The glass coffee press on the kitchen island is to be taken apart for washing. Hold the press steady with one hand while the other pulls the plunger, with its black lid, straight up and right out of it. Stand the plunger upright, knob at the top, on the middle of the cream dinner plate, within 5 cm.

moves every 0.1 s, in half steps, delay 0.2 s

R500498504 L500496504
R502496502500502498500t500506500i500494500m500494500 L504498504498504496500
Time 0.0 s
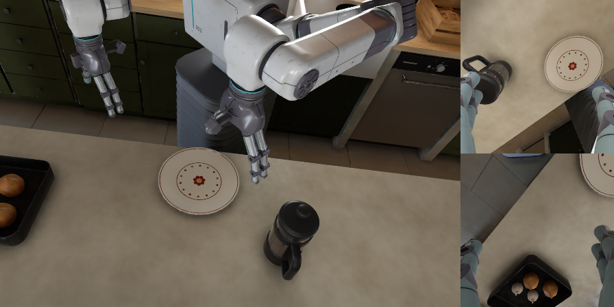C550 R432652416500600500567500426126t500425646i512574647m488574647e409607510 L516627356500600500433500574126t500575645i512426647m488426647e591577413

R504496498498504496500t500512500i500489500m500489500 L512502505499512492500
R505496494498506496500i500489500m500489500 L517508508497520486500
R505498494499508494500t500510499i500490499m500490499 L523512510496526480500
R507498495499510494500t500507500i500489500m500489500 L525516510496530476500
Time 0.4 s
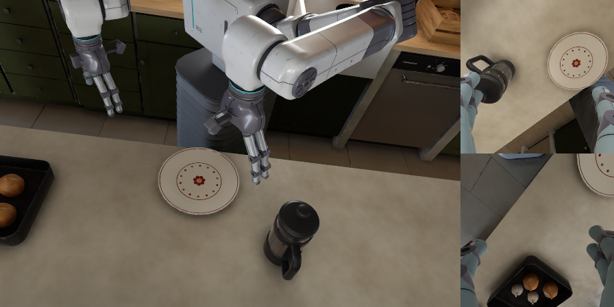C550 R432652415502600500565499424115t500433646i512565647m488565647e409607509 L517627356504600499437503578126t500575645i512426647m488426647e590577413

R507496493497512492500t500506500i500489500m500489500 L525518510496532476500
R507496491497512490500t500505500i500488500m500488500 L525522512496532476500
R509498491499514490500t500506500i500489500m500489500 L525524512496532478500
R509498489499514490500t500507500i500489500m500489500 L525528514496530478500
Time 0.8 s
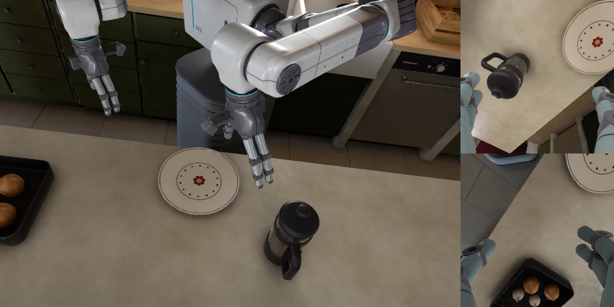C550 R434652413508600498558494419091t500443646i512551647m488551647e410608508 L523632357522597493460515590126t500575645i512426647m488426647e589575415

R511496489497514490500t500508500i500488500m500488500 L525530514496530476500
R509496489497514490500t500509500i500495500m500495500 L527532514494532475500
R507496491497514490500t500509500i500495500m500495500 L525532514494532475500
R509496489497514490500t500509500i500497500m500497500 L525536514496532476500
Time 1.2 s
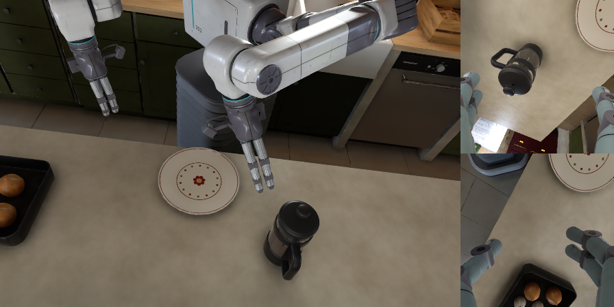C550 R436652410514599496551489414072t500450646i512540647m488540647e411609507 L528638359534593486481522596126t500575645i512426647m488426647e590574415

R509496489497514490500t500508500 L523538514496530476500
R509496489497514488500t500507499i500491499m500491499 L523540514496530478500
R507496491497514488500t500501500i500499500m500499500 L525542514496532478500
R507496491497514490500t500506499i500496499m500496499 L523542512496532476500
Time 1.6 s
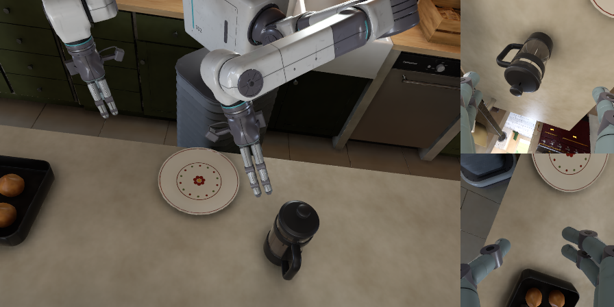C550 R437652407521597493541485410059t500461646i512536647m488536647e411611506 L533646361545585473507526596126t500575645i512426647m488426647e590574416

R509496491499514490500t500501500i500503500m500503500 L523542512496532476500
R509496491499512490500i500503500m500503500 L523542510496530478500
R509496489497512490500t500498500 L523544510496530478500
R509496489497514490500e504502496 L523546508496532476500e498518480
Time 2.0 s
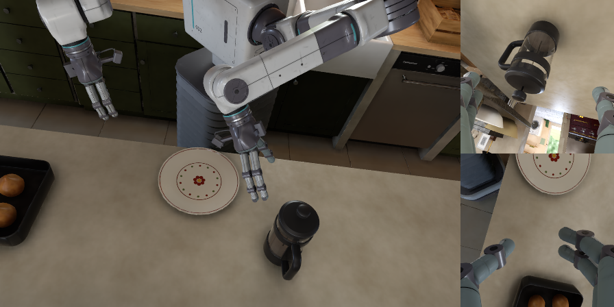C550 R439651404528595489530481407052t500465645i512533646m488533646e411612505 L538656363551576460533525591126t500575645i512426647m488426647e589573417

R509496491497514490500 L522544506496532476500e498522478
R509496491497514490500 L522546504496530478500e490512481
R509496491497514490500 L522544504496530478500e477502486
R507496491497514490500 L520542502494530477500
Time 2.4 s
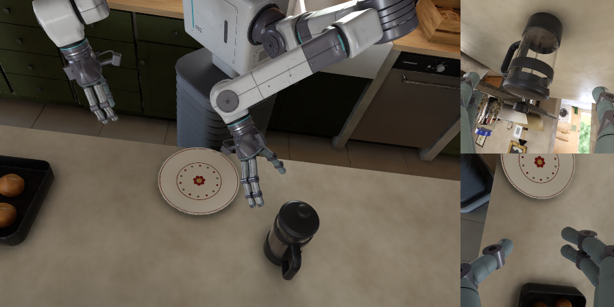C550 R441651401534593485519477405056t500463645i512536646m488536646e411613505 L543666363553566446557520580126t500575645i512426647m488426647e589575415

R507496493499514490500 L520546500496532476500
R507496493499512492500 L522544496496532476500
R507496495499508494500 L521544494496532476500
R506498497499506494500 L519536494496528480500e478518476
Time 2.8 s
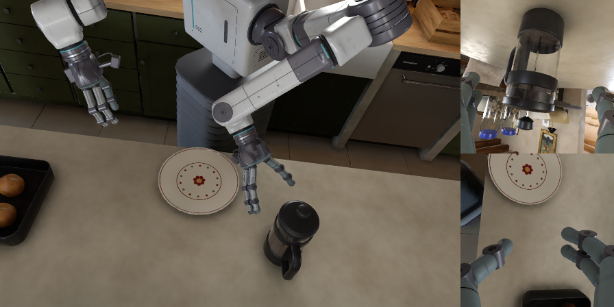C550 R443651398538590480508475403056t500463645i512536646m488536646e411614505 L547675362550556433575510565126t500575645i512426647m488426647e584575412

R504496498499506494500 L514530495497522484500e502530476
R504496500498506496500 L508516499499514490500e514528483
L506504501498506496500e507516491
L502496502
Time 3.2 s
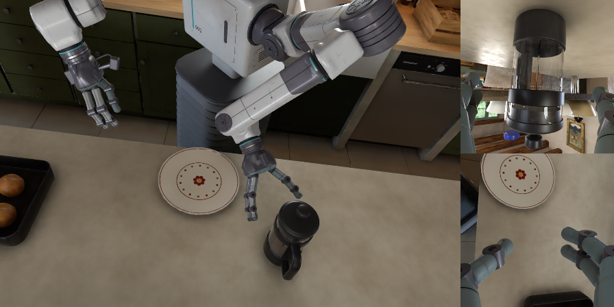C550 R444651397541588477502474403056t500463645i512536646m488536646e411615505 L551683360543548424587500550126t500575645i512426647m488426647e581578408

R498498504
hold
hold
R502496504
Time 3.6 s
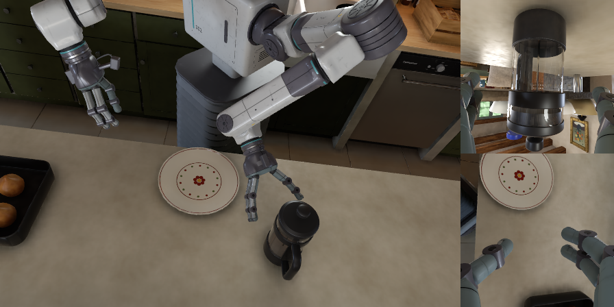C550 R444651397541588477501474403056t500463645i512536646m488536646e410616505 L551683360543547423588500548126t500575645i512426647m488426647e582579407

R501494506 L502494504
hold
hold
L500494504
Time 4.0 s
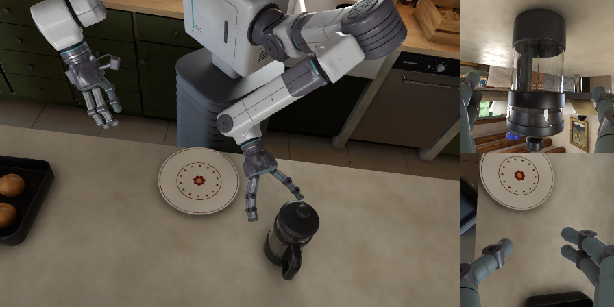C550 R444651397541588477501474403056t500463645i512536646m488536646e410615506 L551683360543547423587500548126t500575645i512426647m488426647e582579407

hold
R502496504 L502498500t500497500i500504500m500504500
L511508485t500491500i500509500m500509500
L521520468t500488500i500512500m500512500
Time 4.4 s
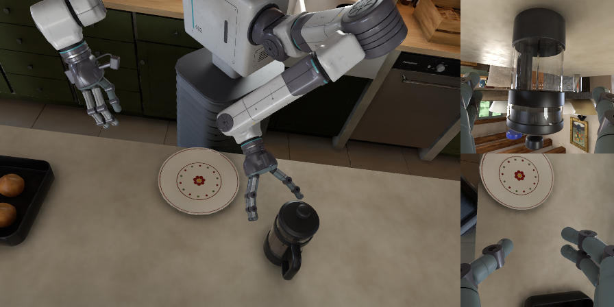C550 R444650397541588477501474403056t500463645i512536646m488536646e410615506 L551683360543547423588500548126t500575645i512426647m488426647e582579407

L532526453t500494502i500502501m500502501
L537526445t500485503i500511502m500511502
L533516449t500500499i500503500m500503500
L526508458i500502499m500502499
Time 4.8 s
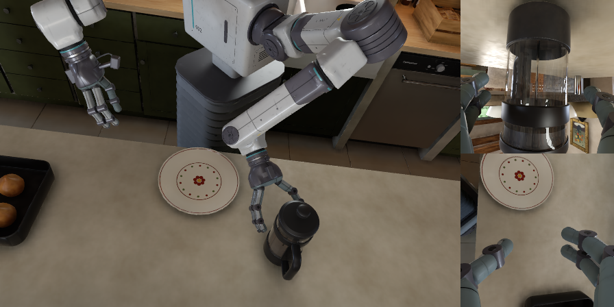C550 R444650397541588477501474403056t500463645i512536646m488536646e410615506 L557688351543547423587500548111t500563647i512436648m488436648e582581406

L514500479t500504497i500498498m500498498
Lt500491501i500507500m500507500
Lt500474501i500520501m500520501
Lt500501500i500499500m500499500
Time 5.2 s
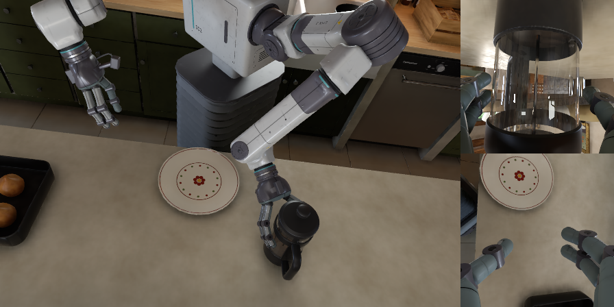C550 R444650397541588477501474403056t500463645i512536646m488536646e410615506 L560690345543547423587500548107t500563645i512439647m488439647e583582405

Li500493499m500493499
Lt500510498i500495499m500495499
Lt500489500i500511500m500511500
L500496502t500470499i500525500m500525500
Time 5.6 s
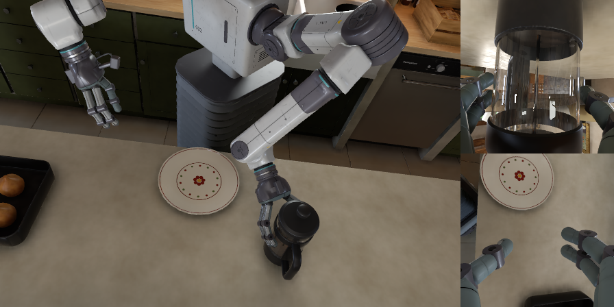C550 R444650397541588477501474403056t500463645i512536646m488536646e410615506 L560690345543547423588500548101t500560646i512441647m488441647e583582406

Lt500493500i500502500m500502500
Lt500498500i500502500m500502500
Lt500483499i500513500m500513500
Lt500468496i500525498m500525498
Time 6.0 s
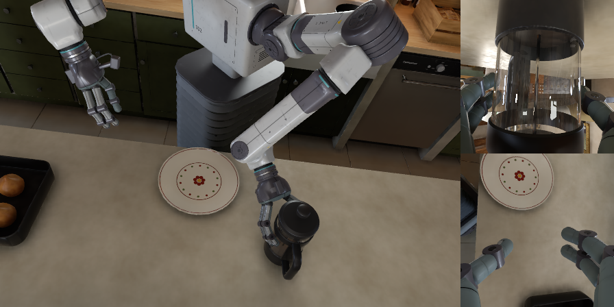C550 R444650397541588477501474403056t500463645i512536646m488536646e410615506 L560690345543547423587500548088t500553646i512447647m488447647e583582406

Lt500463494i500529498m500529498
Lt500463494i500531497m500530497
Lt500462493m500530497
hold
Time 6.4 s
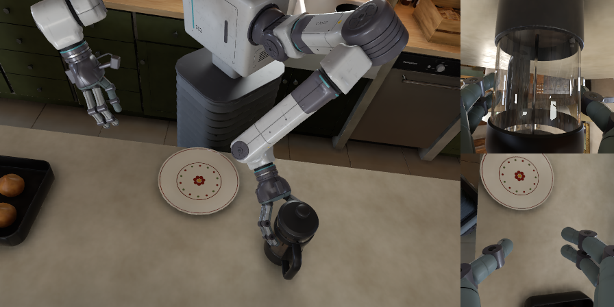C550 R444650397541588477501474403056t500463645i512536646m488536646e410615506 L560690345543547423587500548085t500551646i512449647m488449647e583582406

Lt500463493
hold
hold
hold
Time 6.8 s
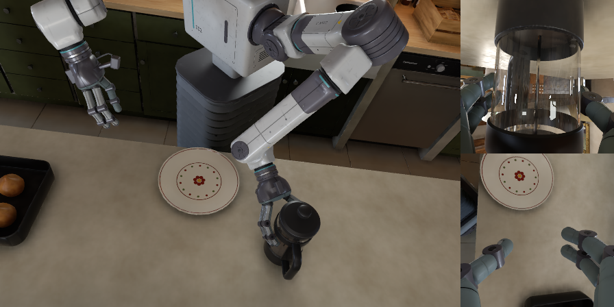C550 R444650397541588477501474403056t500463645i512536646m488536646e410615506 L560690345543547423587500548085t500551645i512449647m488449647e583582406

hold
hold
L496492504500506500500
L492484501500514500500
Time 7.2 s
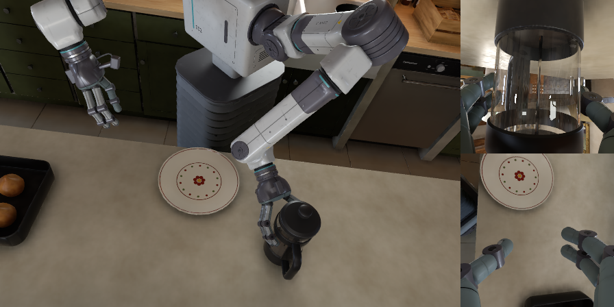C550 R444650397541588477501474403056t500463645i512536646m488536646e410615506 L560690345543547423587500548085t500551645i512449647m488449647e583582406

L470478495498524498500
L443474491498532500500
R502496502498504496500 L415476490498536500500e494496499
R507498495499512492500 L402478495500534500500
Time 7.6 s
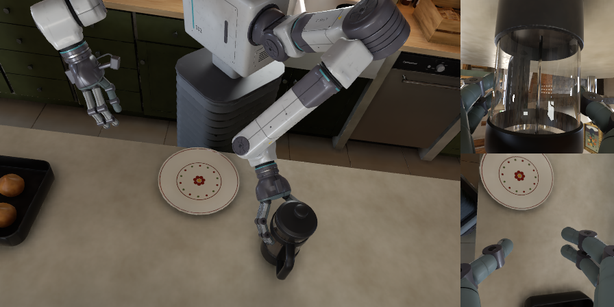C550 R444650397541588477501474403056t500463645i512536646m488536646e410615506 L556688343533547418593500537084t500550645i512448647m488449647e583579407

R511498487497520486500 L398486501500528500500
R516496479496526480500 L393488502498526500500
R516494479494528477500 L395492509500524500500
R516494481494530477500e492510503 L396492513500522500500
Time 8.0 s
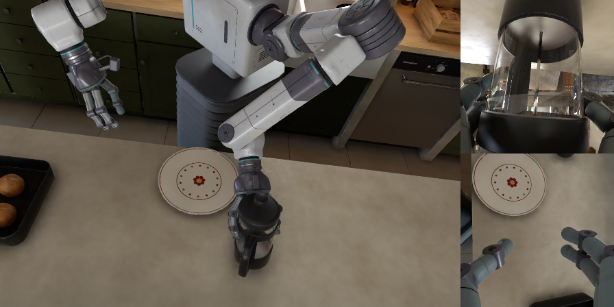C550 R446650394545585471490473404056t500463645i512536646m488536646e409617506 L535685342514547413599500516083t500550645i512448647m488451647e580579407

R518492484494532475500 L394492517500522502500
R516492483496532476500 L396494521498522502500
R516494483496530478500 L400496523498522500500t500464494i500532497
R516494481494530477500 L395496527500522500500e445516481
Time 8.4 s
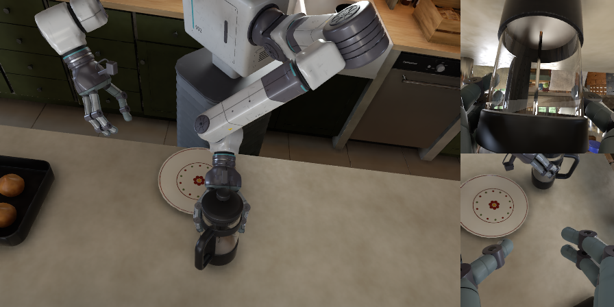C550 R449649389551575458465474410056t500463645i512536646m488536646e407619508 L513685344501547412600500500083t500550645i512448647m488451647e572582402

R516496483494530475500 L399496531500522502500e466532477
R518496484494530475500 L403498533500524502500e466528481
R518498482496532478500 L404500538500526500500e455522486
R516500481496530478500 L404500542500528500500e463526485
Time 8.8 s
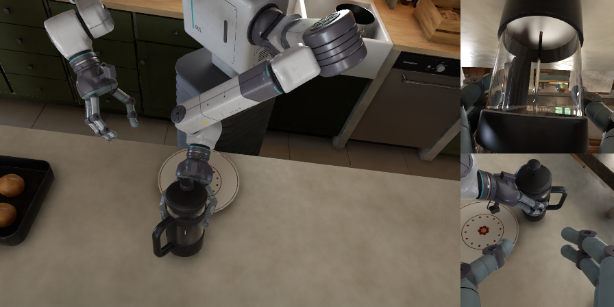C550 R452649384552565445442479421056t500463645i512536646m488536646e404622511 L491686349487547413599500485083t500550645i512448647m488451647e562586398

R516504481494530477500 L413504546500530502500e469524487
R518508480494532477500 L424508545500532502500e471516491
R518510476494532477500 L444512539500532500500
R518512474494530475500 L470516525502526500500
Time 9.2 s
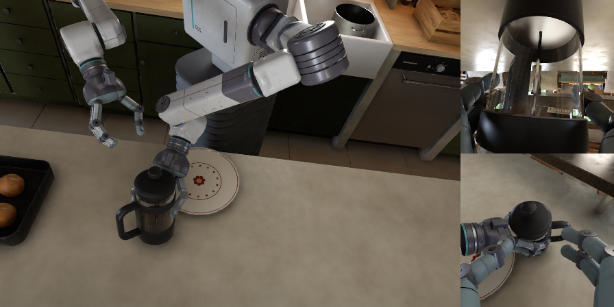C550 R456650379548555432424488437056t500463645i512536646m488536646e403624512 L472687357470547417594499465083t500550645i512448647m488451647e554590395

R523524466496524480500e520506474 L489518515502518502500
R528538452497516488500 L499518512502512502500
R527538450499508494500 L505518511
R524534458 L505518510504502500500
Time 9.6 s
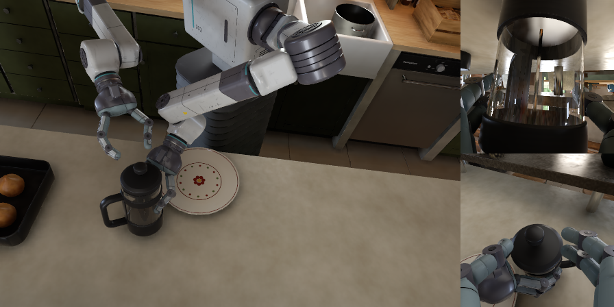C550 R460653372542546422412499452056t500463645i512536646m488536646e404624510 L465688360457546422587499451083t500551645i512449646m488451647e553590395

R515518471
R510510481
R505504490 L507516513502500500500
hold
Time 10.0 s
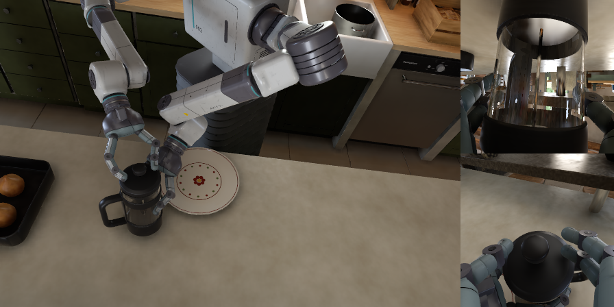C550 R464660363541545421411501454056t500463645i512536646m488536646e412628503 L464688360455546424586499449083t500551645i512449646m488452647e553590395

hold
hold
hold
R497494514
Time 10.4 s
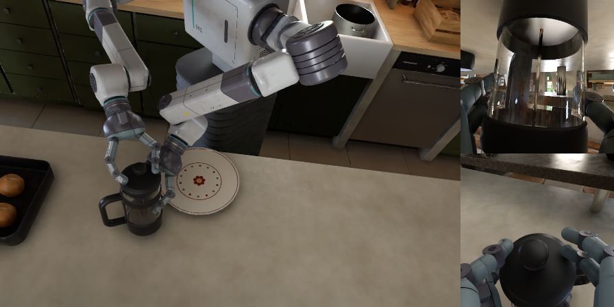C550 R465661362541545421411500454056t500463645i512536646m488536646e414629501 L464688360455546424586499449083t500551645i512449646m488452647e553590395

R496494522
R494494520
hold
hold
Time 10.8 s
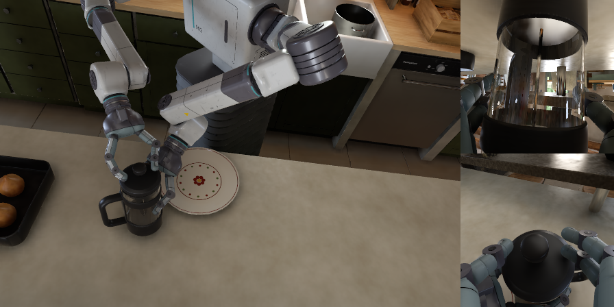C550 R464661364541545421411500454056t500463645i512536646m488536646e412629503 L464688360455546424586499449083t500551645i512449646m488452647e553590395

hold
Rt500505500i500495500m500495500 L507510511
Rt500511500i500489500m500489500 L507504511
Rt500512500i500488500m500488500 L507502511
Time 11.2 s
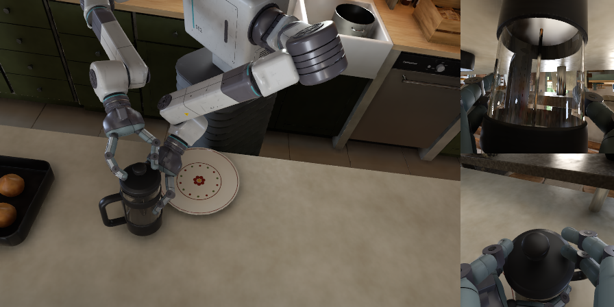C550 R464660364541545421411500454055t500463645i512535646m488535646e411629503 L464688360455546424586499448083t500551645i512449646m488452647e553590395

Rt500512500i500488500m500488500
Rt500512500i500488500m500488500
Rt500502499i500499499m500499499
Rt500510496i500494497m500494497
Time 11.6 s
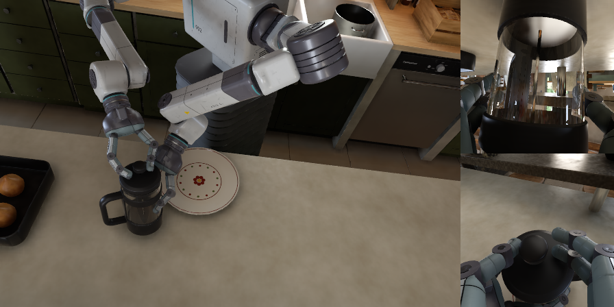C550 R464660364541545421411500454030t500476645i512523647m488523647e411629503 L464687361455547424586499448083t500551645i512449646m488452647e554590395

Rt500520490i500487494m500487494
Rt500528486i500480492m500480492
R500496504t500523488
R497486506t500525488i500478492m500482493e502488498
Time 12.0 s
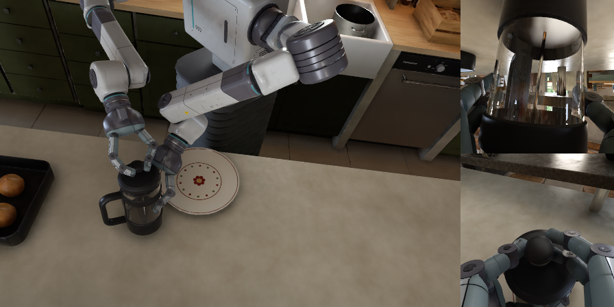C550 R464660364541545421411500454014t500485642i512516644m488514644e411629503 L464687361455547424586498448083t500551645i512449646m488451647e553590395

R493470505i500479491m500483493
R493448505i500480492m500483493
R493434505t500522489m500482493
R493412505t500519490i500489496
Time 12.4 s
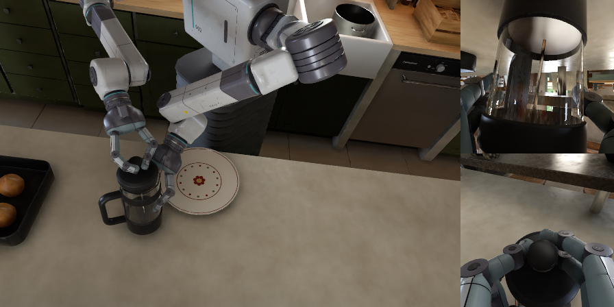C550 R465658364541545421411501454001t500491641i512508642m488510642e411627503 L464687361455547424585498448083t500550645i512449646m488451647e553589395

R502408504t500486508i500512507m500512507e508458497
R502400502i500512506m500512506e512454495
R502420504
R502454504
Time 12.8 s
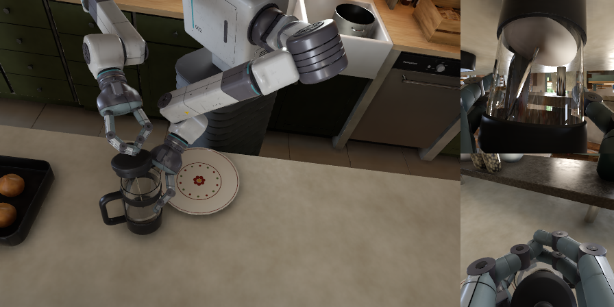C550 R464638364541545421411500454002t500491643i512509645m488510645e412617504 L464687361455547424586499449083t500550645i512449646m488451647e554590395

hold
Rt500499500
L500494504500500500500
hold
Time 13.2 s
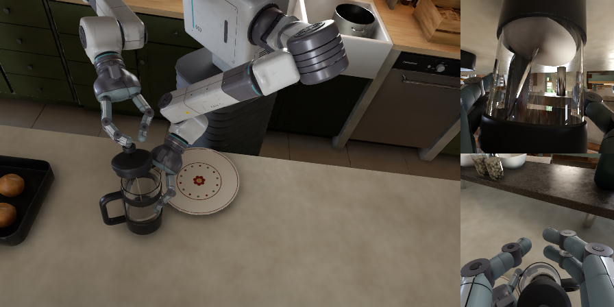C550 R464633364541545421411500454013t500485646i512514646m488515646e413615503 L464687361455547424586499449083t500550645i512449646m488451647e554590395

L502496502
hold
hold
hold
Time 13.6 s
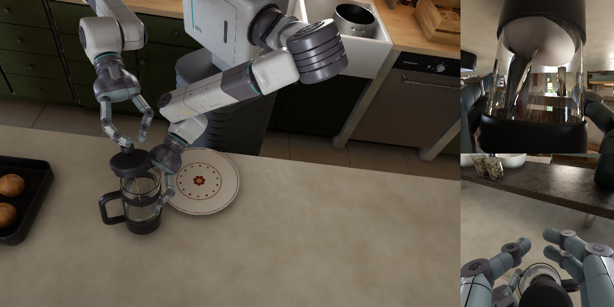C550 R464633364541545421411500454013t500484645i512515646m488515647e413615503 L464687361455547424586499448083t500550645i512448646m488451647e554590395

R486504525496500498500t500499500i500502500m500501500 L502498500502500500500
R470510543492500495500t500493500i500507500m500507500 L500500498506500501500
R455518558489500493500t500488500i500512500m500513500 L500500496508500501500
R454524564487500493500t500483500i500516500m500517500e442530559 L500500498508500499500
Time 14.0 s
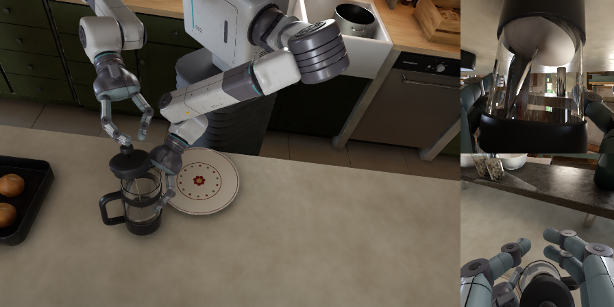C550 R462634367541544420411500454014t500484645i512515646m488515647e411615505 L464687361455548425586500448083t500550645i512448646m488451647e554590395

R456534562487500491500t500484500i500516500m500516500 L500500498508500499500
R461540559485500491500 L502500496508500501500
R465552553483500488500 L503502494508500501500
R474556546481500488500 L501500494506500501500
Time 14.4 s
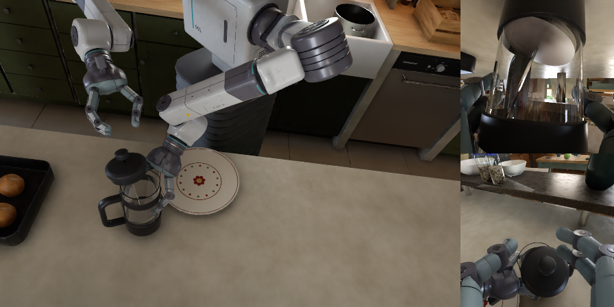C550 R453639379543534416411501455049t500466646i512532646m488532647e399621518 L464688359455553428586503449083t500550645i512448646m488451647e556589395

R486560527481500488500
R495556508481500488500
R502532498 L504498502500500500500
hold
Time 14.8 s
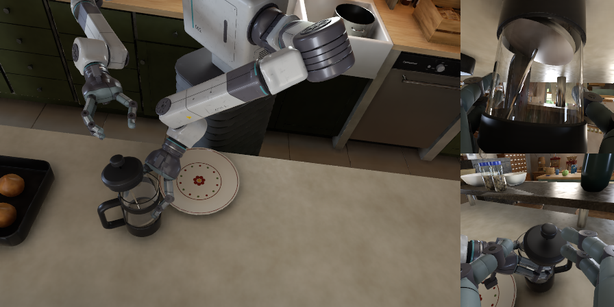C550 R448651385545520413411503455055t500463645i512536646m488536647e393641528 L464688358455555430586505449083t500550645i512448646m488451647e557589396

R504496502498498500500
hold
hold
hold
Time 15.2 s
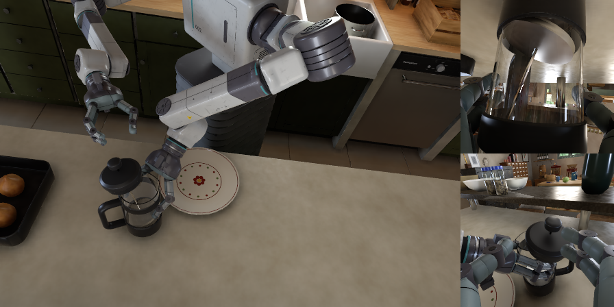C550 R448654385546515412411503454056t500463645i512536646m488536647e394648529 L464688358455556430586505449083t500550645i512448646m488451647e557588396

R502496504
R502496504
hold
hold
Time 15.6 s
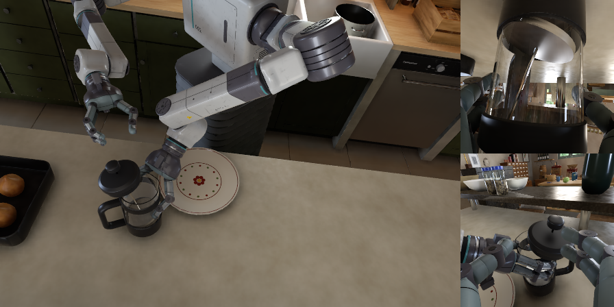C550 R448654385546515413411503454056t500463645i512536646m488536647e394648529 L464689358455556430586504449083t500550645i512448646m488451647e557588396

hold
hold
hold
hold
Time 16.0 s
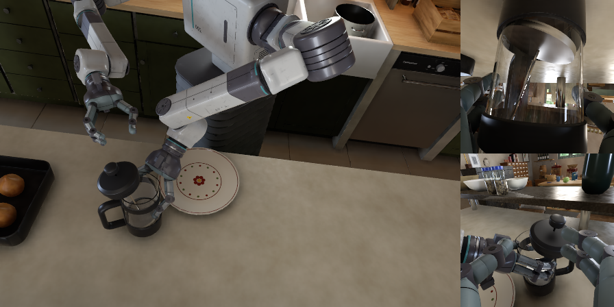C550 R448654385546515413411503454056t500463645i512536646m488536647e394648529 L464689358455556430586504449083t500550645i512448646m488451647e557588396

hold
hold
hold
hold
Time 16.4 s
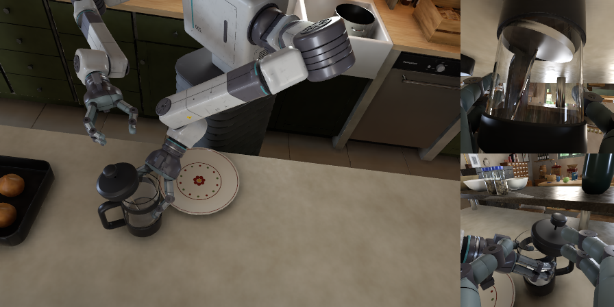C550 R448654385546515413411503454056t500463645i512536646m488536647e394648529 L464689358455556430586504449083t500550645i512448646m488451647e557588396

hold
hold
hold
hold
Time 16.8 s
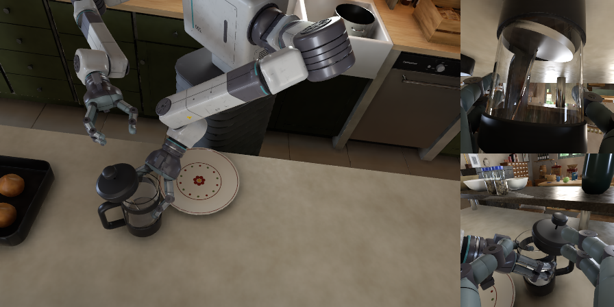C550 R448654385546515413411503454056t500463645i512536646m488536647e394648529 L464689358455556430586504449083t500550645i512448646m488451647e557588396

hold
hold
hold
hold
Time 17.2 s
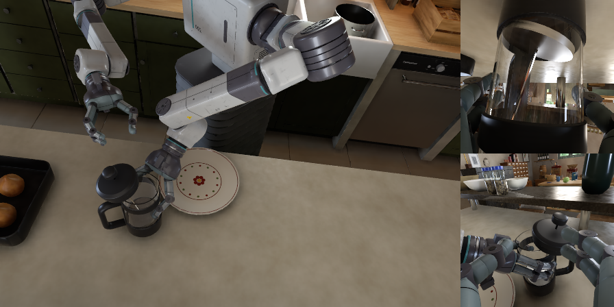C550 R448654385546515413411503454056t500463645i512536646m488536647e394648529 L464689358455556430586504449083t500550645i512448646m488451647e557588396

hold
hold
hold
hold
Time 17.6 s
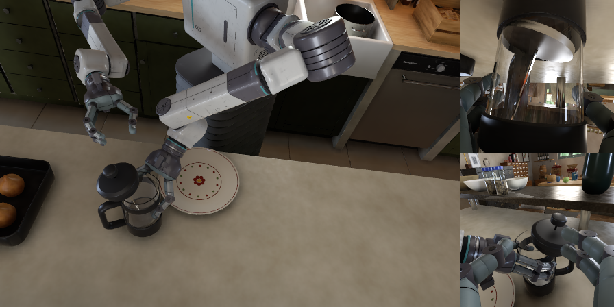C550 R448654385546515413411503454056t500463645i512536646m488536647e394648529 L464689358455556430586504449083t500550645i512448646m488451647e557588396

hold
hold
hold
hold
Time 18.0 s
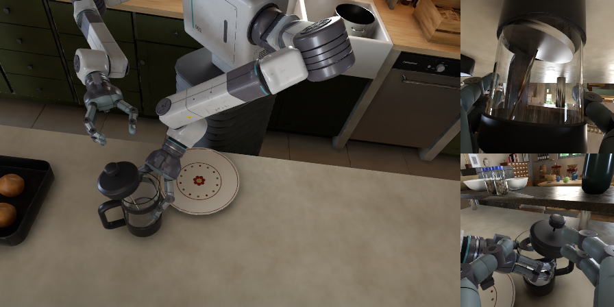C550 R448654385546515413411503454056t500463645i512536646m488536647e394648529 L464689358455556430586504449083t500550645i512448646m488451647e557588396

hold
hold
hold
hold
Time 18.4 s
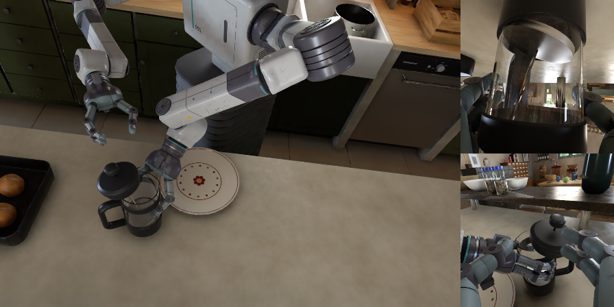C550 R448654385546515413411503454056t500463645i512536646m488536647e394648529 L464689358455556430586504449083t500550645i512448646m488451647e557588396

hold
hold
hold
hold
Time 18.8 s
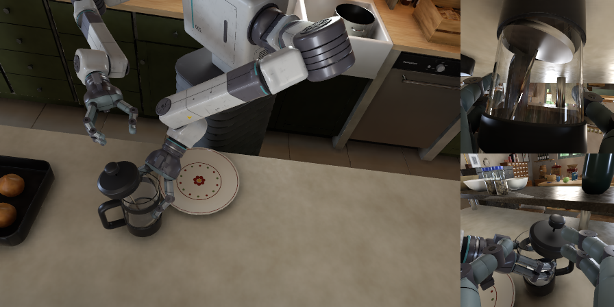C550 R448654385546515413411503454056t500463645i512536646m488536647e394648529 L464689358455556430586504449083t500550645i512448646m488451647e557588396

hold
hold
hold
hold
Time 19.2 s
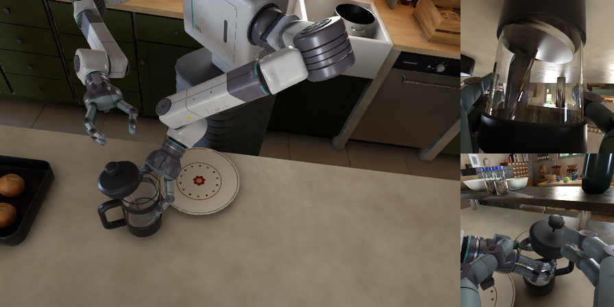C550 R448654385546515413411503454056t500463645i512536646m488536647e394648529 L464689358455556430586504449083t500550645i512448646m488451647e557588396

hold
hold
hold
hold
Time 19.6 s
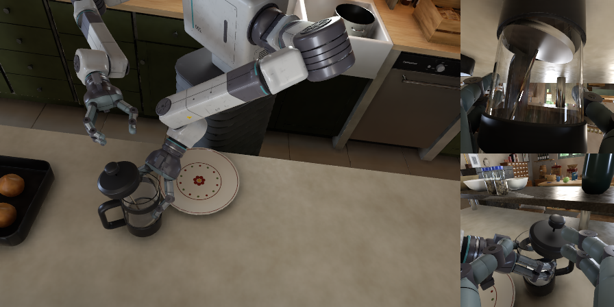C550 R448654385546515413411503454056t500463645i512536646m488536647e394648529 L464689358455556430586504449083t500550645i512448646m488451647e557588396

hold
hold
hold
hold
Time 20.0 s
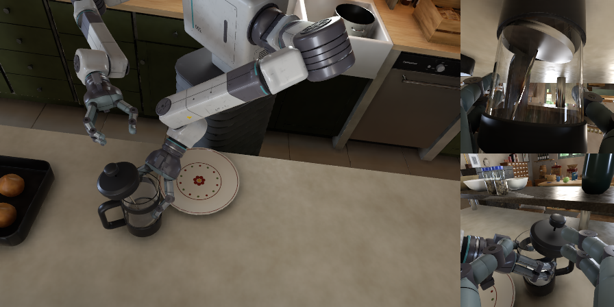C550 R448654385546515413411503454056t500463645i512536646m488536647e394648529 L464689358455556430586504449083t500550645i512448646m488451647e557588396

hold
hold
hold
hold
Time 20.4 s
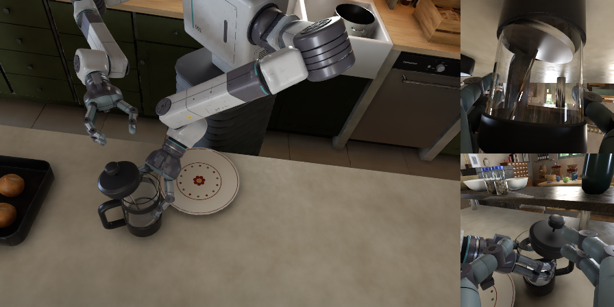C550 R448654385546515413411503454056t500463645i512536646m488536647e394648529 L464689358455556430586504449083t500550645i512448646m488451647e557588396

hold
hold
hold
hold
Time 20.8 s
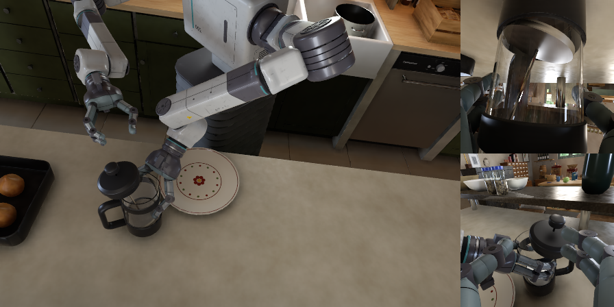C550 R448654385546515413411503454056t500463645i512536646m488536647e394648529 L464689358455556430586504449083t500550645i512448646m488451647e557588396

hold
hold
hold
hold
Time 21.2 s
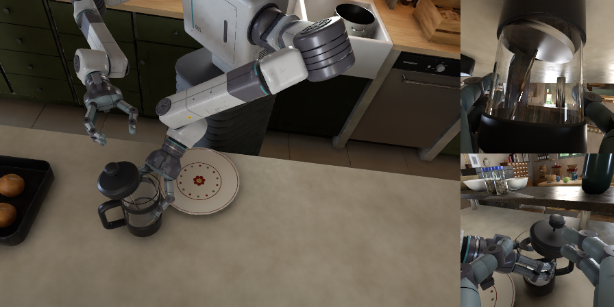C550 R448654385546515413411503454056t500463645i512536646m488536647e394648529 L464689358455556430586504449083t500550645i512448646m488451647e557588396

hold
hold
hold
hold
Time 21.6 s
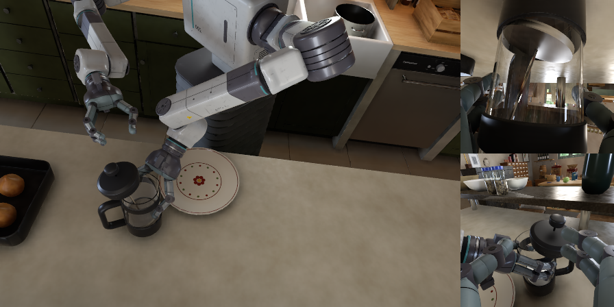C550 R448654385546515413411503454056t500463645i512536646m488536647e394648529 L464689358455556430586504449083t500550645i512448646m488451647e557588396

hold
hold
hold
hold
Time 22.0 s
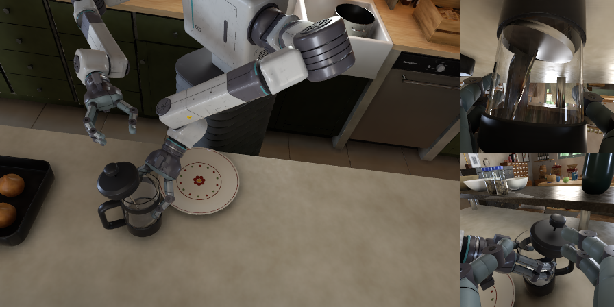C550 R448654385546515413411503454056t500463645i512536646m488536647e394648529 L464689358455556430586504449083t500550645i512448646m488451647e557588396

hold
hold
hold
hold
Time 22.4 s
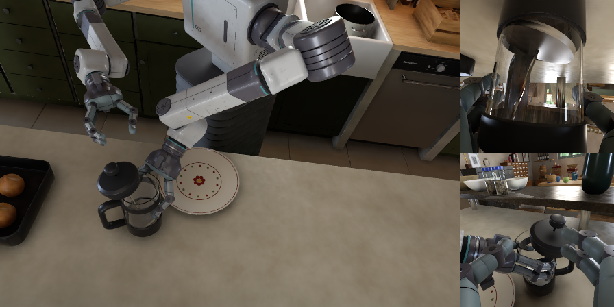C550 R448654385546515413411503454056t500463645i512536646m488536647e394648529 L464689358455556430586504449083t500550645i512448646m488451647e557588396

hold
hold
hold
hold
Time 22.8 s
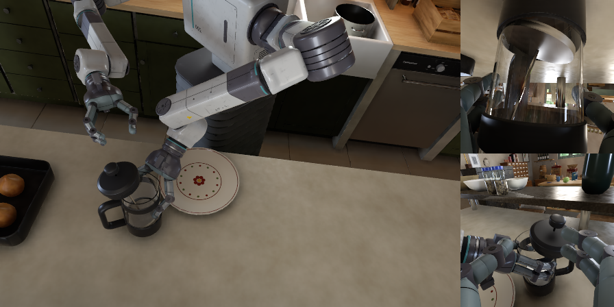C550 R448654385546515413411503454056t500463645i512536646m488536647e394648529 L464689358455556430586504449083t500550645i512448646m488451647e557588396

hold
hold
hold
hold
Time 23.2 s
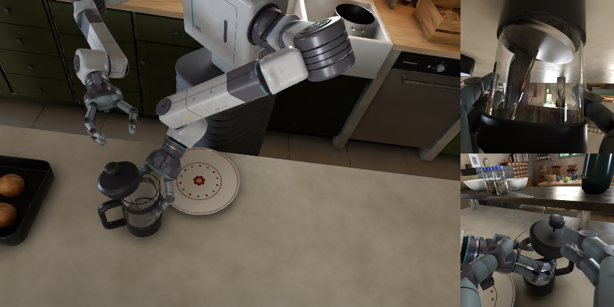C550 R448654385546515413411503454056t500463645i512536646m488536647e394648529 L464689358455556430586504449083t500550645i512448646m488451647e557588396

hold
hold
R497496494506500497500
R496494482511498493500t500506499i500496499m500495499
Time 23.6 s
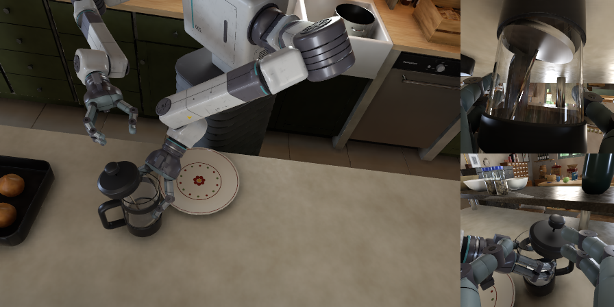C550 R448654385546515413411503454056t500463645i512536646m488536647e394648529 L464689358455556430586504449083t500550645i512448646m488451647e557588396

R490490475513498493500t500502500i500498500m500498500
R485494469515498493500t500508499i500494500m500494500e535302443
R482494460517500491500t500499501i500500501m500501501e566312432
R486496455519498492500t500498500
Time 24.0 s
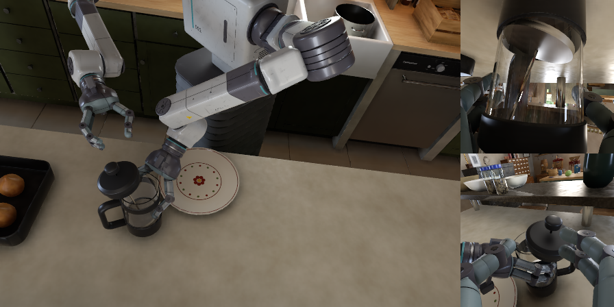C550 R447653380548519414412510453050t500466645i512533646m488533646e394633524 L464689358455556430586504449083t500550645i512448646m488451647e557588396

R503504450521498490500
R513510447521498490500m500501500
R520514454515498493500i500501500
R521512464
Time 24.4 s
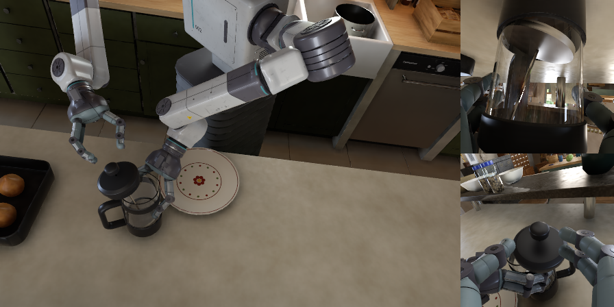C550 R445654370551527418414523454051t500465645i512533647m488534647e409604510 L464689358455556430586504449083t500550645i512448646m488451647e557588396

R518510478
R513506487
hold
hold
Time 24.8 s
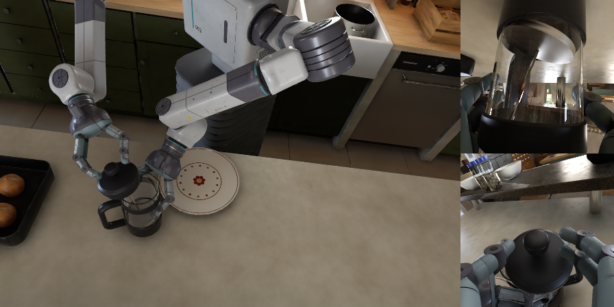C550 R449657362552530420415526454052t500465645i512534647m488534647e419605501 L464689358455556430586504449083t500550645i512448646m488451647e557588396

hold
hold
hold
hold
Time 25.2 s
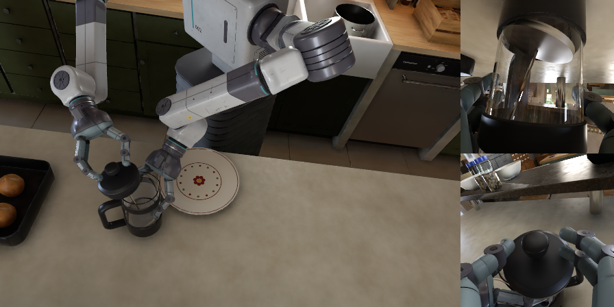C550 R449657362552530420415526454052t500465645i512534647m488534647e420606500 L464689358455556430586504449083t500550645i512448646m488451647e557588396

hold
hold
hold
hold
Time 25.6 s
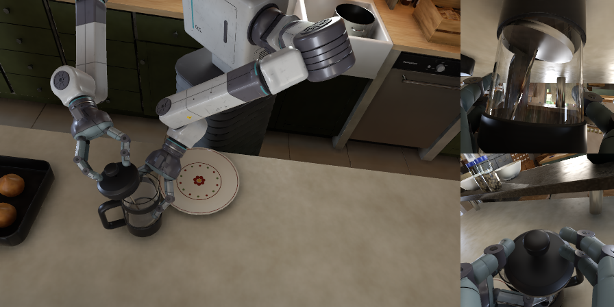C550 R449657362552530420415526454052t500465645i512534647m488534647e420606500 L464689358455556430586504449083t500550645i512448646m488451647e557588396

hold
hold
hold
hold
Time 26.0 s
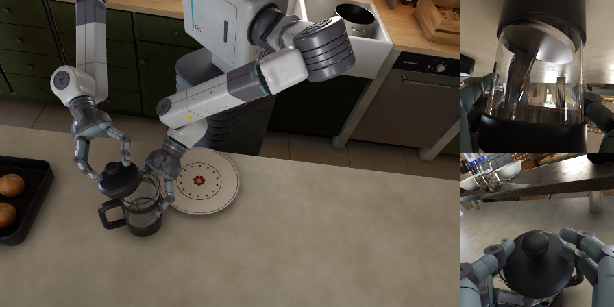C550 R449657362552530420415526454052t500465645i512534647m488534647e420606500 L464689358455556430586504449083t500550645i512448646m488451647e557588396

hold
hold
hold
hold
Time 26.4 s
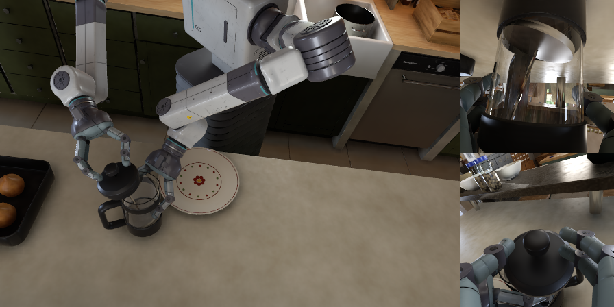C550 R449657362552530420415526454052t500465645i512534647m488534647e420606500 L464689358455556430586504449083t500550645i512448646m488451647e557588396

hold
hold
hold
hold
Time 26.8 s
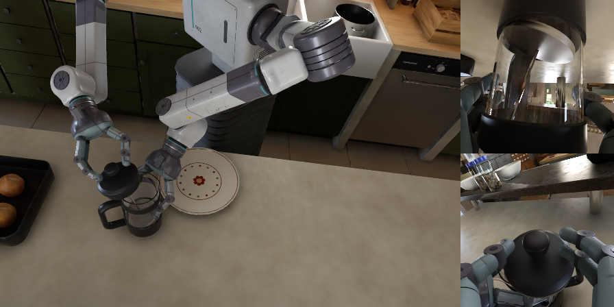C550 R449657362552530420415526454052t500465645i512534647m488534647e420606500 L464689358455556430586504449083t500550645i512448646m488451647e557588396

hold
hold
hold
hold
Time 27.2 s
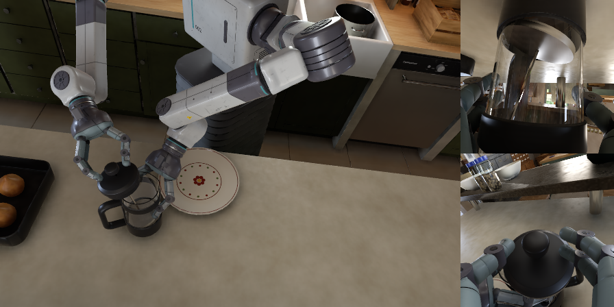C550 R449657362552530420415526454052t500465645i512534647m488534647e420606500 L464689358455556430586504449083t500550645i512448646m488451647e557588396

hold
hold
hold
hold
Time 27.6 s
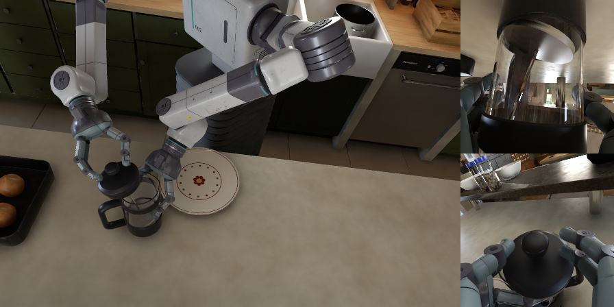C550 R449657362552530420415526454052t500465645i512534647m488534647e420606500 L464689358455556430586504449083t500550645i512448646m488451647e557588396

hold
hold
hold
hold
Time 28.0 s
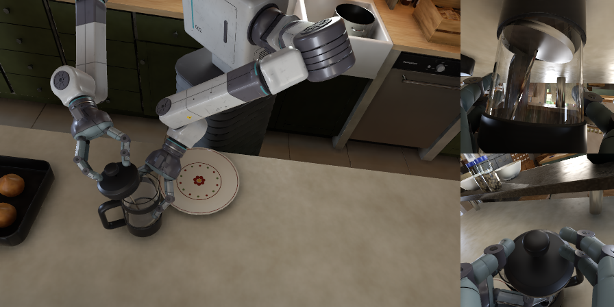C550 R449657362552530420415526454052t500465645i512534647m488534647e420606500 L464689358455556430586504449083t500550645i512448646m488451647e557588396

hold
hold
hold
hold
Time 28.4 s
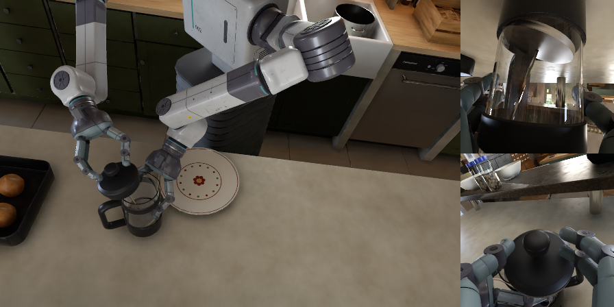C550 R449657362552530420415526454052t500465645i512534647m488534647e420606500 L464689358455556430586504449083t500550645i512448646m488451647e557588396

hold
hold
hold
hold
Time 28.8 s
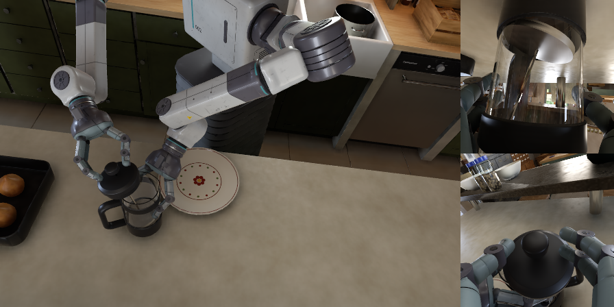C550 R449657362552530420415526454052t500465645i512534647m488534647e420606500 L464689358455556430586504449083t500550645i512448646m488451647e557588396

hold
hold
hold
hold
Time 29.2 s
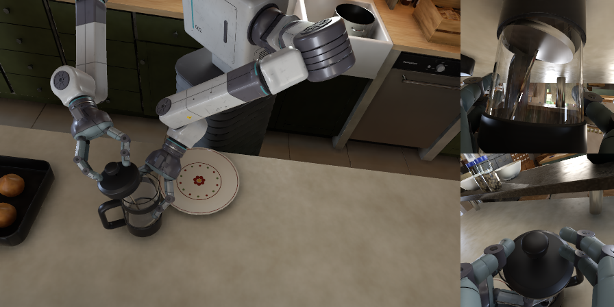C550 R449657362552530420415526454052t500465645i512534647m488534647e420606500 L464689358455556430586504449083t500550645i512448646m488451647e557588396

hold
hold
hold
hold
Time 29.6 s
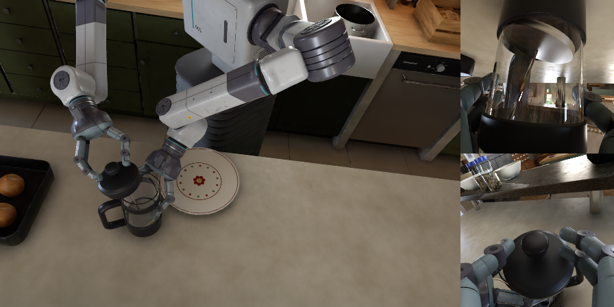C550 R449657362552530420415526454052t500465645i512534647m488534647e420606500 L464689358455556430586504449083t500550645i512448646m488451647e557588396

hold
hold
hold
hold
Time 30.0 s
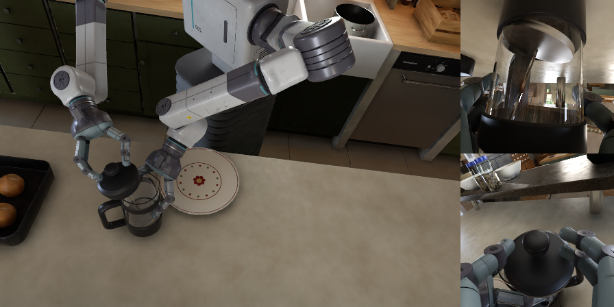C550 R449657362552530420415526454052t500465645i512534647m488534647e420606500 L464689358455556430586504449083t500550645i512448646m488451647e557588396

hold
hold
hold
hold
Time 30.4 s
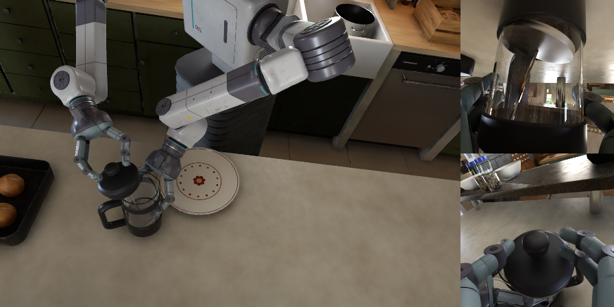C550 R449657362552530420415526454052t500465645i512534647m488534647e420606500 L464689358455556430586504449083t500550645i512448646m488451647e557588396

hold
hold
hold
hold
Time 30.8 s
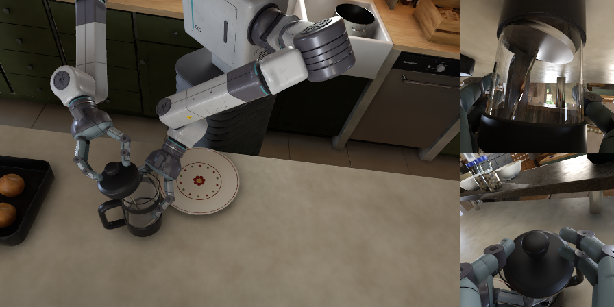C550 R449657362552530420415526454052t500465645i512534647m488534647e420606500 L464689358455556430586504449083t500550645i512448646m488451647e557588396

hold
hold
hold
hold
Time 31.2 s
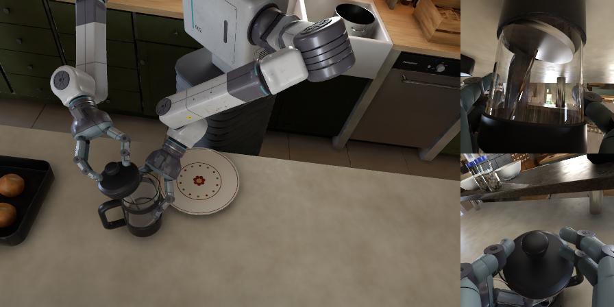C550 R449657362552530420415526454052t500465645i512534647m488534647e420606500 L464689358455556430586504449083t500550645i512448646m488451647e557588396

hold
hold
R502498504t500502501i500497500m500497500
R502500504498500500500t500508501i500491500m500491500
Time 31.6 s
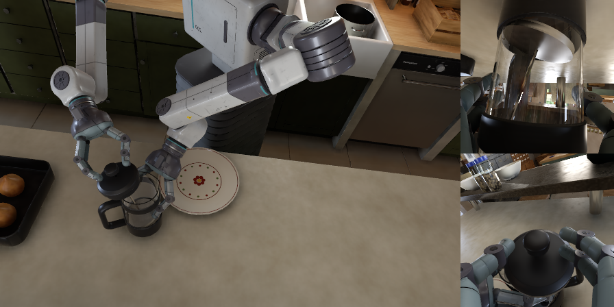C550 R449657362552530420415526454052t500465645i512534647m488534647e420606500 L464689358455556430586504449083t500550645i512448646m488451647e557588396

Rt500512500i500488500m500488500
Rt500513500i500488500m500487500
Rt500513500i500488500m500488500
Rt500509497i500493498m500493498
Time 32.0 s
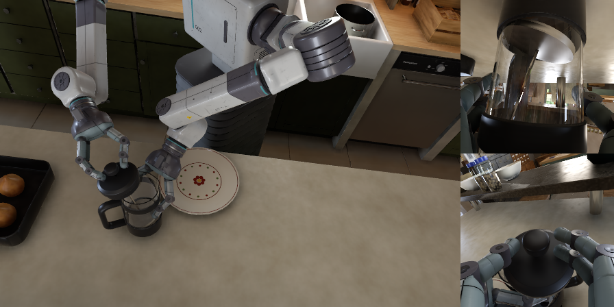C550 R449658362552529420415526454035t500473646i512525647m488525647e420607500 L464689358455556430586504449083t500550645i512448646m488451647e557588396

Rt500518492i500486495m500487495
Rt500528484i500477489m500481490
Rt500529484i500474488m500480491
R502494504500502502500t500527486i500472488m500482492
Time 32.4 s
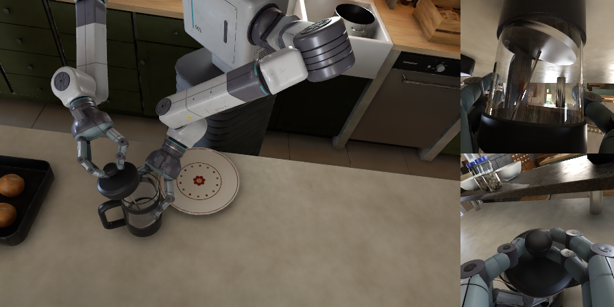C550 R450658362552529420415526454019t500481644i512522647m488514645e420607500 L464689358455556430586504449083t500550645i512448646m488451647e557588396

R506488505500504504500t500521491i500476491m500487495
R514480505501508508500t500524489i500474489m500485494
R526472504503512514500t500520492i500477491m500489496
R540466502504516520500t500521491i500476491m500488496
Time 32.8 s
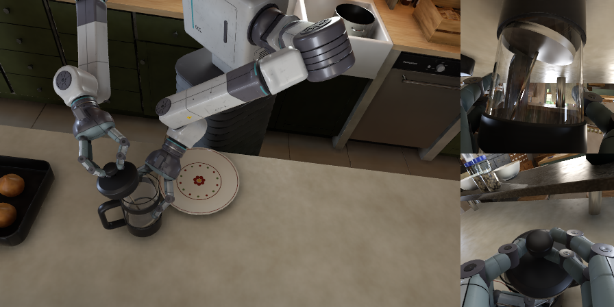C550 R450657361550530419414525456018t500482644i512522647m488513644e419607500 L464689358455556430586504449083t500550645i512448646m488451647e557588396

R552466503506516527500
R554470505508518527500t500525488i500473489m500486494
R544478506506520527500t500528486i500471488m500483493e483574492
R536482503502518522500t500529485i500470487m500482492
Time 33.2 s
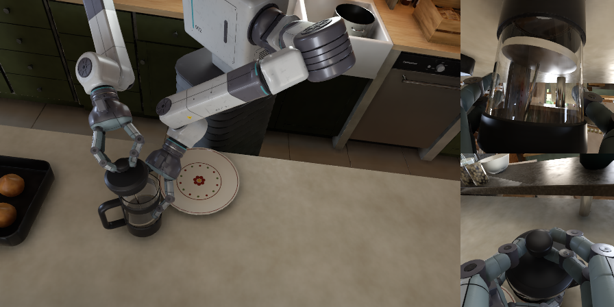C550 R459651361536540416407512466019t500482644i512521647m488513645e417605503 L464688358455555430586505449083t500550645i512448646m488451647e557588396

R524470502499510514500
R512454503499504506500
R502436504
R501424506e516446501
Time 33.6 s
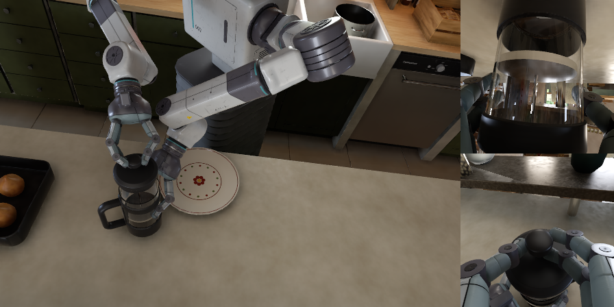C550 R464647361521545413403500476018t500482644i512521646m488513645e415614501 L464689358455556430586505449083t500550645i512448646m488451647e557588396

R500418504e518442506
R500420504e520448506
R500420504e520458502
R501420506e520460504
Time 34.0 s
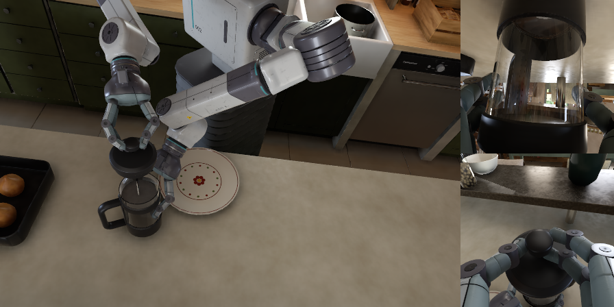C550 R464632361521545413403500476018t500482644i512521646m488513645e418604503 L464688358455555430586505449083t500550645i512448646m488451647e557588396

R501432506
R500448504
R500466504i500469486m500484493
hold
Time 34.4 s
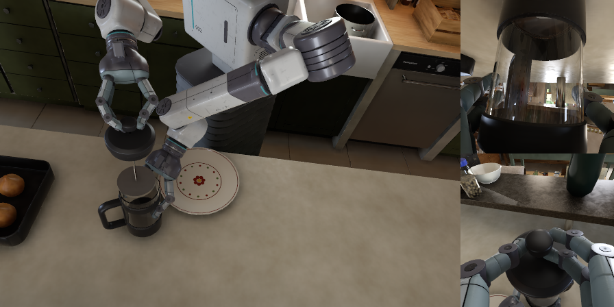C550 R464616361521545413403500476018t500482644i512521646m488513645e422595504 L464688358455556430586505449083t500550645i512448646m488451647e557589396

hold
hold
R502492504 L506490501500490502500
R502488504 L515482493500480502500
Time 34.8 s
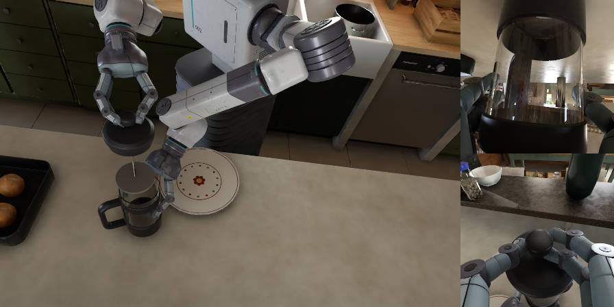C550 R464615361521545413403500476018t500482644i512521646m488513645e422594504 L464689358455556430586505449083t500550645i512448646m488451647e557589396

R502484504 L536476479498470500500
R501486506 L561474467498466500500e520498502
R501488506 L584478461500466500500e544506500
R505492509 L596482462500470502500e560510501
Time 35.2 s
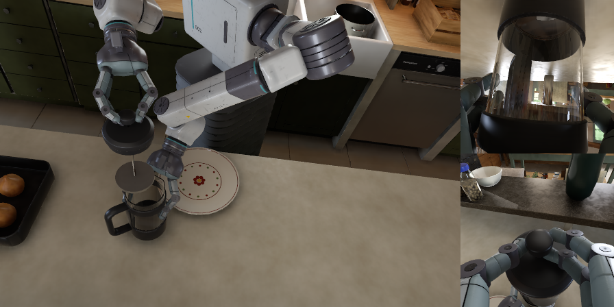C550 R464614361521545414403500476018t500482644i512521646m488513645e422594504 L470686354467556424593504463083t500550645i512449647m488451647e556588396

R520492522 L602488465498472502500
R536492541e492480519 L601490471498476500500
R555490563e490470527 L601490475500478500500
R569490579e487472529 L604492479500478500500
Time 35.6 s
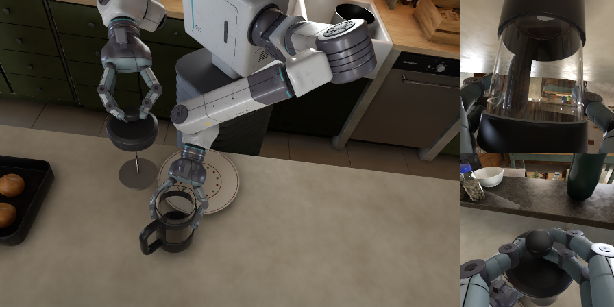C550 R467612363521545414403500476018t500482644i512521646m488513645e422593505 L490685346483555418598505483083t500550645i512449647m488451647e569588397

R581494586e488480525 L606494483498478500500
R581500584e490486519 L606496487498478500500
R577514579e483512507 L605496489500478500500
R574530575e475550488 L605496491500478498500
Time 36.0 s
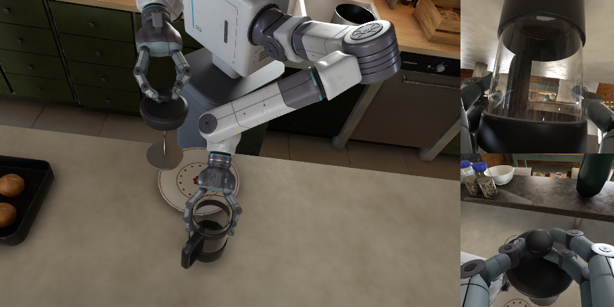C550 R482612378521545413403500476018t500482644i512521646m488513645e419587511 L512684341495555417600506498083t500550645i512449647m488451647e584590401

R562554566e471590469 L605496495500478498500
R549574555e474622457 L604496499498476500500
R535590537e479642460 L604498505498474500500
R522602524i500468485m500485494e489654467 L606504509500472500500
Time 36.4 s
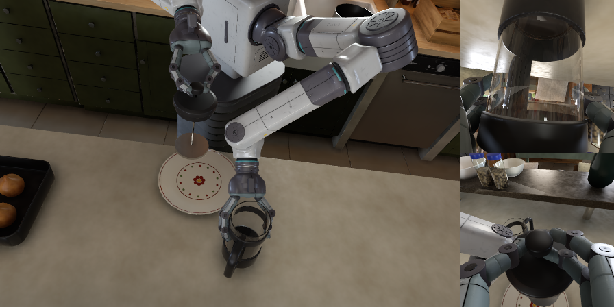C550 R496620392521545413403500476018t500482644i512521646m488513645e414595510 L534684339508556417599505513083t500550645i512449647m488451647e593586408

R513608515e500662476 L599506515500468500500
R507610511e509666489 L587510518500466500500
R503606506e520662500 L557510517500470498500
R502598504e527650510 L529506511500476498500
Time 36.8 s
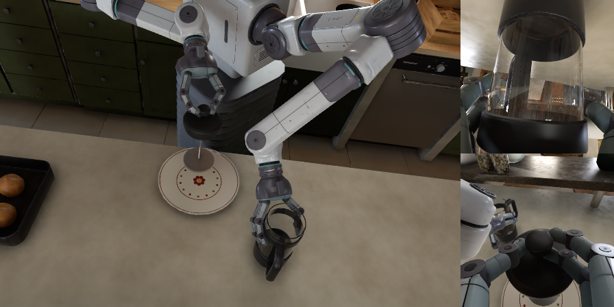C550 R500642396521545414403500476018t500482644i512521646m488513645e411626504 L555687341525556421594506533083t500550645i512449647m488451647e596581413

R500578504e527616514 L509506507500484500500
R500554504 L501504506500490500500
R500534504 L501502508500494500500
R502522504
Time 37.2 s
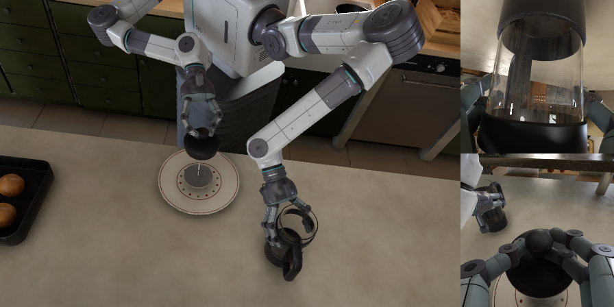C550 R500662396521545414403500476018t500482644i512521646m488513645e416659506 L561688342537556426588505548083t500550645i512448646m488451647e596584411

R502510502
L500502504
hold
R500496504 L499502506
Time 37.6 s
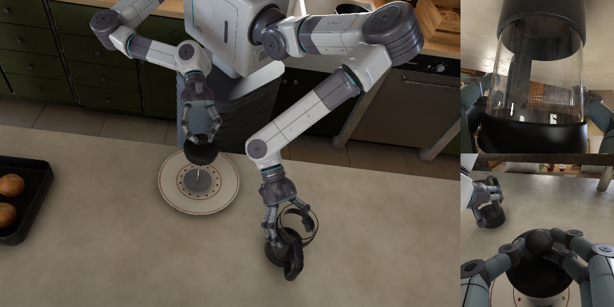C550 R500665396521545413403500476018t500482644i512521646m488513645e416661507 L562688342538556426587505549083t500550645i512448646m488451647e596584411

Rt500522490i500475489m500489495 L499504506t500472497i500523499m500522498
Rt500508498i500491498m500496499 Lt500491500i500508500m500507500
Rt500499500i500501500m500501500 Lt500501500i500499500m500499500
Rt500499500i500501500m500501500 Lt500502500m500499500
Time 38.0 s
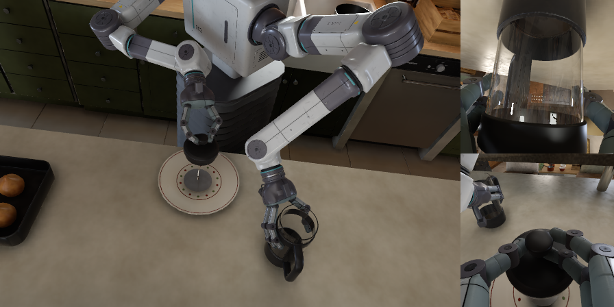C550 R500665396521545413403500476018t500482644i512522646m488513645e416661507 L562689342538555426587505549084t500550645i512448646m488450647e596585411

Rt500499500i500502500m500502500 Lt500502500i500499500m500499500
Rt500499500i500502500m500502500 Lt500502500i500499500m500499500
Rt500495499i500505499m500508500 Lt500507500i500495500m500495500
Rt500487500i500511499m500518501 Lt500512500i500489501m500487500
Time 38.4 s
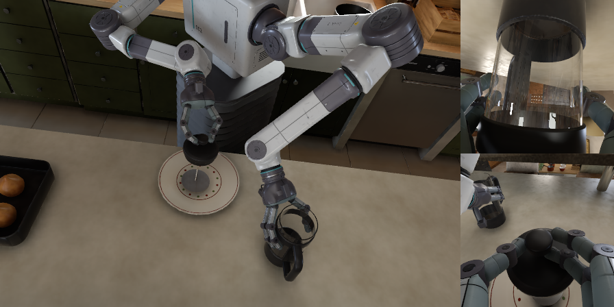C550 R500665396521545414403500476023t500479645i512524647m488515645e416661507 L562689342538556426587505549089t500552645i512445646m488447647e596585411

Rt500487501m500522501 Lt500512500m500487499
Ri500507500m500514501 Lt500507500i500494500m500493499
Rm500505500 Li500500499
Li500501500m500501500
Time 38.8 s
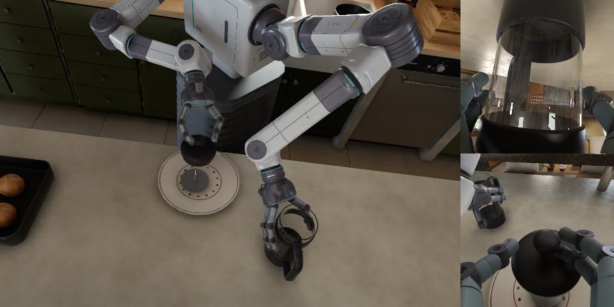C550 R500665397521545413403500476051t500467645i512535646m488534646e416661507 L562690343538556426587505549113t500565645i512435647m488435647e596585411

Rm500499500
hold
R499496506 L499496506
R497486516 L492494519
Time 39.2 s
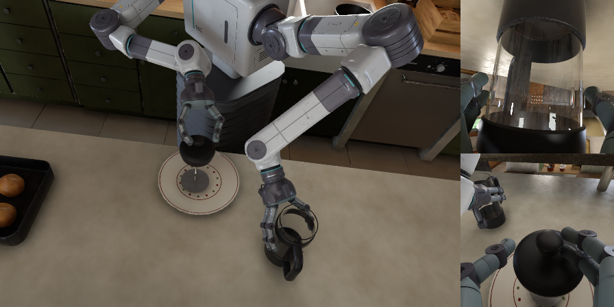C550 R500665396521545413403500476052t500466646i512535646m488534646e416661507 L562690343538556426587505549112t500565645i512436647m488436647e596585410

R494472528 L483492535
R490454543e479482512 L471486556
R487442555i500499500e473476514 L464478569
R486436561e471472515 L461468575
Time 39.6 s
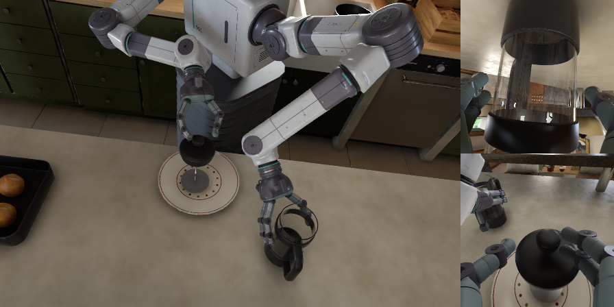C550 R499662400521545414403500476052t500465646i512535646m488534646e415660508 L559689347538556426587505549112t500565645i512436647m488436647e596585411

R487440559e474476516 L463464571
R490450547i500499500e481478512 L471466554
R493464535e485486509 L480474538
R496480518e492492503 L490484519
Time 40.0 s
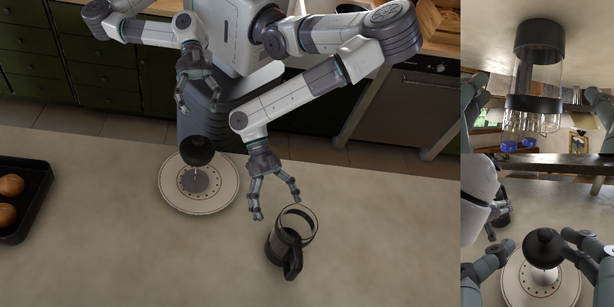C550 R496650411521545413403500476052t500465646i512535646m488534646e409655511 L551683361538556426587505549112t500565645i512436647m488436647e595584411

hold
L500496502
R502498504
hold
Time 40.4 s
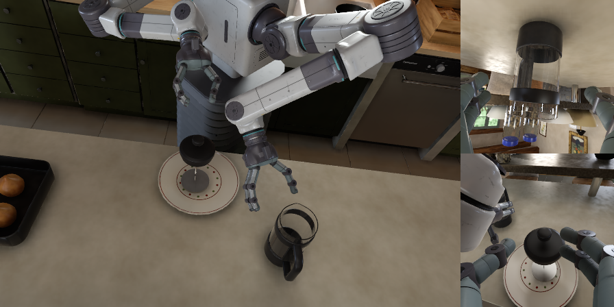C550 R496647414521545414403500476052t500465646i512534646m488534646e407653512 L550681364538556426587505549112t500565645i512436647m488436647e595583412

hold
hold
hold
hold
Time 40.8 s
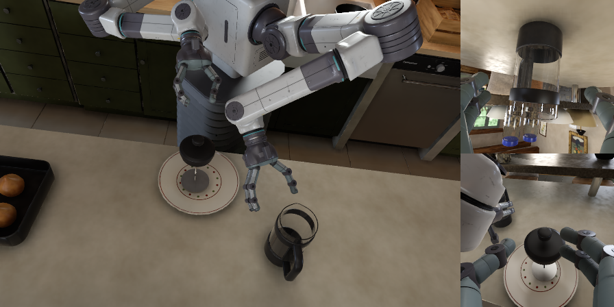C550 R496647414521545413403500476052t500465646i512534646m488534646e407653512 L550681364538556426587505549112t500565645i512436647m488436647e595583412

hold
hold
hold
hold
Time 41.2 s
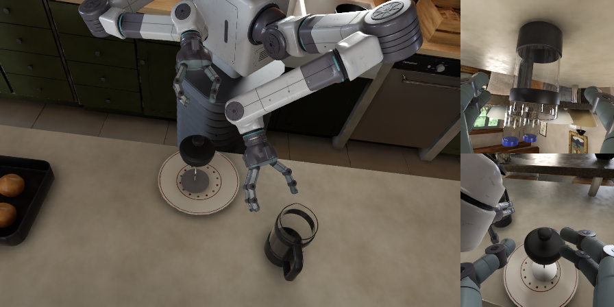C550 R496647414521545414403500476052t500465646i512534646m488534646e407653512 L550681364538556426587505549112t500565645i512436647m488436647e595583412

hold
hold
hold
hold
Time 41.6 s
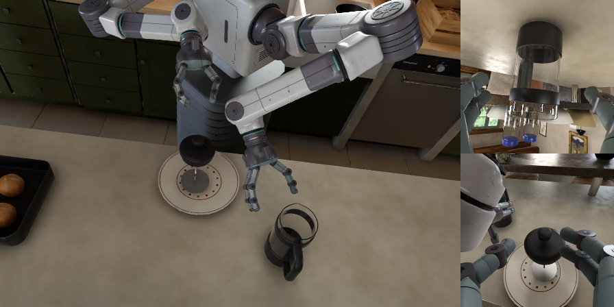C550 R496647414521545414403500476052t500465646i512534646m488534646e407653512 L550681364538556426587505549112t500565645i512436647m488436647e595583412

hold
hold
hold
hold
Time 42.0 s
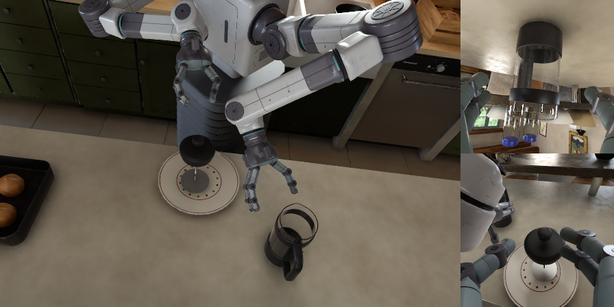C550 R496647414521545414403500476052t500465646i512534646m488534646e407653512 L550681364538556426587505549112t500565645i512436647m488436647e595583412

done
